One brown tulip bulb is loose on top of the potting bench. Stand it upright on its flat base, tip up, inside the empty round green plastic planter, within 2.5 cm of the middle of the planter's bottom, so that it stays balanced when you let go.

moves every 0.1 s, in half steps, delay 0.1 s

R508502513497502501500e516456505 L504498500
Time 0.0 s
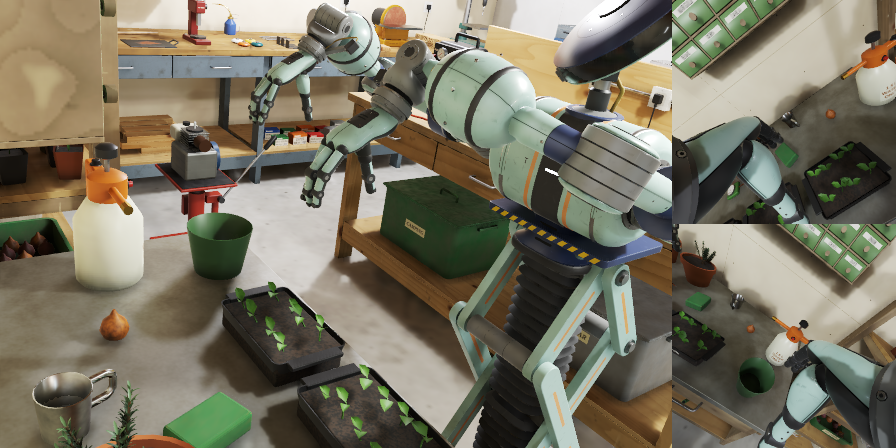C525 R485591572500600500416500445096t515488623i521606624m504606625r487607622e545581650 L512593478500600500584500554096t515512623i521394624m504394625r487393622e594556435

Rm500498500e504478500 L503498502
Ri498500500m500481499r500489501e491510492
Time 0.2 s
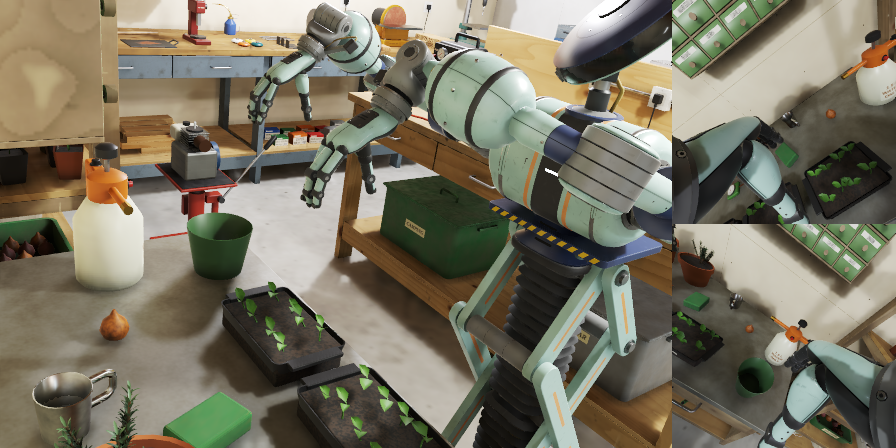C525 R485591572500600500416499446096t515488623i521606624m504606625r487607622e544581650 L513593478500600500584500554096t515512623i521394624m504394625r487393622e594556435

Ri496500500m500456485r500458494
Ri495500500m502445462r502437467
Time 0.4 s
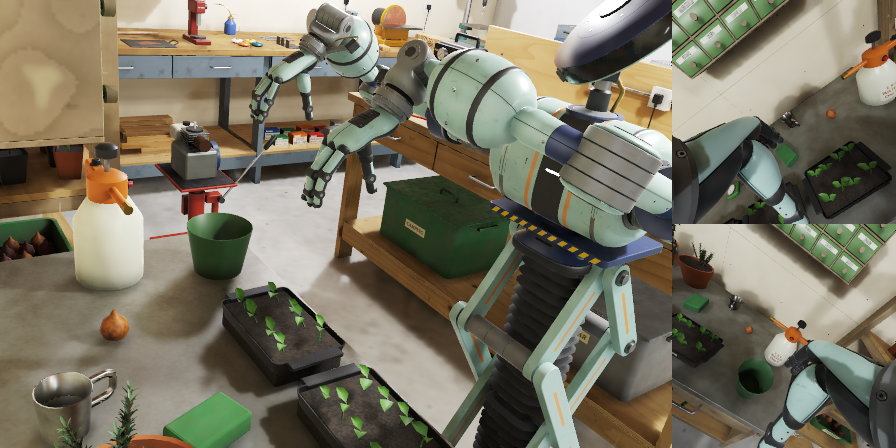C525 R485592572500600499416499446092t515488623i519606624m504584623r487590622e543586649 L512593478500600500584499554096t515512623i521394624m504394625r487393622e594556435

Rm502459456r503449447
Ri498500500m502482469r502477457
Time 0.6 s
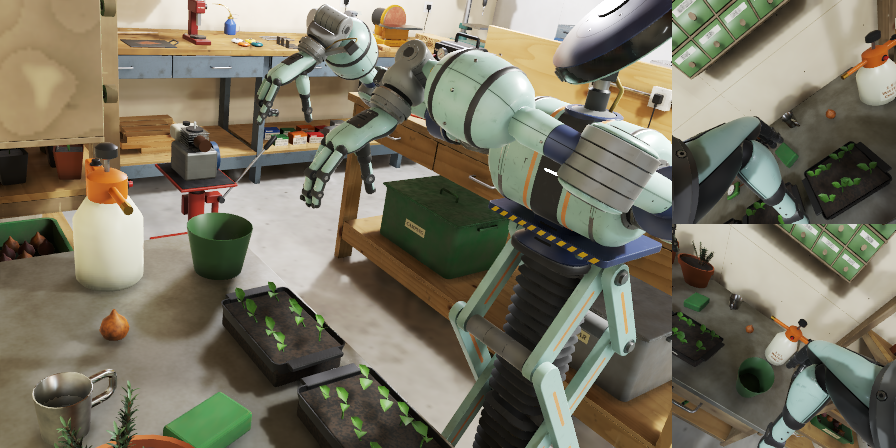C525 R485591572500600499416499446073t515488623i516605624m505548591r489543591e543586649 L512593478500600500584499554096t515512623i521394624m504394625r487393622e594556435

Rr501496479
Rm500499493r500499493
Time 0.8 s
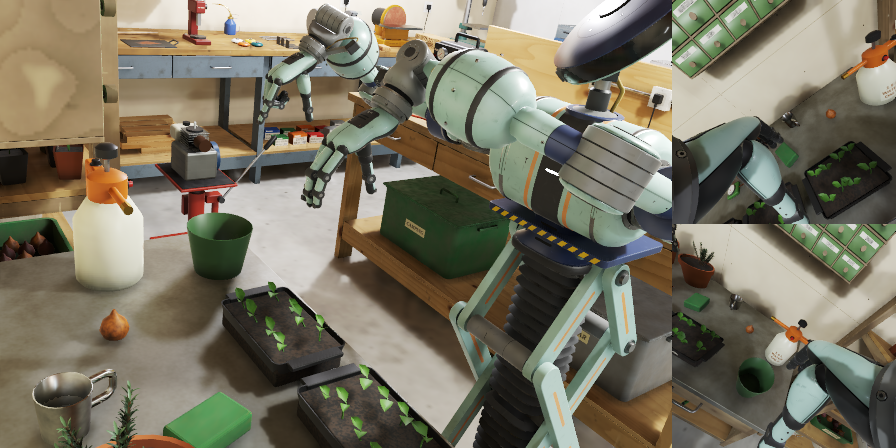C525 R485591572499600499416499446072t515488623i516605624m506544579r490540571e543585649 L513593478500600500584500554096t515512623i521394624m504394625r487393622e594556435

Ri499500500r500500495
R507512504t500503501i500496501
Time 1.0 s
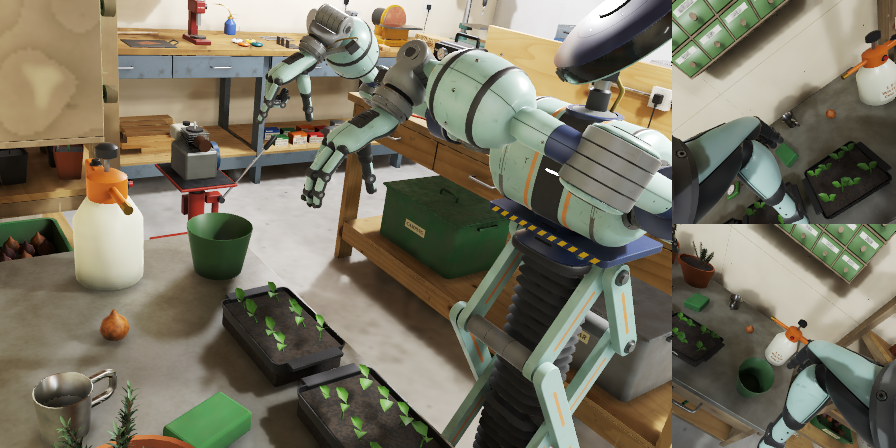C525 R485591572500600499416499446072t515488623i515605624m506544576r490539568e543585649 L512593478500600500584499554096t515512623i521394624m504394625r487393622e594556435

R510528499499502502500t500507501i500493501
R513552492495508504500t500510501i500491501
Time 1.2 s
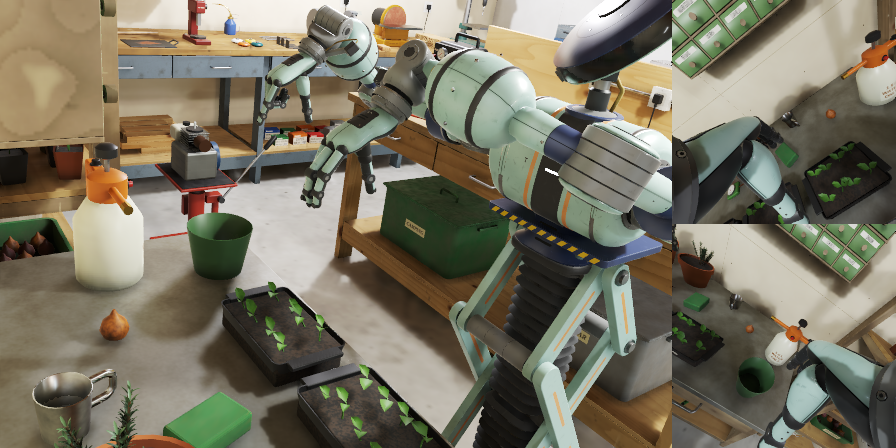C525 R485594571499600499415498447066t515491624i515601625m506544575r490540566e543589649 L512593478500600500584499554096t515512623i521394624m504394625r487393622e594556435

R509572482494514506500t500511500i500490500
R502586471491520506500t500510500i500494500
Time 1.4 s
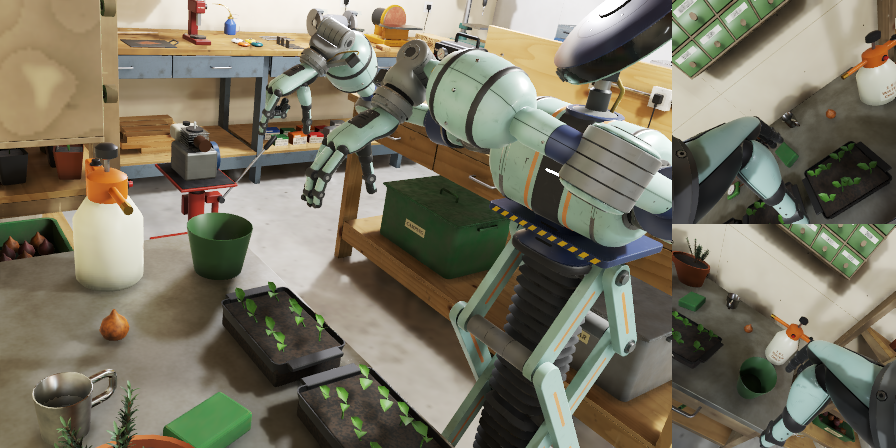C525 R485601569497600496413495451056t515498624i515595625m506544575r490540566e542598647 L512593478500600500584500554096t515512623i521394624m504394625r487393622e594556435

R497586457489524510500t500505500i500494500e497518493
R493576452489524510500t500503500e485514483
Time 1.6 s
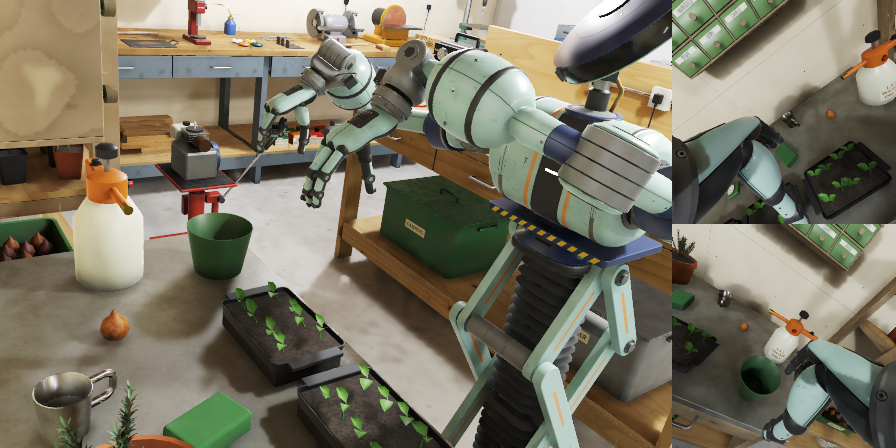C525 R484610564493599492409491460049t515503624i515591625m506543575r490540566e542604646 L512593478500600500584499554096t515512623i521394624m504394625r487393622e594556435

R487556454490520508500t500508501i500491501m500500498r500500498e472516473
R484544454492518509500t500501500i500499500m500500499r500501500e462528456
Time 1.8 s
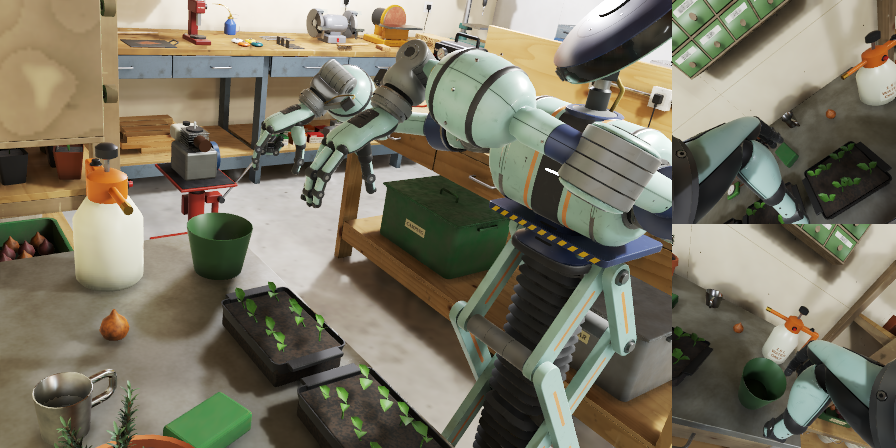C525 R482617558490599489406487467046t515505624i515588625m506544574r490540566e541604644 L513593478500600500584500554096t515512623i521394624m504394625r487393622e594556435

R477536444492518509500e450562430
R467534426489518510500m500500501r500500501
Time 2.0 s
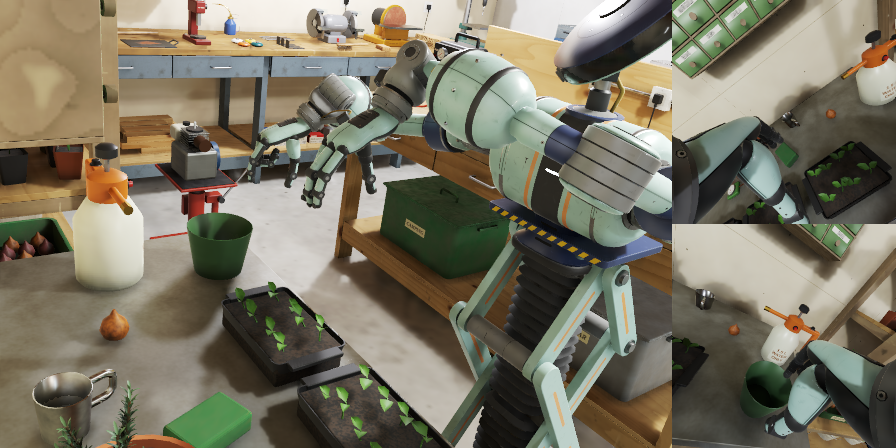C525 R480621552486598487405483474044t515506625i515587625m506544574r490541566e537608640 L513593478500600500584500554096t515512623i521394624m504394625r487393622e594556435

R461532413491514506500
R458526406
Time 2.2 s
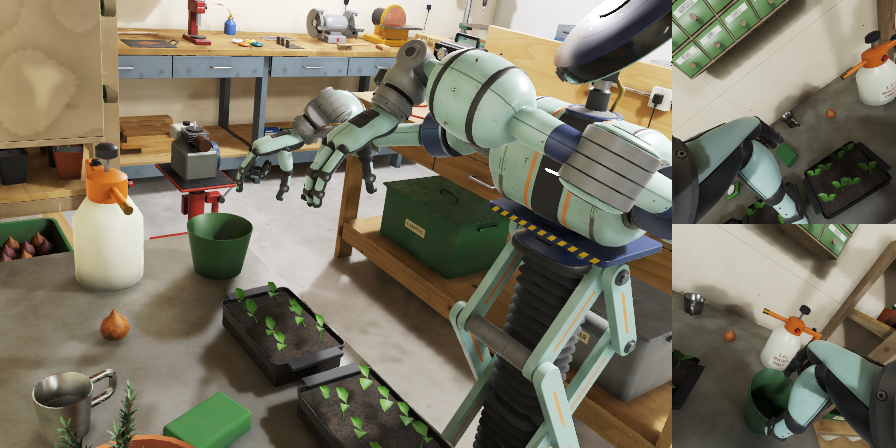C525 R475624542483597484404480480046t515505624i515588625m506543574r490540566e531617628 L512593478500600500584500554096t515512623i521394624m504394625r487393622e594556435

R456520407499502502500
R456518410
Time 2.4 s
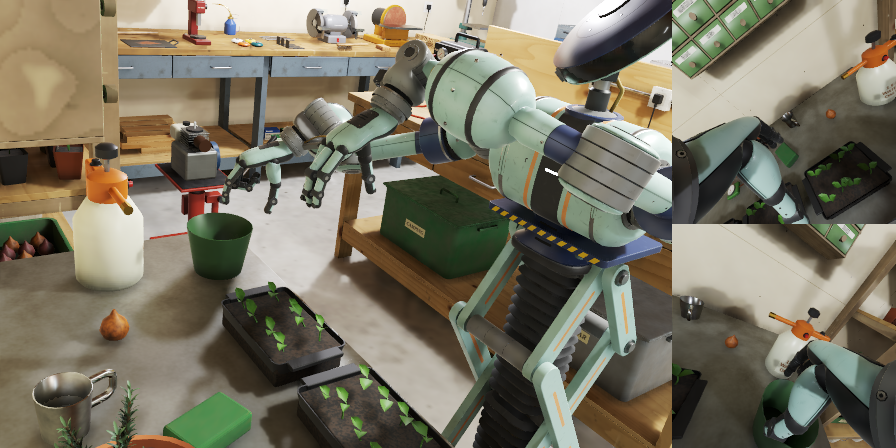C525 R470627532483597484404480481047t515504624i515588625m506544574r490540566e526622616 L512593478500600500584500554096t515512623i521394624m504394625r487393622e594556435

R456518410
R455518411
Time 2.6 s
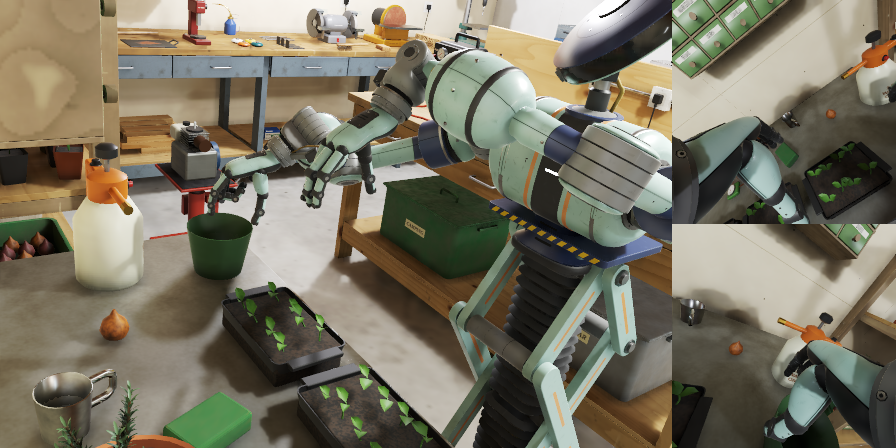C525 R465629522482597484404479481047t515504624i515588625m506544574r490540566e523625605 L512593478500600500584500554096t515512623i521394624m504394625r487393622e594556435

R453518410
R453520410
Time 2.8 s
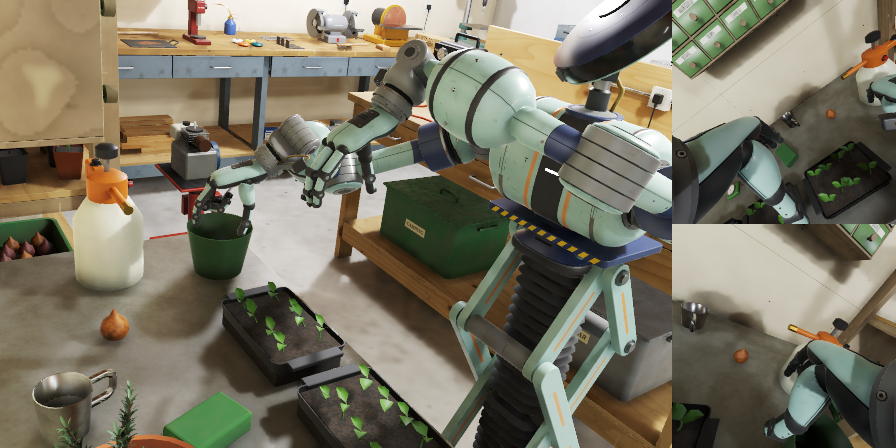C525 R459630512482597484404479481047t515504624i515588625m506544574r490540566e520626595 L512593478500600500584500554096t515512623i521394624m504394625r487393622e594556435

R453522410
R453522415
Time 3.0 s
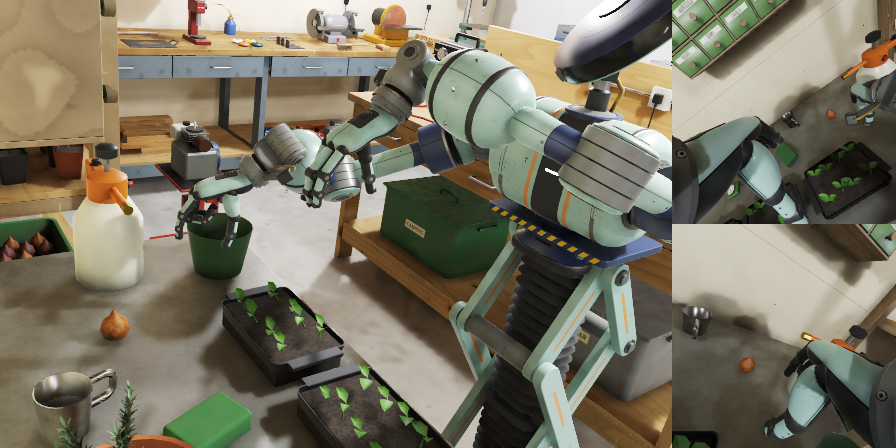C525 R454633501482597484404479481047t515504624i515588625m506544574r490540566e519625584 L512593478500600500584500554096t515512623i521394624m504394625r487393622e594556435

R448526419
R444530425
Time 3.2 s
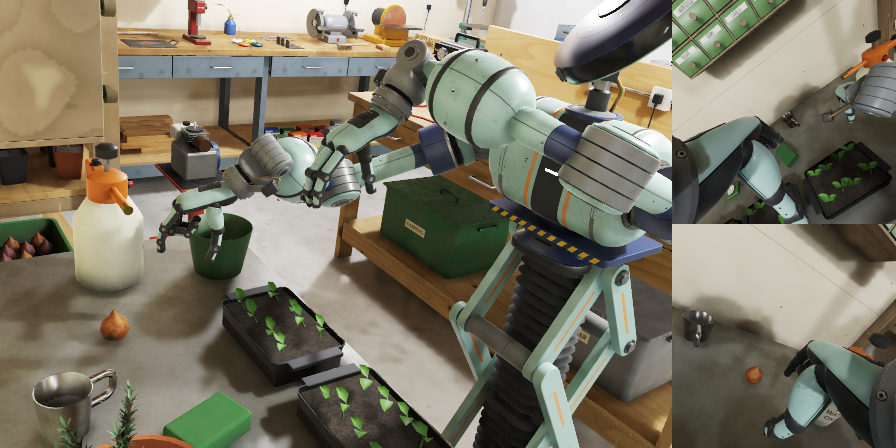C525 R448635492482597484404479481047t515504624i515588625m506544574r490540566e518624574 L512593478500600500584500554096t515512623i521394624m504394625r487393622e594556435

R441536436
R441540452
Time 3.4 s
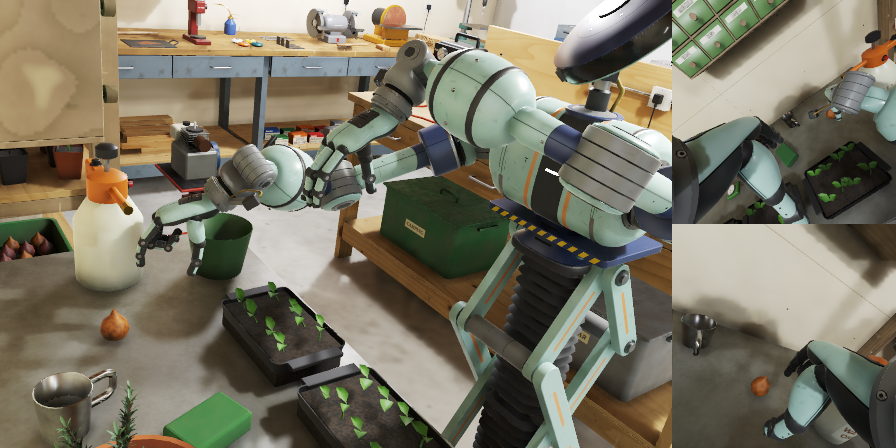C525 R441638484482597484404479481047t515504624i515588625m506544574r490540566e518621565 L512593478500600500584500554096t515512623i521394624m504394625r487393622e594556435

R449536472498500499500
R463528490
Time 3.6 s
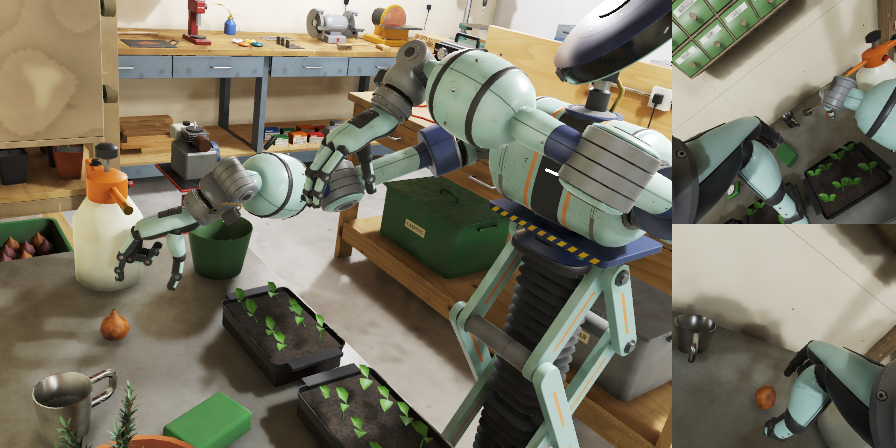C525 R434642480482597485404479481047t515504624i515588625m506544574r490540566e519618558 L512593478500600500584500554096t515512623i521394624m504394625r487393622e594556435

R481520504
R496510507
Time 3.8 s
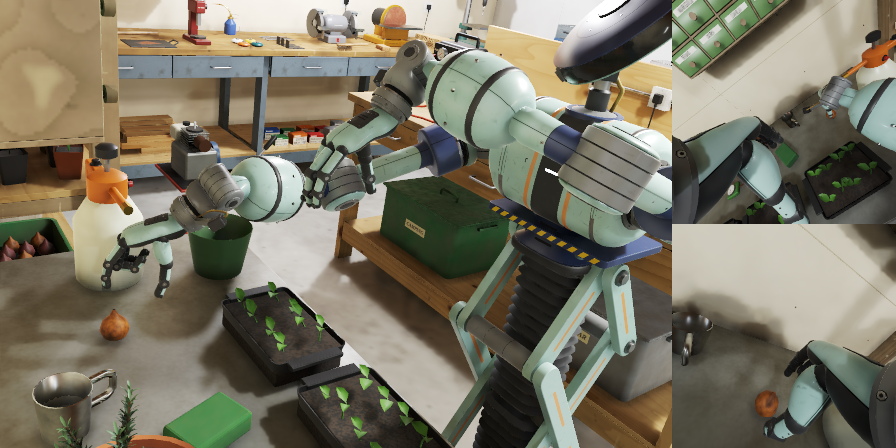C525 R431644480482597484404479481047t515504624i515588625m506544574r490540566e519616556 L512593478500600500584500554096t515512623i521394624m504394625r487393622e594556435

hold
hold
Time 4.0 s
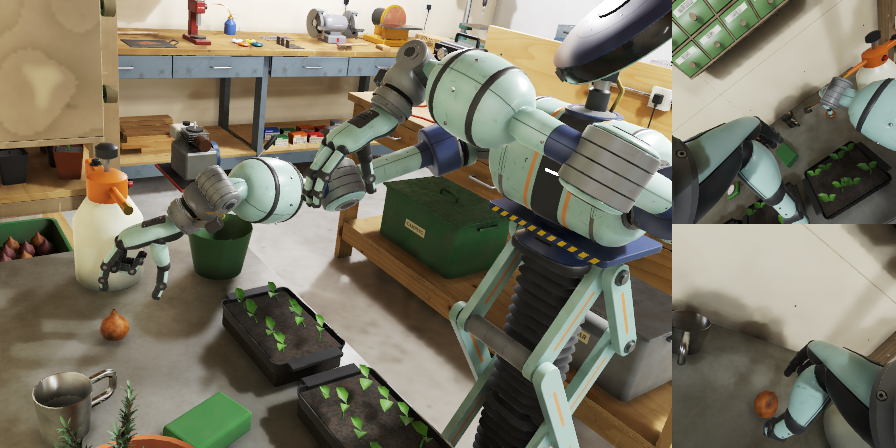C525 R431645480482597484404479481047t515504624i515588625m506544574r490540566e519616556 L512593478500600500584500554096t515512623i521394624m504394625r487393622e594556435

hold
hold
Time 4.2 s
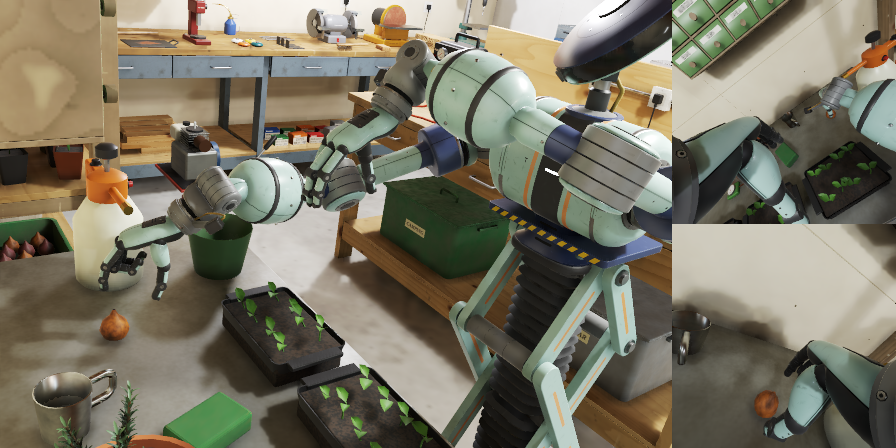C525 R431645480482597484404479481047t515504624i515588625m506544574r490540566e519617556 L512593478500600500584499554096t515512623i521394624m504394625r487393622e594556435

R506498506
R506496506
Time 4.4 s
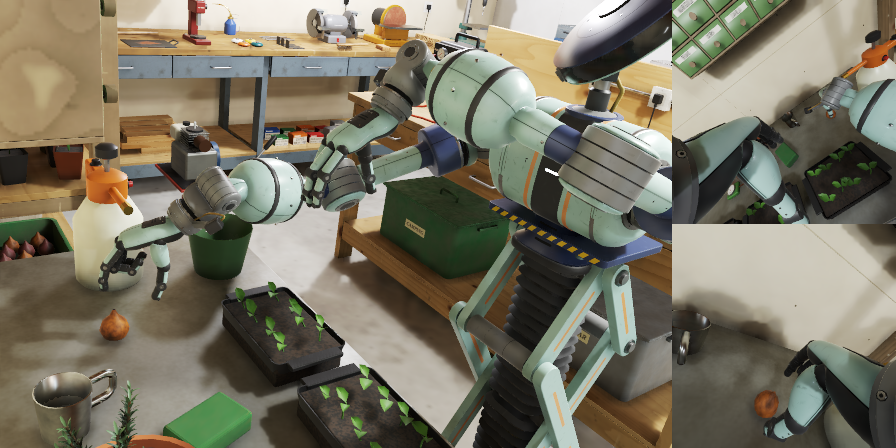C525 R431645480482597484404479481047t515504624i515588625m506544574r490540566e519617556 L512593478500600500584499554096t515512623i521394624m504394625r487393622e594556435

hold
hold
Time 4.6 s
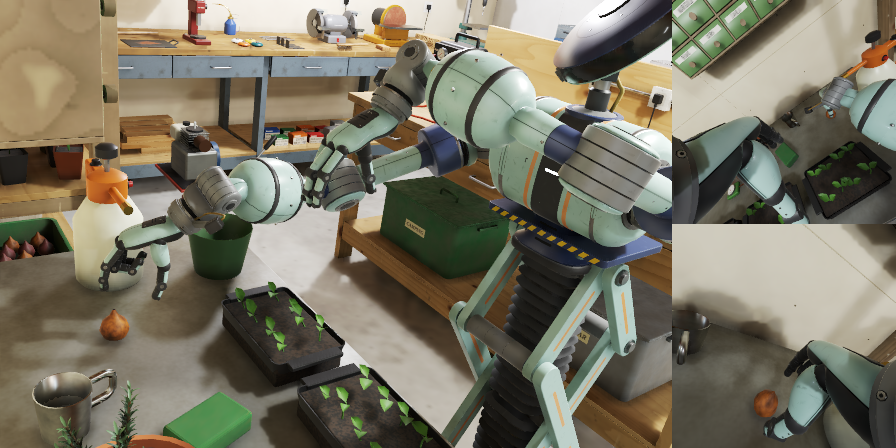C525 R431645480482597484404479482047t515504624i515588625m506544574r490540566e519617556 L512593478500600500584499554096t515512623i521394624m504394625r487393622e594556435

R499510502501500503500
R492526502500500504500
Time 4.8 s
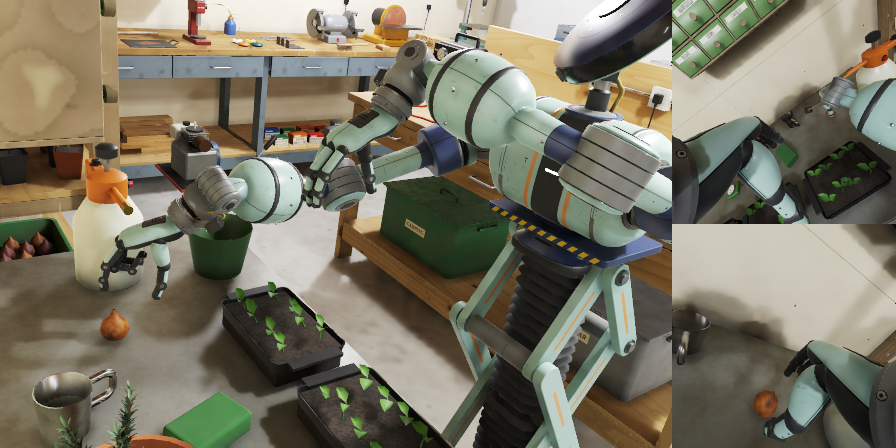C525 R430646480482597484404479482047t515504624i515588625m506544574r490540566e519617556 L512593478500600500584500554096t515512623i521394624m504394625r487393622e594556435

R488540500498500506500
R487546499499500509500
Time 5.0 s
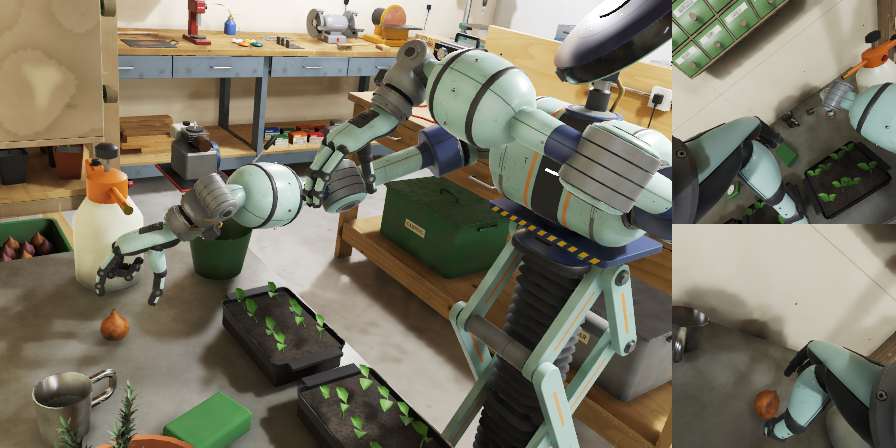C525 R428650479480597484405477482047t515504624i515588625m506544574r490540566e520617554 L512593478500600500584500554096t515512623i521394624m504394625r487393622e594556435

R489548498
R493544503
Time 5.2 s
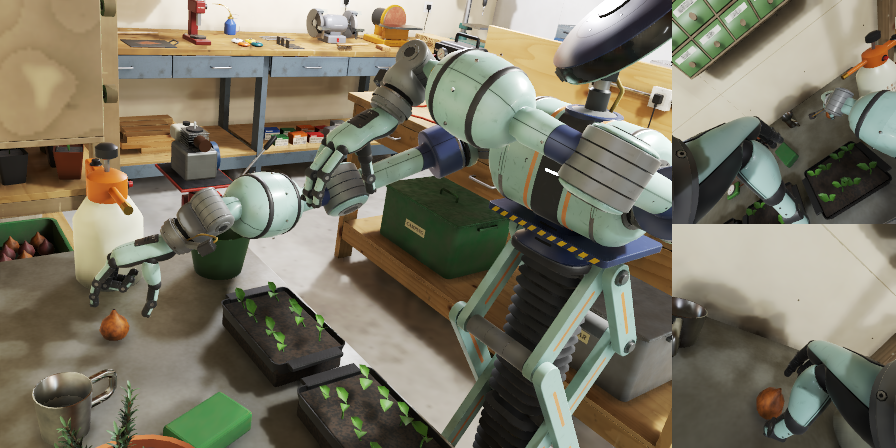C525 R426656479477596484405475482047t515504624i515588625m506544574r490540566e521618552 L512593478500600500584500554096t515512623i521394624m504394625r487393622e594556435

R501532506
R507520507
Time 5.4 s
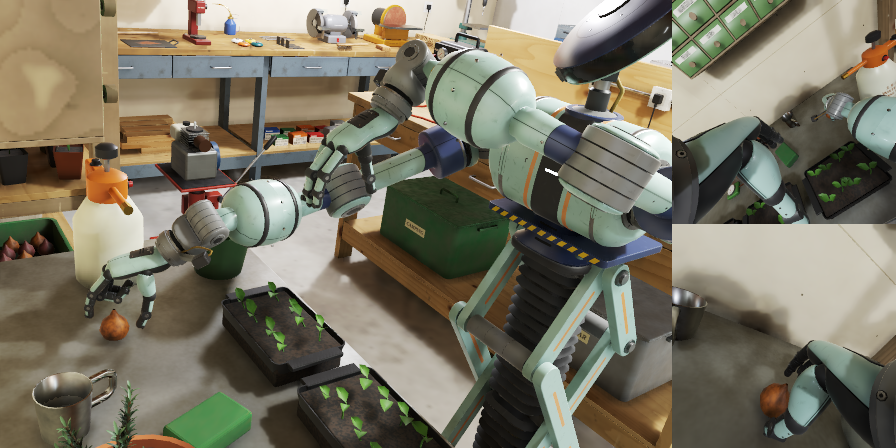C525 R424660478477596484405474481047t515504624i515588625m506544574r490540566e522617549 L512593478500600500584499554096t515512623i521394624m504394625r487393622e594556435

R512508508
hold
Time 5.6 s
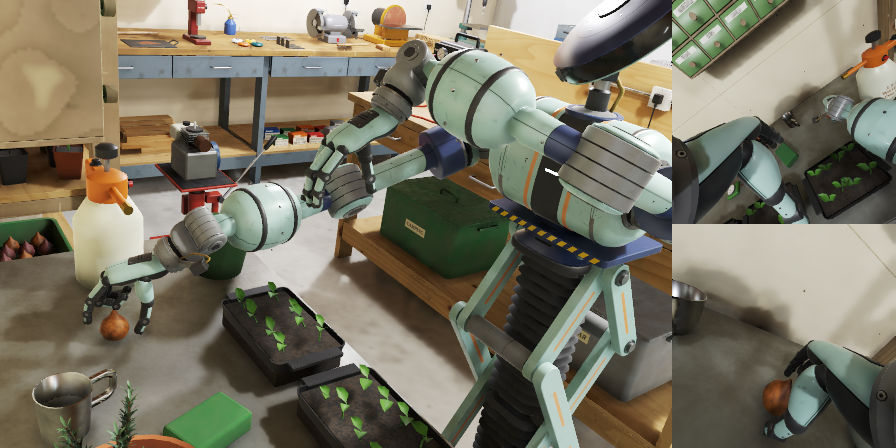C525 R424662478477596484405474481047t515504624i515588625m506544574r490540566e522617548 L512593478500600500584500554096t515512623i521394624m504394625r487393622e594556435

hold
hold
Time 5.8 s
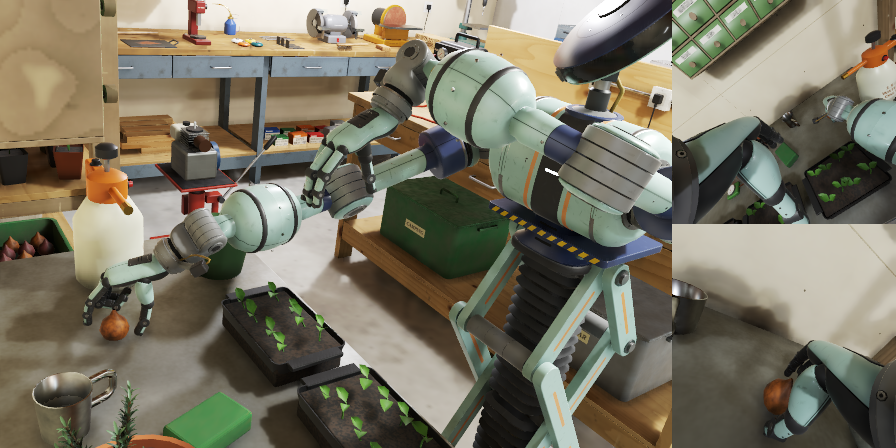C525 R424662478477596484405474482047t515504624i515588625m506544574r490540566e522617548 L512593478500600500584500554096t515512623i521394624m504394625r487393622e594556435

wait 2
R513492509
hold
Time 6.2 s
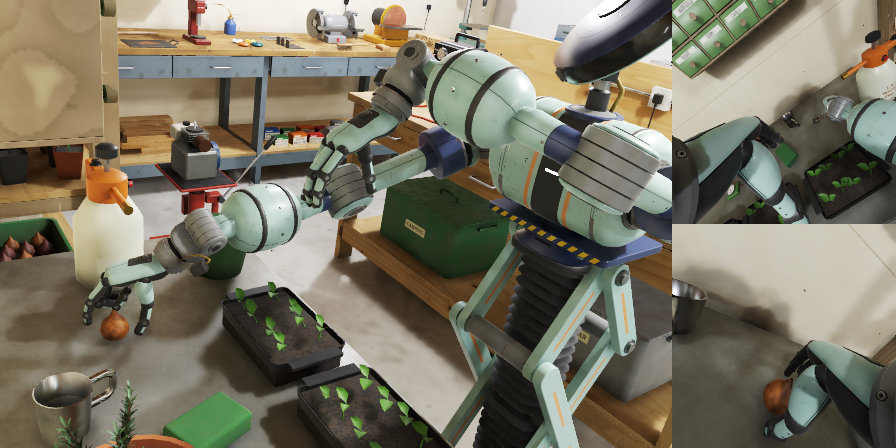C525 R424662478477596484405474482047t515504624i515588625m506544574r490540566e522617548 L512593478500600500584499554096t515512623i521394624m504394625r487393622e594556435

hold
hold
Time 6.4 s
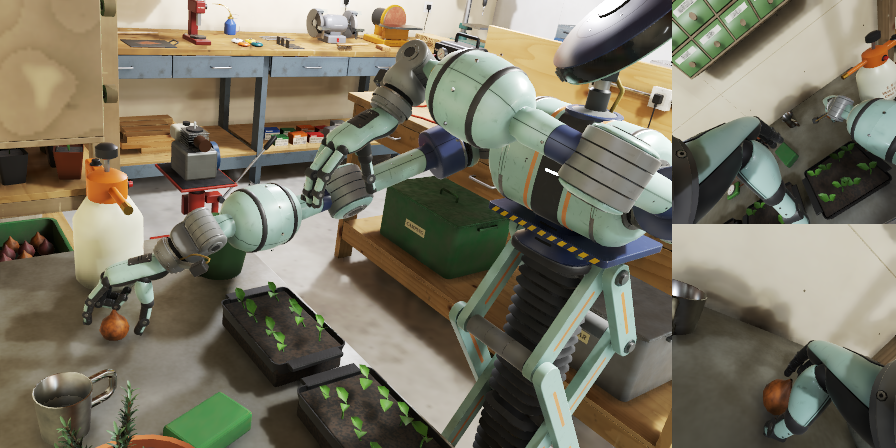C525 R424662478477596484405474482047t515504624i515588625m506544574r490540566e522617548 L512593478500600500584499554096t515512623i521394624m504394625r487393622e594556435

Rt500504500i500496500
Rt500508500i500492500
Rt500510500i500489500
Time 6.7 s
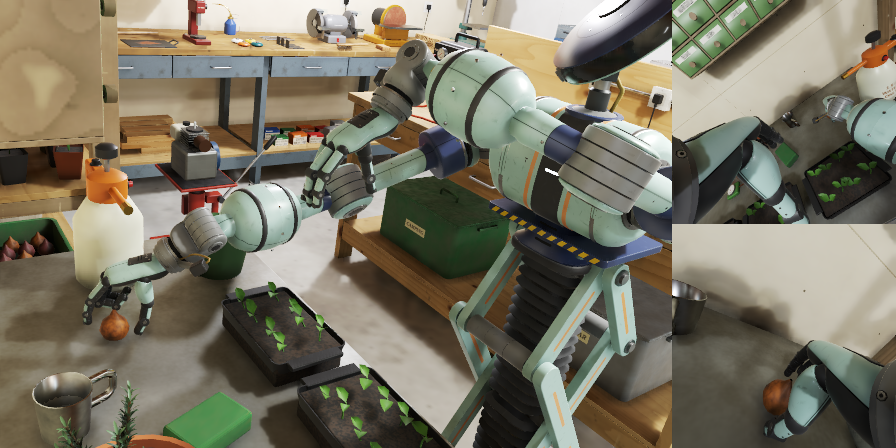C525 R424661478477596484405474482044t515506624i515586625m506544574r490540566e522617548 L512593478500600500584499554096t515512623i521394624m504394625r487393622e594556435

Rt500511500i500489500
Rt500510500i500489500
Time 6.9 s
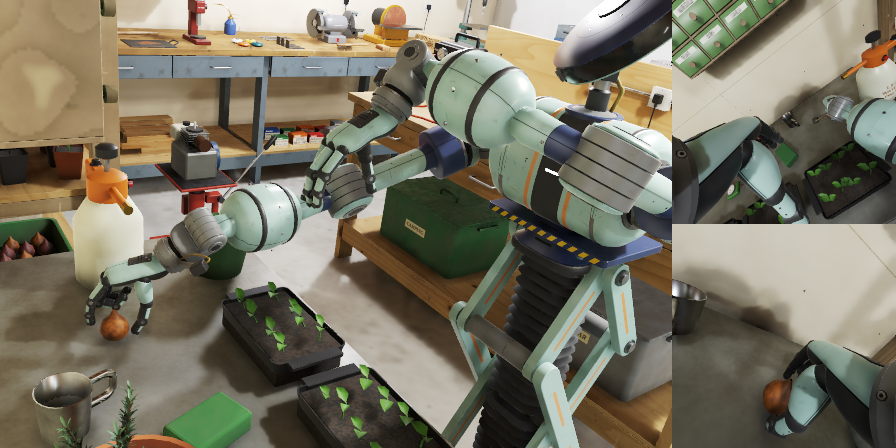C525 R424661478477596484405474482034t515513624i515579625m506544574r490540566e522617548 L512593478500600500584499554096t515512623i521394624m504394625r487393622e594556435

Rt500509500i500489500
Rt500499500i500498500
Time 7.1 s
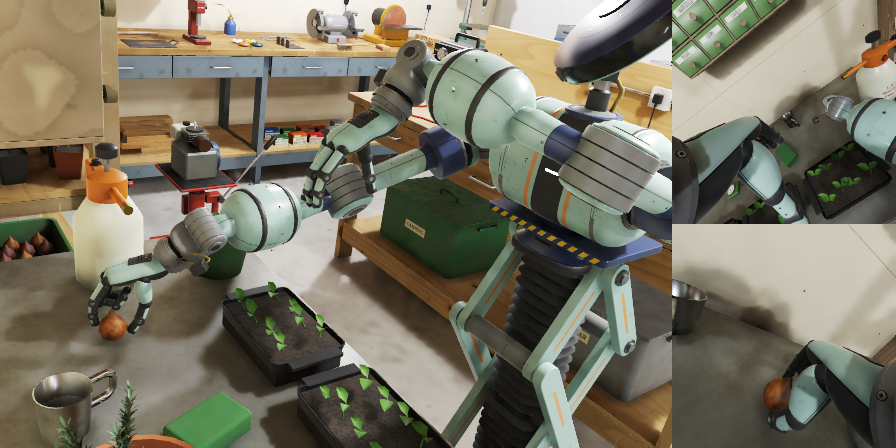C525 R424661478477596484405474482028t515517625i515575626m506543574r490540566e522617548 L512593478500600500584499554096t515512623i521394624m504394625r487393622e594556435

Rt501503499i501495499m500500498r500500498
Rt500508499i501490498m500500497r500500497
Rt500511498m500500497
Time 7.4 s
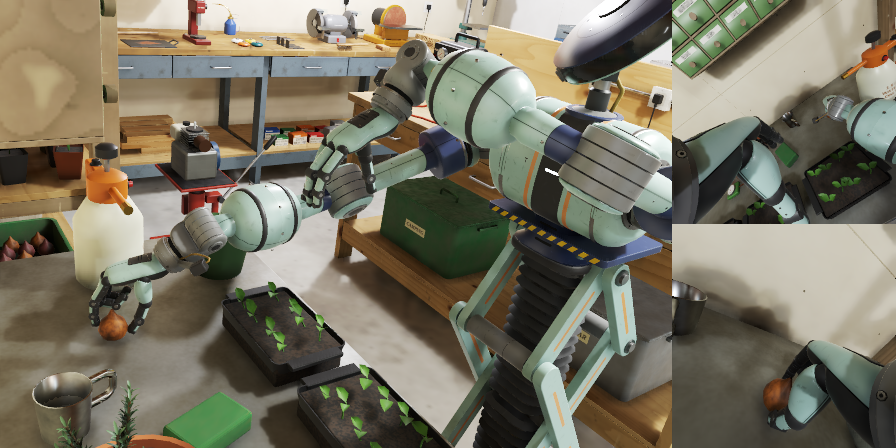C525 R424661478477596484405474482028t515515624i515574625m506544573r490540565e522617548 L512593478500600500584499554096t515512623i521394624m504394625r487393622e594556435

R515488510t500513498i501488498m500500497r500500497
R518478509t501513498m500500497r500500497
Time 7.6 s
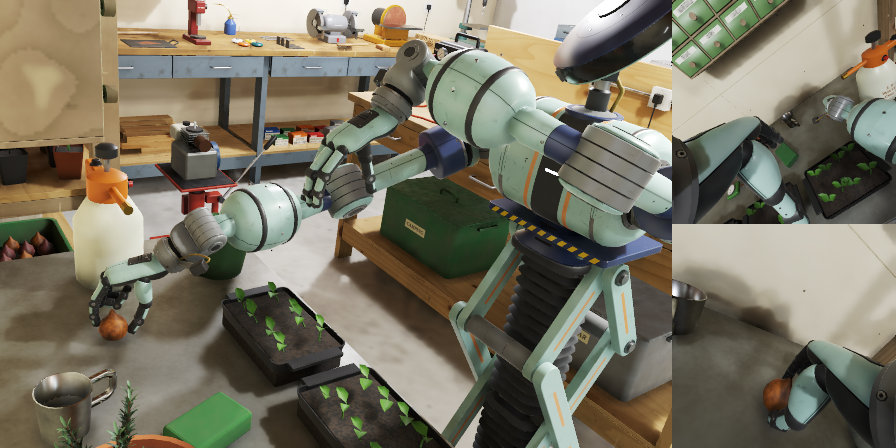C525 R424661478477596484405474482027t515516624i515574625m506544571r490540563e522617549 L512593478500600500584499554096t515512623i521394624m504394625r487393622e594556435

R521464509m500500497
R530452510m500500497r500500497e494488506
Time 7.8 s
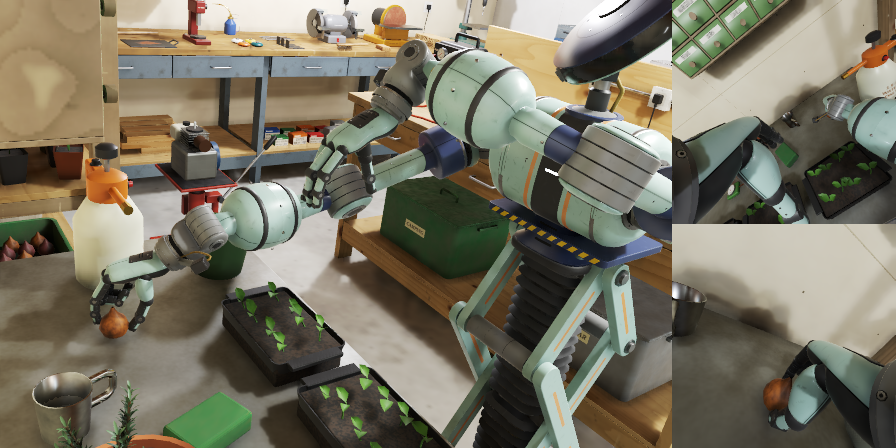C525 R425659478477596484405474482027t515517624i515574625m506544569r490540561e521618551 L512593478500600500584499554096t515512623i521394624m504394625r487393622e594556435

R537446512
R551444514m500500497r500501497
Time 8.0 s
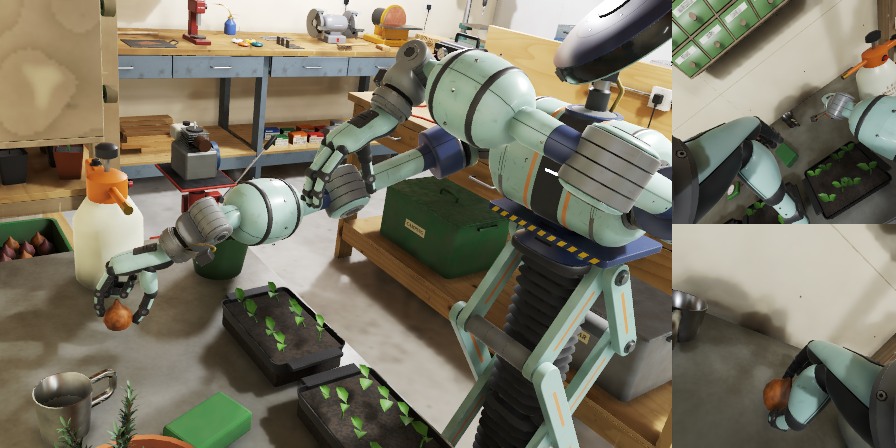C525 R428654479477596484405474482027t515517624i515574625m506544567r490540560e520619556 L512593478500600500584499554096t515512623i521394624m504394625r487393622e594556435

R562446514
R565444528m501500497r500501498
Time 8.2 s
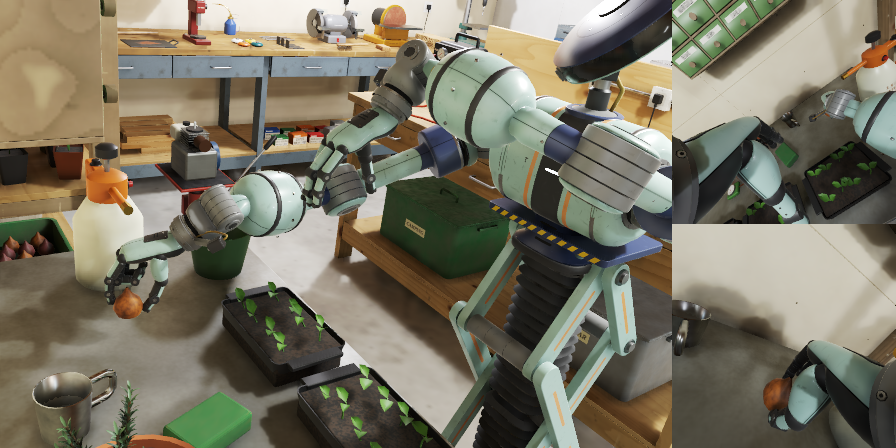C525 R433648480477596483405474482027t515517624i515574625m506544566r490541558e520622562 L512593478500600500584499554096t515512623i521394624m504394625r487393622e594556435

R567444548
R557450570
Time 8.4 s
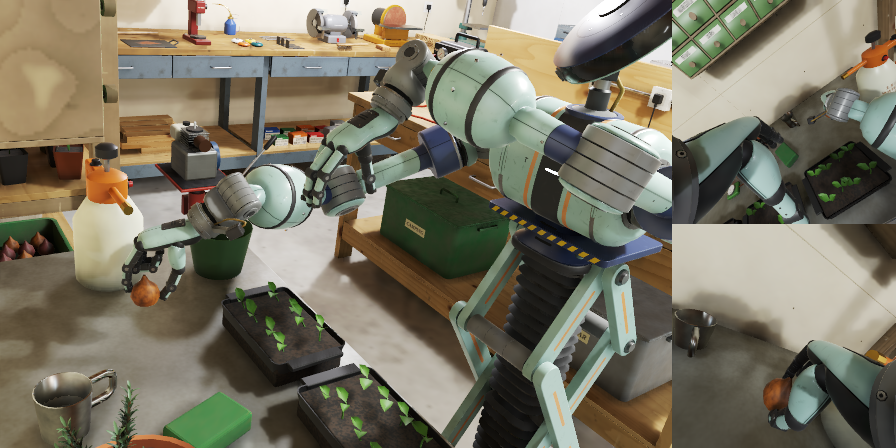C525 R440643484477596483405474481027t515517624i515574625m506544564r490541557e520625569 L512593478500600500584499554096t515512623i521394624m504394625r487393622e594556435

R543458588m500501499r500501499e495504571
R532466597e496498576
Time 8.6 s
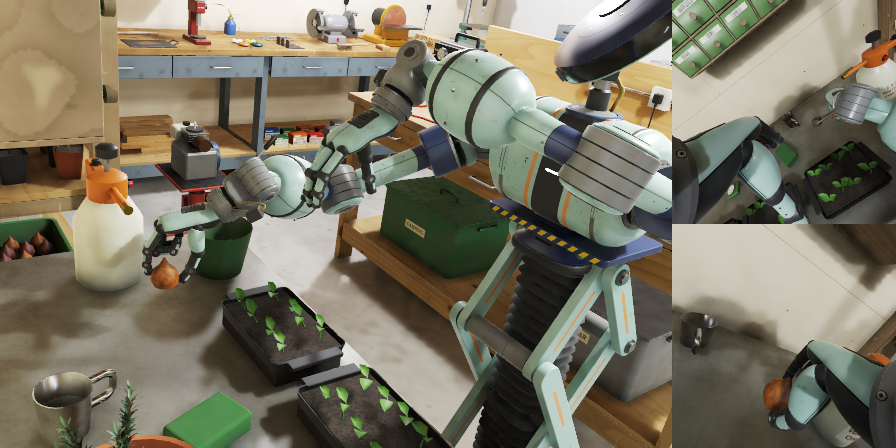C525 R446638492477596483405474481027t515517624i515574625m507544564r490542557e519626579 L512593478500600500584499554096t515512623i521394624m504394625r487393622e594556435

R524470603e500496577
R518476605499500497500e505494577
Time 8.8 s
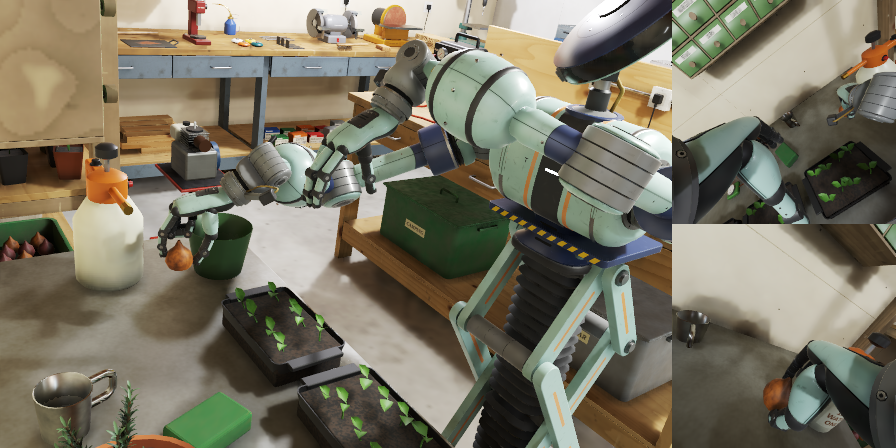C525 R449635503477596483405474481027t515517624i515574625m507545563r490542556e520626589 L512593478500600500584499554096t515512623i521394624m504394625r487393622e594556435

R517480606
R513484609
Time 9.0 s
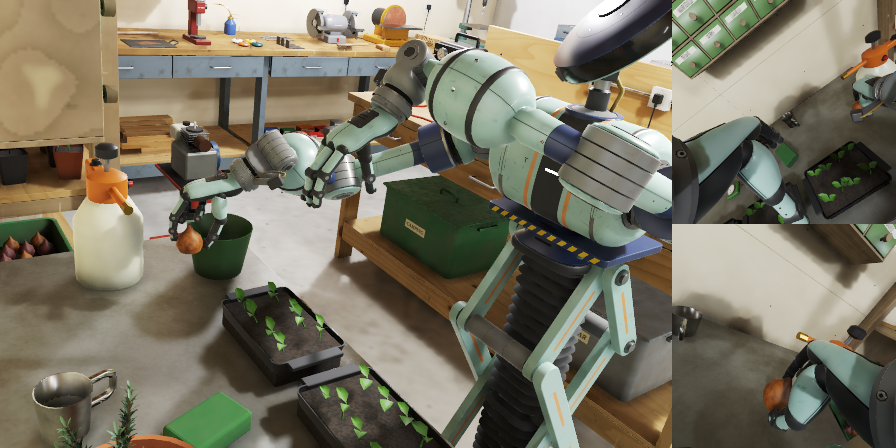C525 R451633514477596483405474481027t515517624i515574625m507545563r490542556e521625600 L512593478500600500584499554096t515512623i521394624m504394625r487393622e594556435

R512486610
R511492605
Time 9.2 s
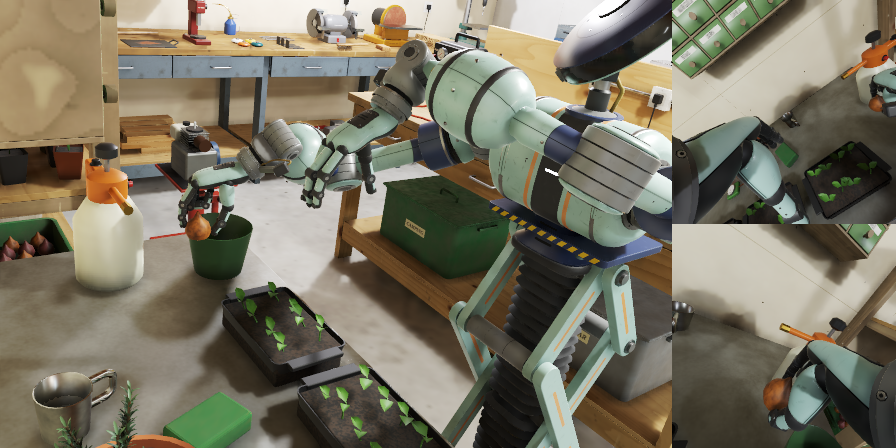C525 R452631525477596483405474481027t515517624i515574625m507545563r490542556e524623611 L512593478500600500584499554096t515512623i521394624m504394625r487393622e594556435

R509498596
R505502577
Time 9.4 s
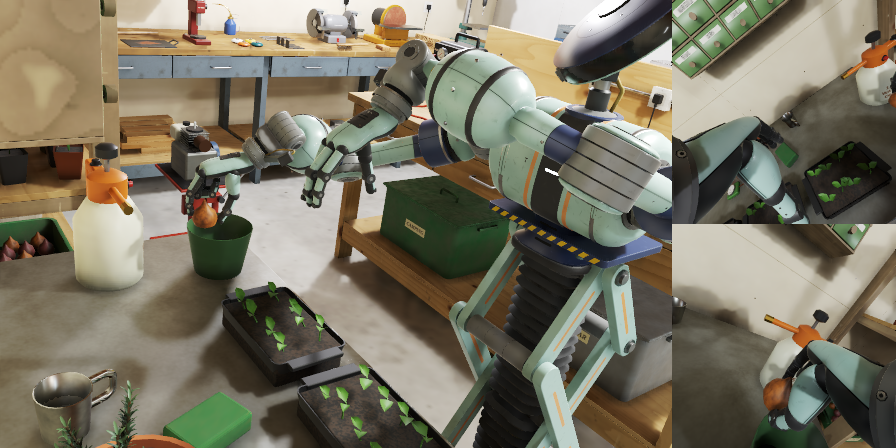C525 R453631536478596483405475481027t515517624i515574625m507545563r490542556e527621620 L512593478500600500584499554096t515512623i521394624m504394625r487393622e594556435

R503506554
R502506530
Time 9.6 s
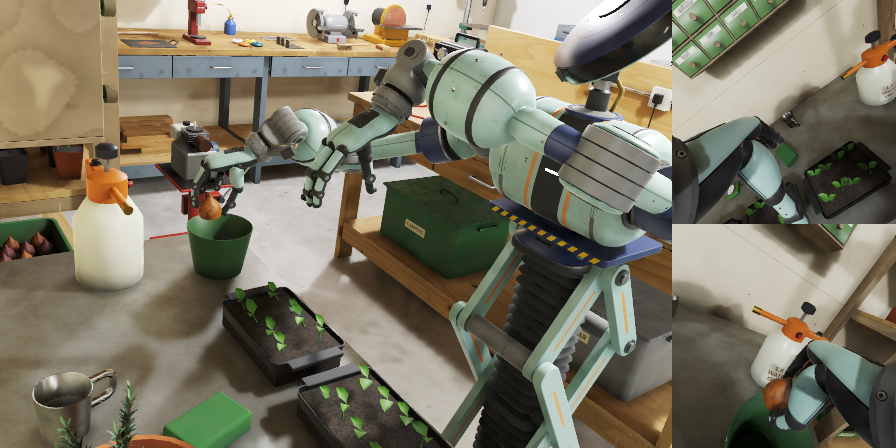C525 R454631543478596483405475481027t515517624i515574625m507545563r490542556e530619626 L512593478500600500584499554096t515512623i521394624m504394625r487393622e594556435

R503502514
hold
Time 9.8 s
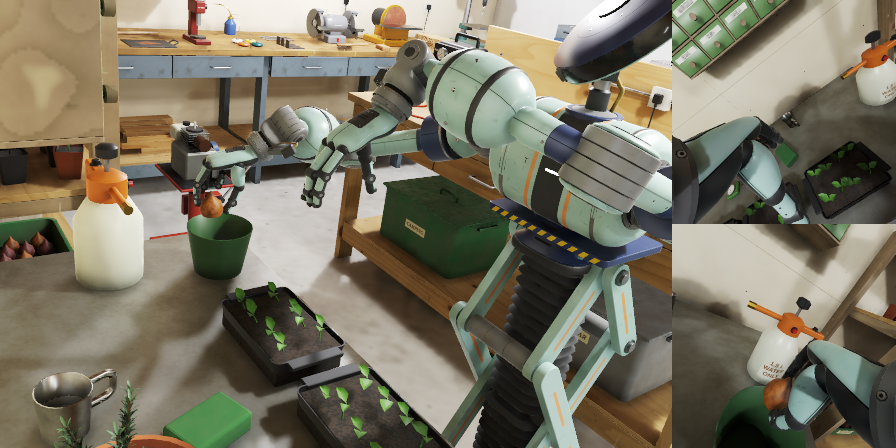C525 R454632545478596483405475481027t515517624i515574625m507545563r490542556e531618627 L512593478500600500584499554096t515512623i521394624m504394625r487393622e594556435

hold
hold
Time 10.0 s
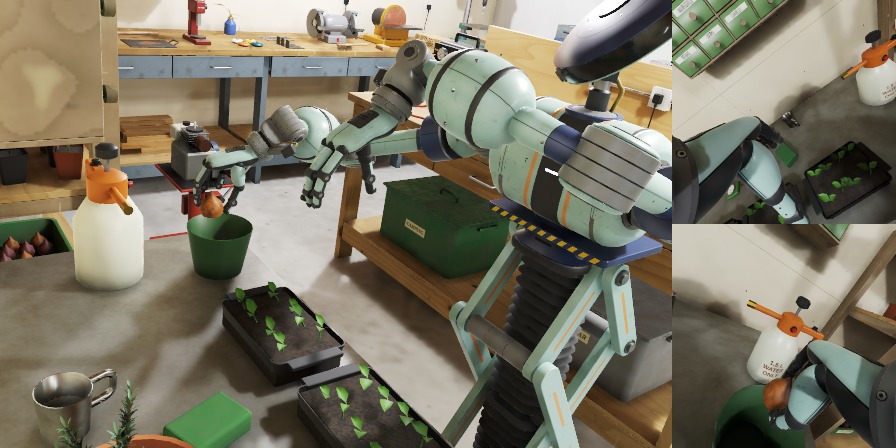C525 R454632546478596484405475481027t515517624i515574625m507545563r490542556e531618628 L512593478500600500584499554096t515512623i521394624m504394625r487393622e594556435

hold
hold
R502500504
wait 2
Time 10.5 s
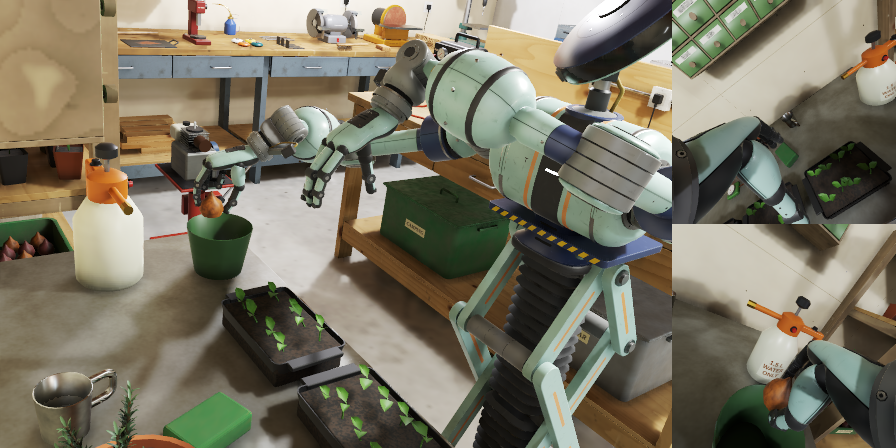C525 R454632546478596484405475481027t515517624i515574625m507545563r490542556e531618628 L512593478500600500584499554096t515512623i521394624m504394625r487393622e594556435

R509514504
R514532504
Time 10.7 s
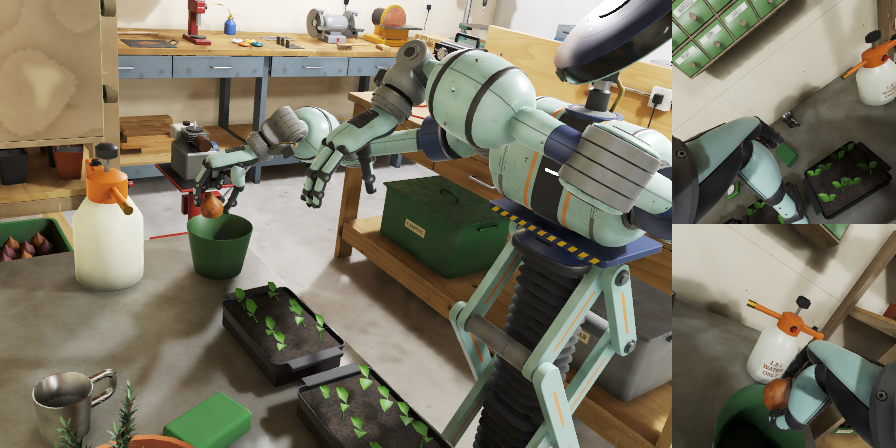C525 R454632546478596484405475481027t515517624i515574625m507545563r490542556e531619628 L512593478500600500584499554096t515512623i521394624m504394625r487393622e594556435

R514546504e504520491
R509554504e503522488
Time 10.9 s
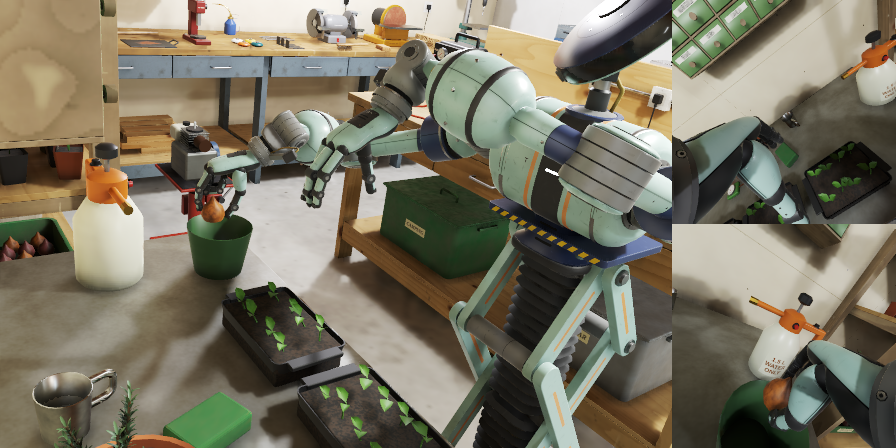C525 R455637546478596484405475481027t515517624i515574625m507545563r490542556e533619629 L512593478500600500584499554096t515512623i521394624m504394625r487393622e594556435

R507558504
R505560503498502499500
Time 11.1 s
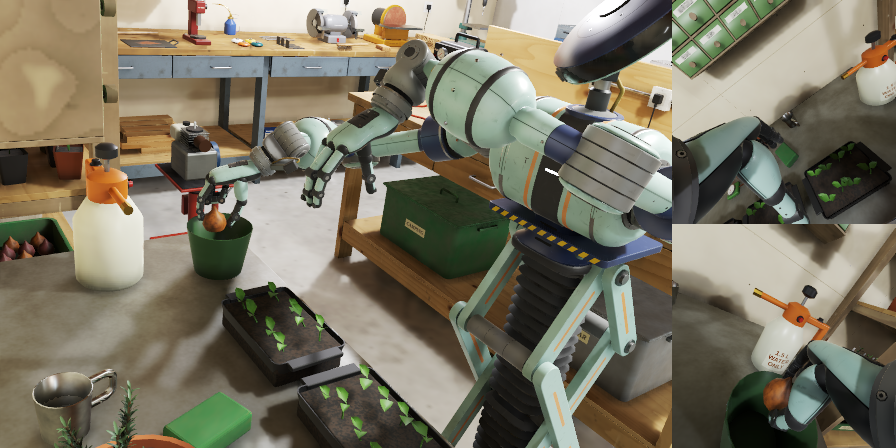C525 R456643546478596484405475481027t515517624i515574625m507545563r490542556e534621630 L512593478500600500584500554096t515512623i521394624m504394625r487393622e594556435

R503562502
R503560502
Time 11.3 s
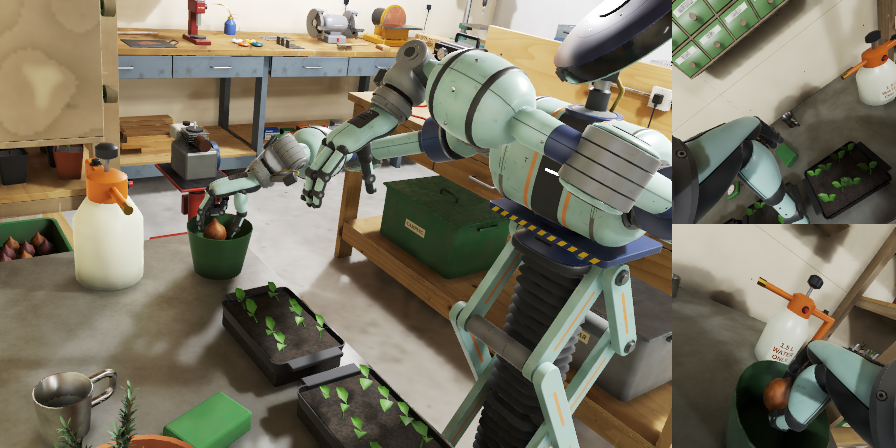C525 R456650546479596483405476482027t515517624i515574625m507545563r490542556e536624630 L512593478500600500584499554096t515512623i521394624m504394625r487393622e594556435

R503550502
R502538504
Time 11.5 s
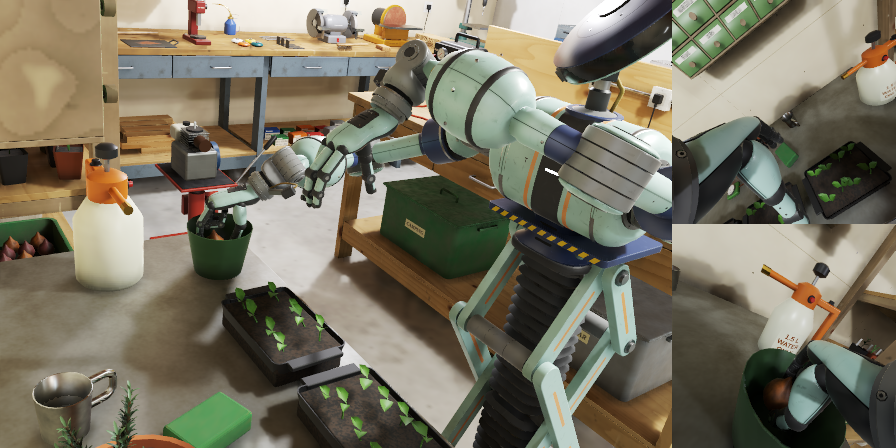C525 R456656545479596483405476482027t515517624i515574625m507545563r490542556e537626630 L512593478500600500584499554096t515512623i521394624m504394625r487393622e594556435

R502528504
R503518502
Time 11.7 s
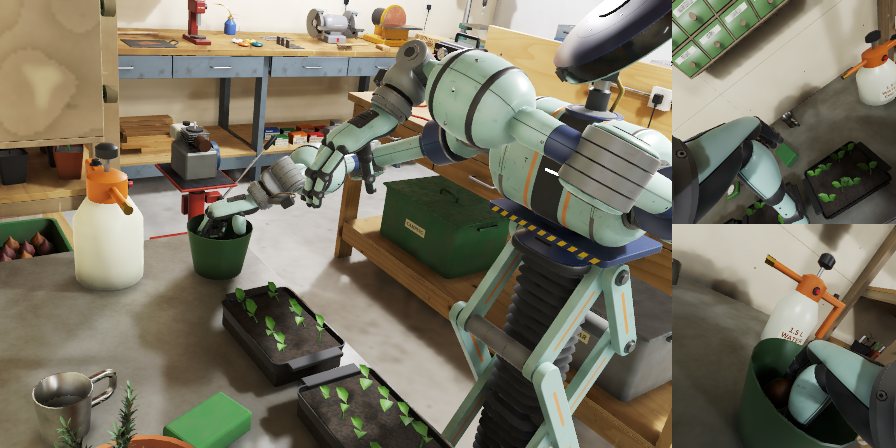C525 R456660546479596483405476482027t515517624i515574625m507545563r490542556e538627629 L512593478500600500584499554096t515512623i521394624m504394625r487393622e594556435

R503508502
hold
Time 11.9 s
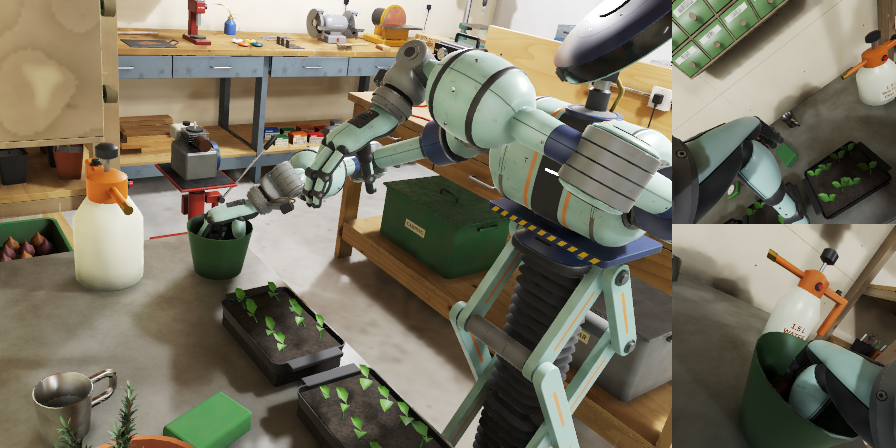C525 R456662545479596483405476482027t515517624i515574625m507545563r490542556e538628629 L512593478500600500584499554096t515512623i521394624m504394625r487393622e594556435

hold
Rt501509499i501490498r500501500
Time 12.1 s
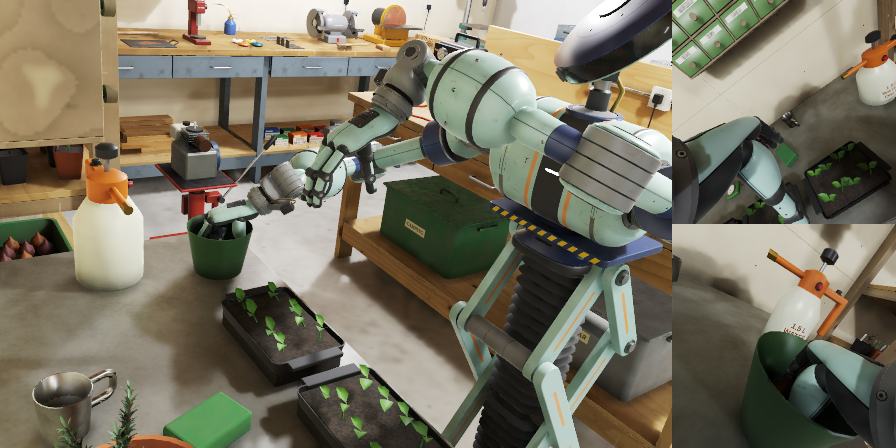C525 R456662545479596483405475482027t515517624i515574625m507545563r490542556e538628629 L513593478500600500584500554096t515512623i521394624m504394625r487393622e594556435

Rt500503500i500497500r500501500
Rt500499500i500501500r500499500
Rr500499500
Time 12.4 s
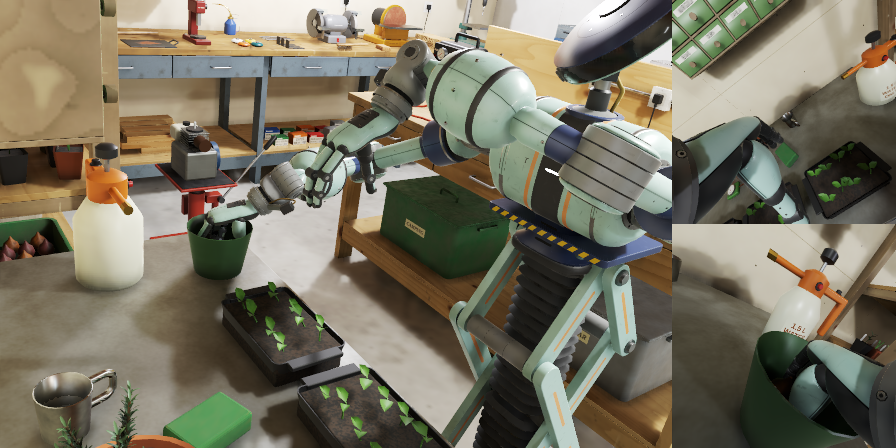C525 R456662545479596483405476482028t515516624i515575625m507545563r490543556e538628629 L512593478500600500584500554096t515512623i521394624m504394625r487393622e594556435

R502502504t500499500i500501500
Rt500499500
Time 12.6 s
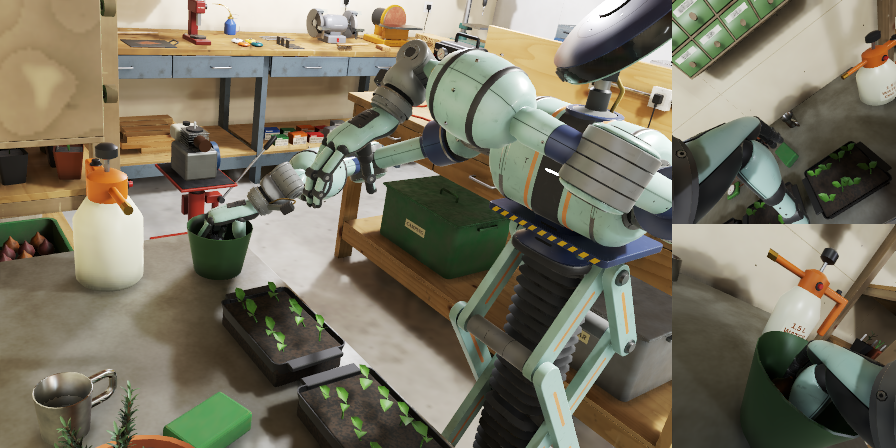C525 R456662545479596483405476482030t515515624i515576625m507545563r490542556e538628629 L512593478500600500584500554096t515512623i521394624m504394625r487393622e594556435

Rt500497500i500503500
Rt500495500i500506500m500499503r500499503
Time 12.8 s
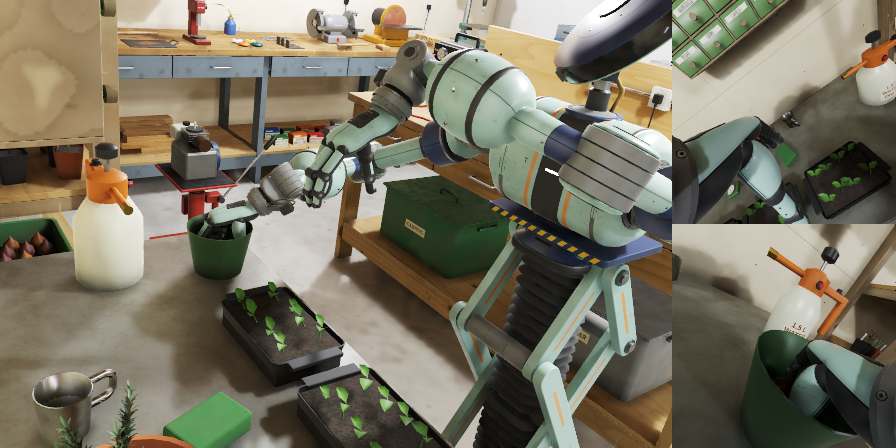C525 R456662545479596483405476482031t515515624i515576626m507545563r490542556e538628629 L512593478500600500584499554096t515512623i521394624m504394625r487393622e594556435

Rt500497500i500505500m500500506r500499505
Rt500499500m500500506r500500506
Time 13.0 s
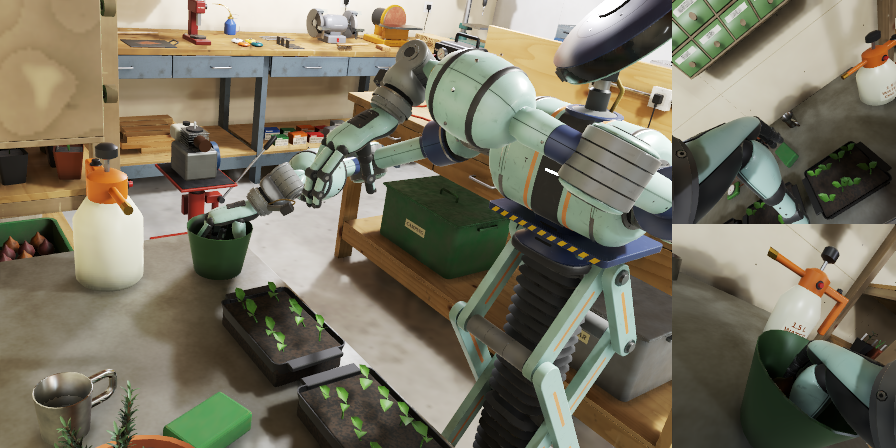C525 R456662545479596483405476482035t515512624i515580626m507544565r490541558e538628629 L512593478500600500584499554096t515512623i521394624m504394625r487393622e594556435

R503496502m499500506r500499506
R503486502t500501500m499499505r500499505
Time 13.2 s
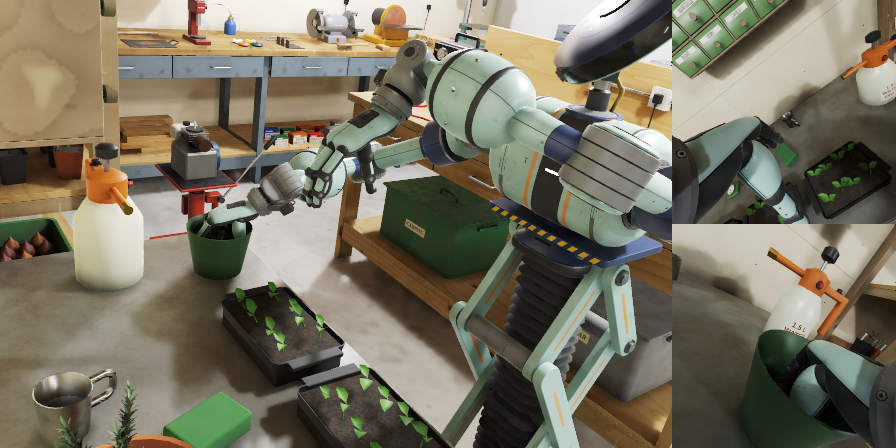C525 R456662545479596483405476482035t515512624i515580626m507544569r490541562e538628629 L512593478500600500584499554096t515512623i521394624m504394625r487393622e594556435

R503472502i500502500m500499504
R502454504i500501500
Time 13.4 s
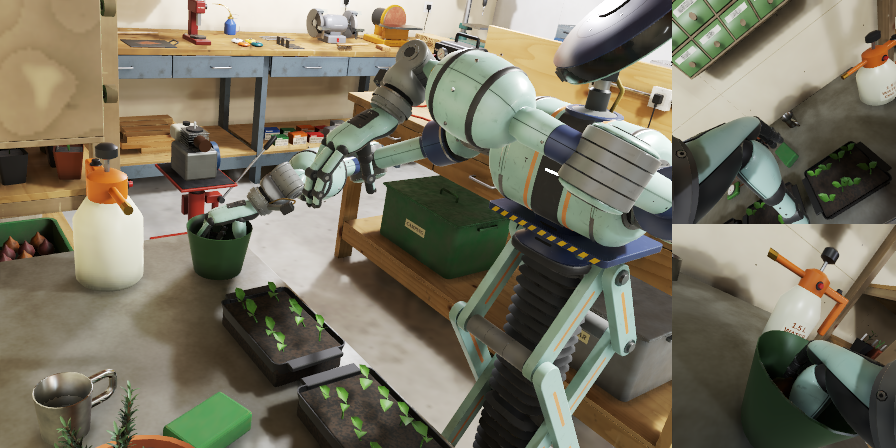C525 R456660545479596483405476482035t515512624i515581626m506543572r490540565e537627629 L512593478500600500584499554096t515512623i521394624m504394625r487393622e594556435

R502438504
R502424501
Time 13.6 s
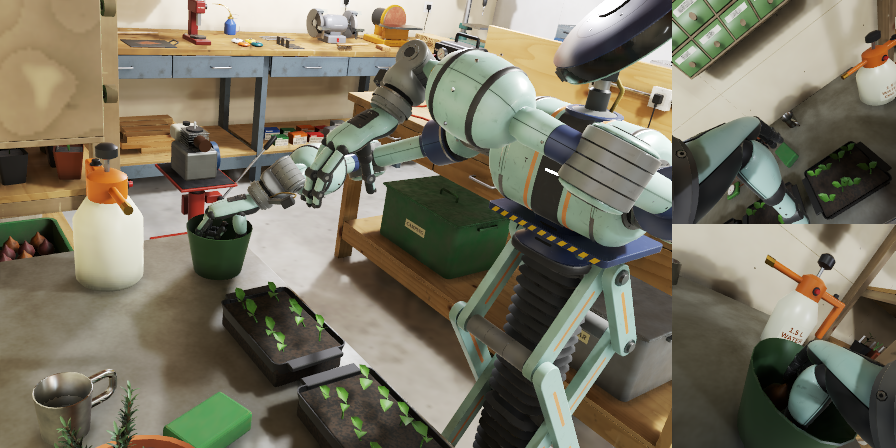C525 R456655545479596483405476482035t515513624i515582626m506543573r490540566e536625630 L512593478500600500584499554096t515512623i521394624m504394625r487393622e594556435

R503416502
R505410503501500498500m500500501
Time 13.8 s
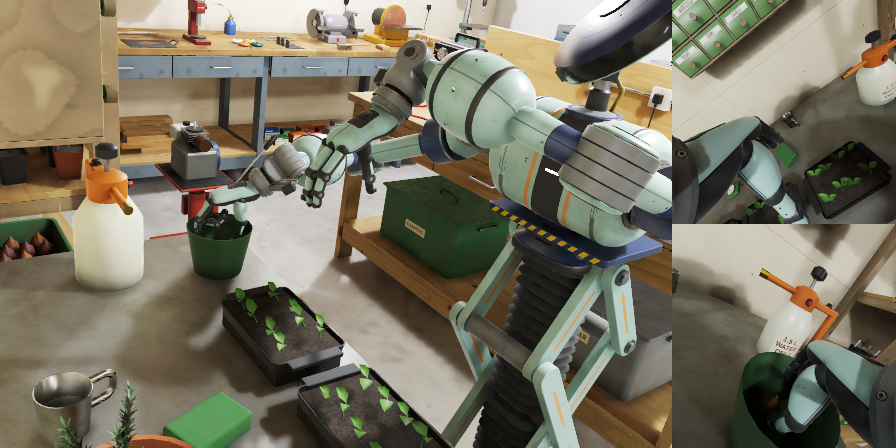C525 R456647545479596483405476482035t515513624i515582626m507543574r490540566e534622629 L512593478500600500584499554096t515512623i521394624m504394625r487393622e594556435

R507412504e468478472
R512418503e471480474
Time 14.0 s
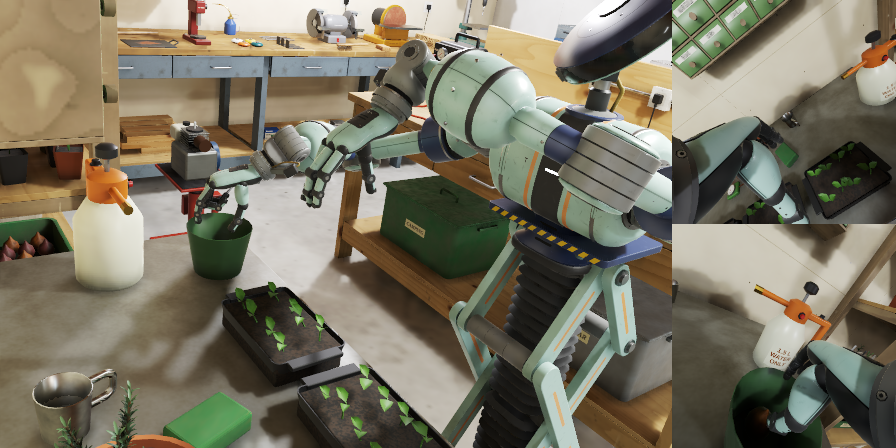C525 R456637545479596484405476482035t515513624i515582626m507543574r490540566e532618629 L512593478500600500584499554096t515512623i521394624m504394625r487393622e594556435

R517426504
R517444506
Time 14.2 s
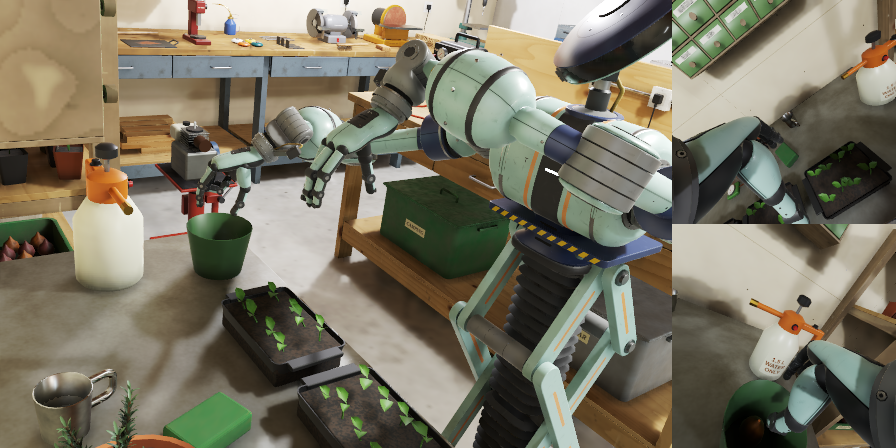C525 R458629546479596484405476482035t515513624i515582626m507543574r490540566e530616629 L512593478500600500584500554096t515512623i521394624m504394625r487393622e594556435

R513462506
R508482505
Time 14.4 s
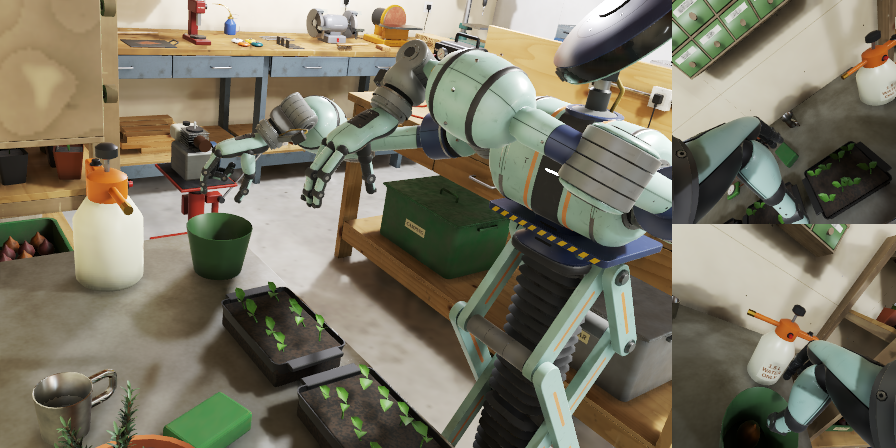C525 R459623546479596484405476482035t515513624i515582626m507543574r490540566e530614629 L512593478500600500584500554096t515512623i521394624m504394625r487393622e594556435

R505494503
hold
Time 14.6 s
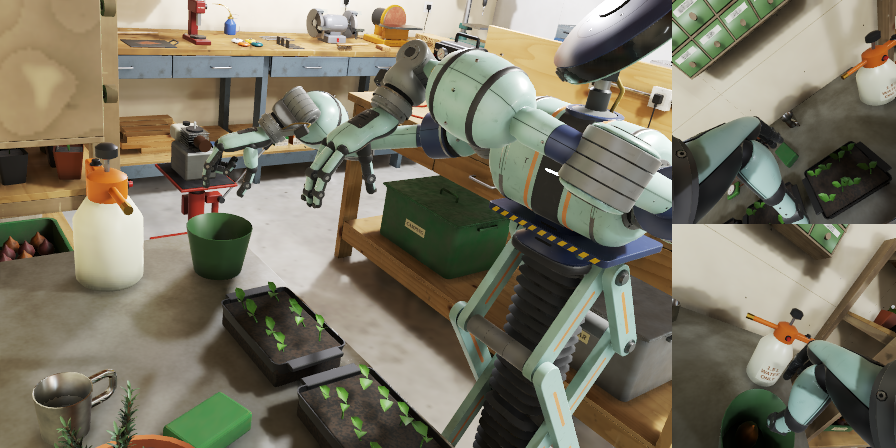C525 R460622546479596484405476482035t515513624i515582626m507543574r490540566e530614629 L512593478500600500584500554096t515512623i521394624m504394625r487393622e594556435

hold
hold
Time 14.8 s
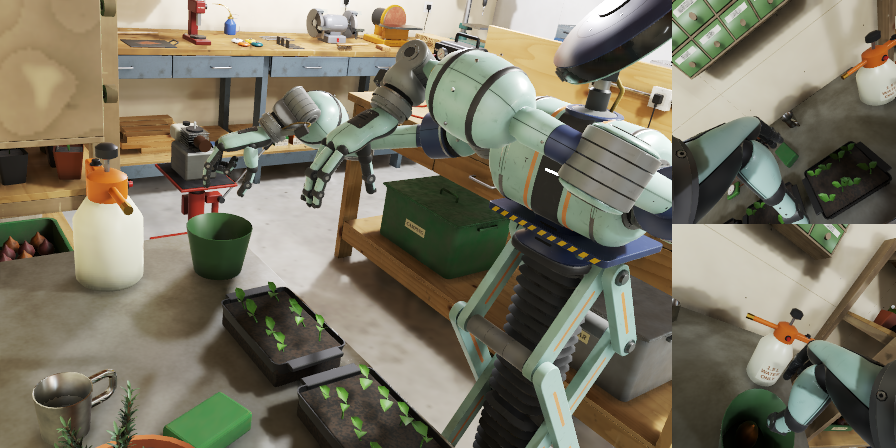C525 R460622546479596484405476482035t515513624i515582626m507543574r490540566e530614628 L512593478500600500584499554096t515512623i521394624m504394625r487393622e594556435

hold
hold
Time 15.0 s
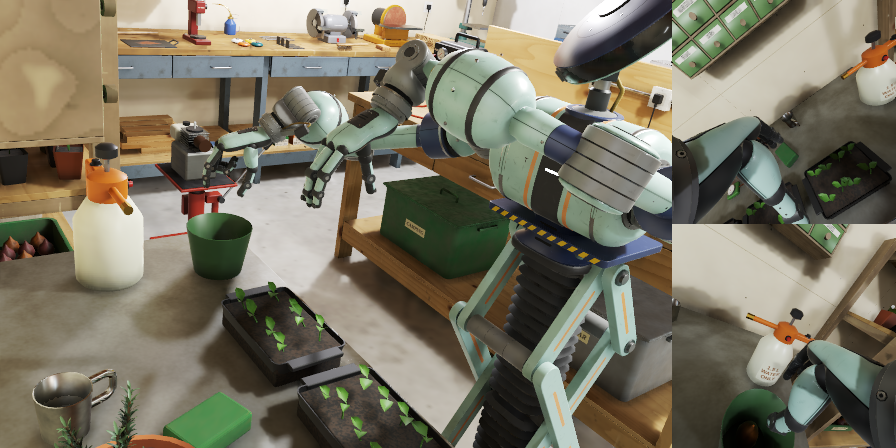C525 R460622546479596484405476482035t515513624i515582626m507543574r490540566e530614628 L512593478500600500584499554096t515512623i521394624m504394625r487393622e594556435

hold
hold
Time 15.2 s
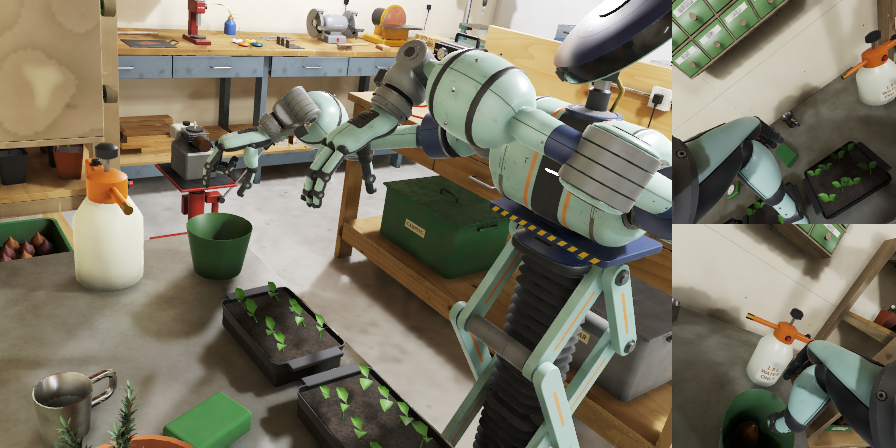C525 R460622546479596484405476482035t515513624i515582626m507543574r490540566e530614628 L512593478500600500584499554096t515512623i521394624m504394625r487393622e594556435

hold
hold
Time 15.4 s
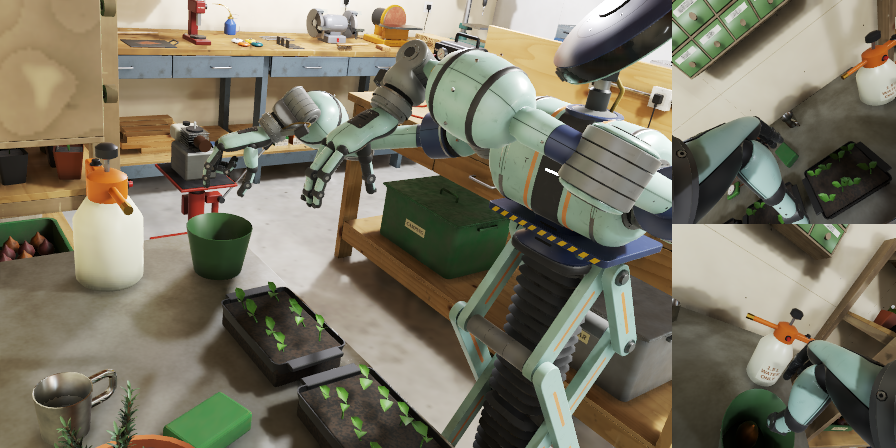C525 R460622546479596484405476482035t515513624i515582626m507543574r490540566e530614628 L512593478500600500584499554096t515512623i521394624m504394625r487393622e594556435

done
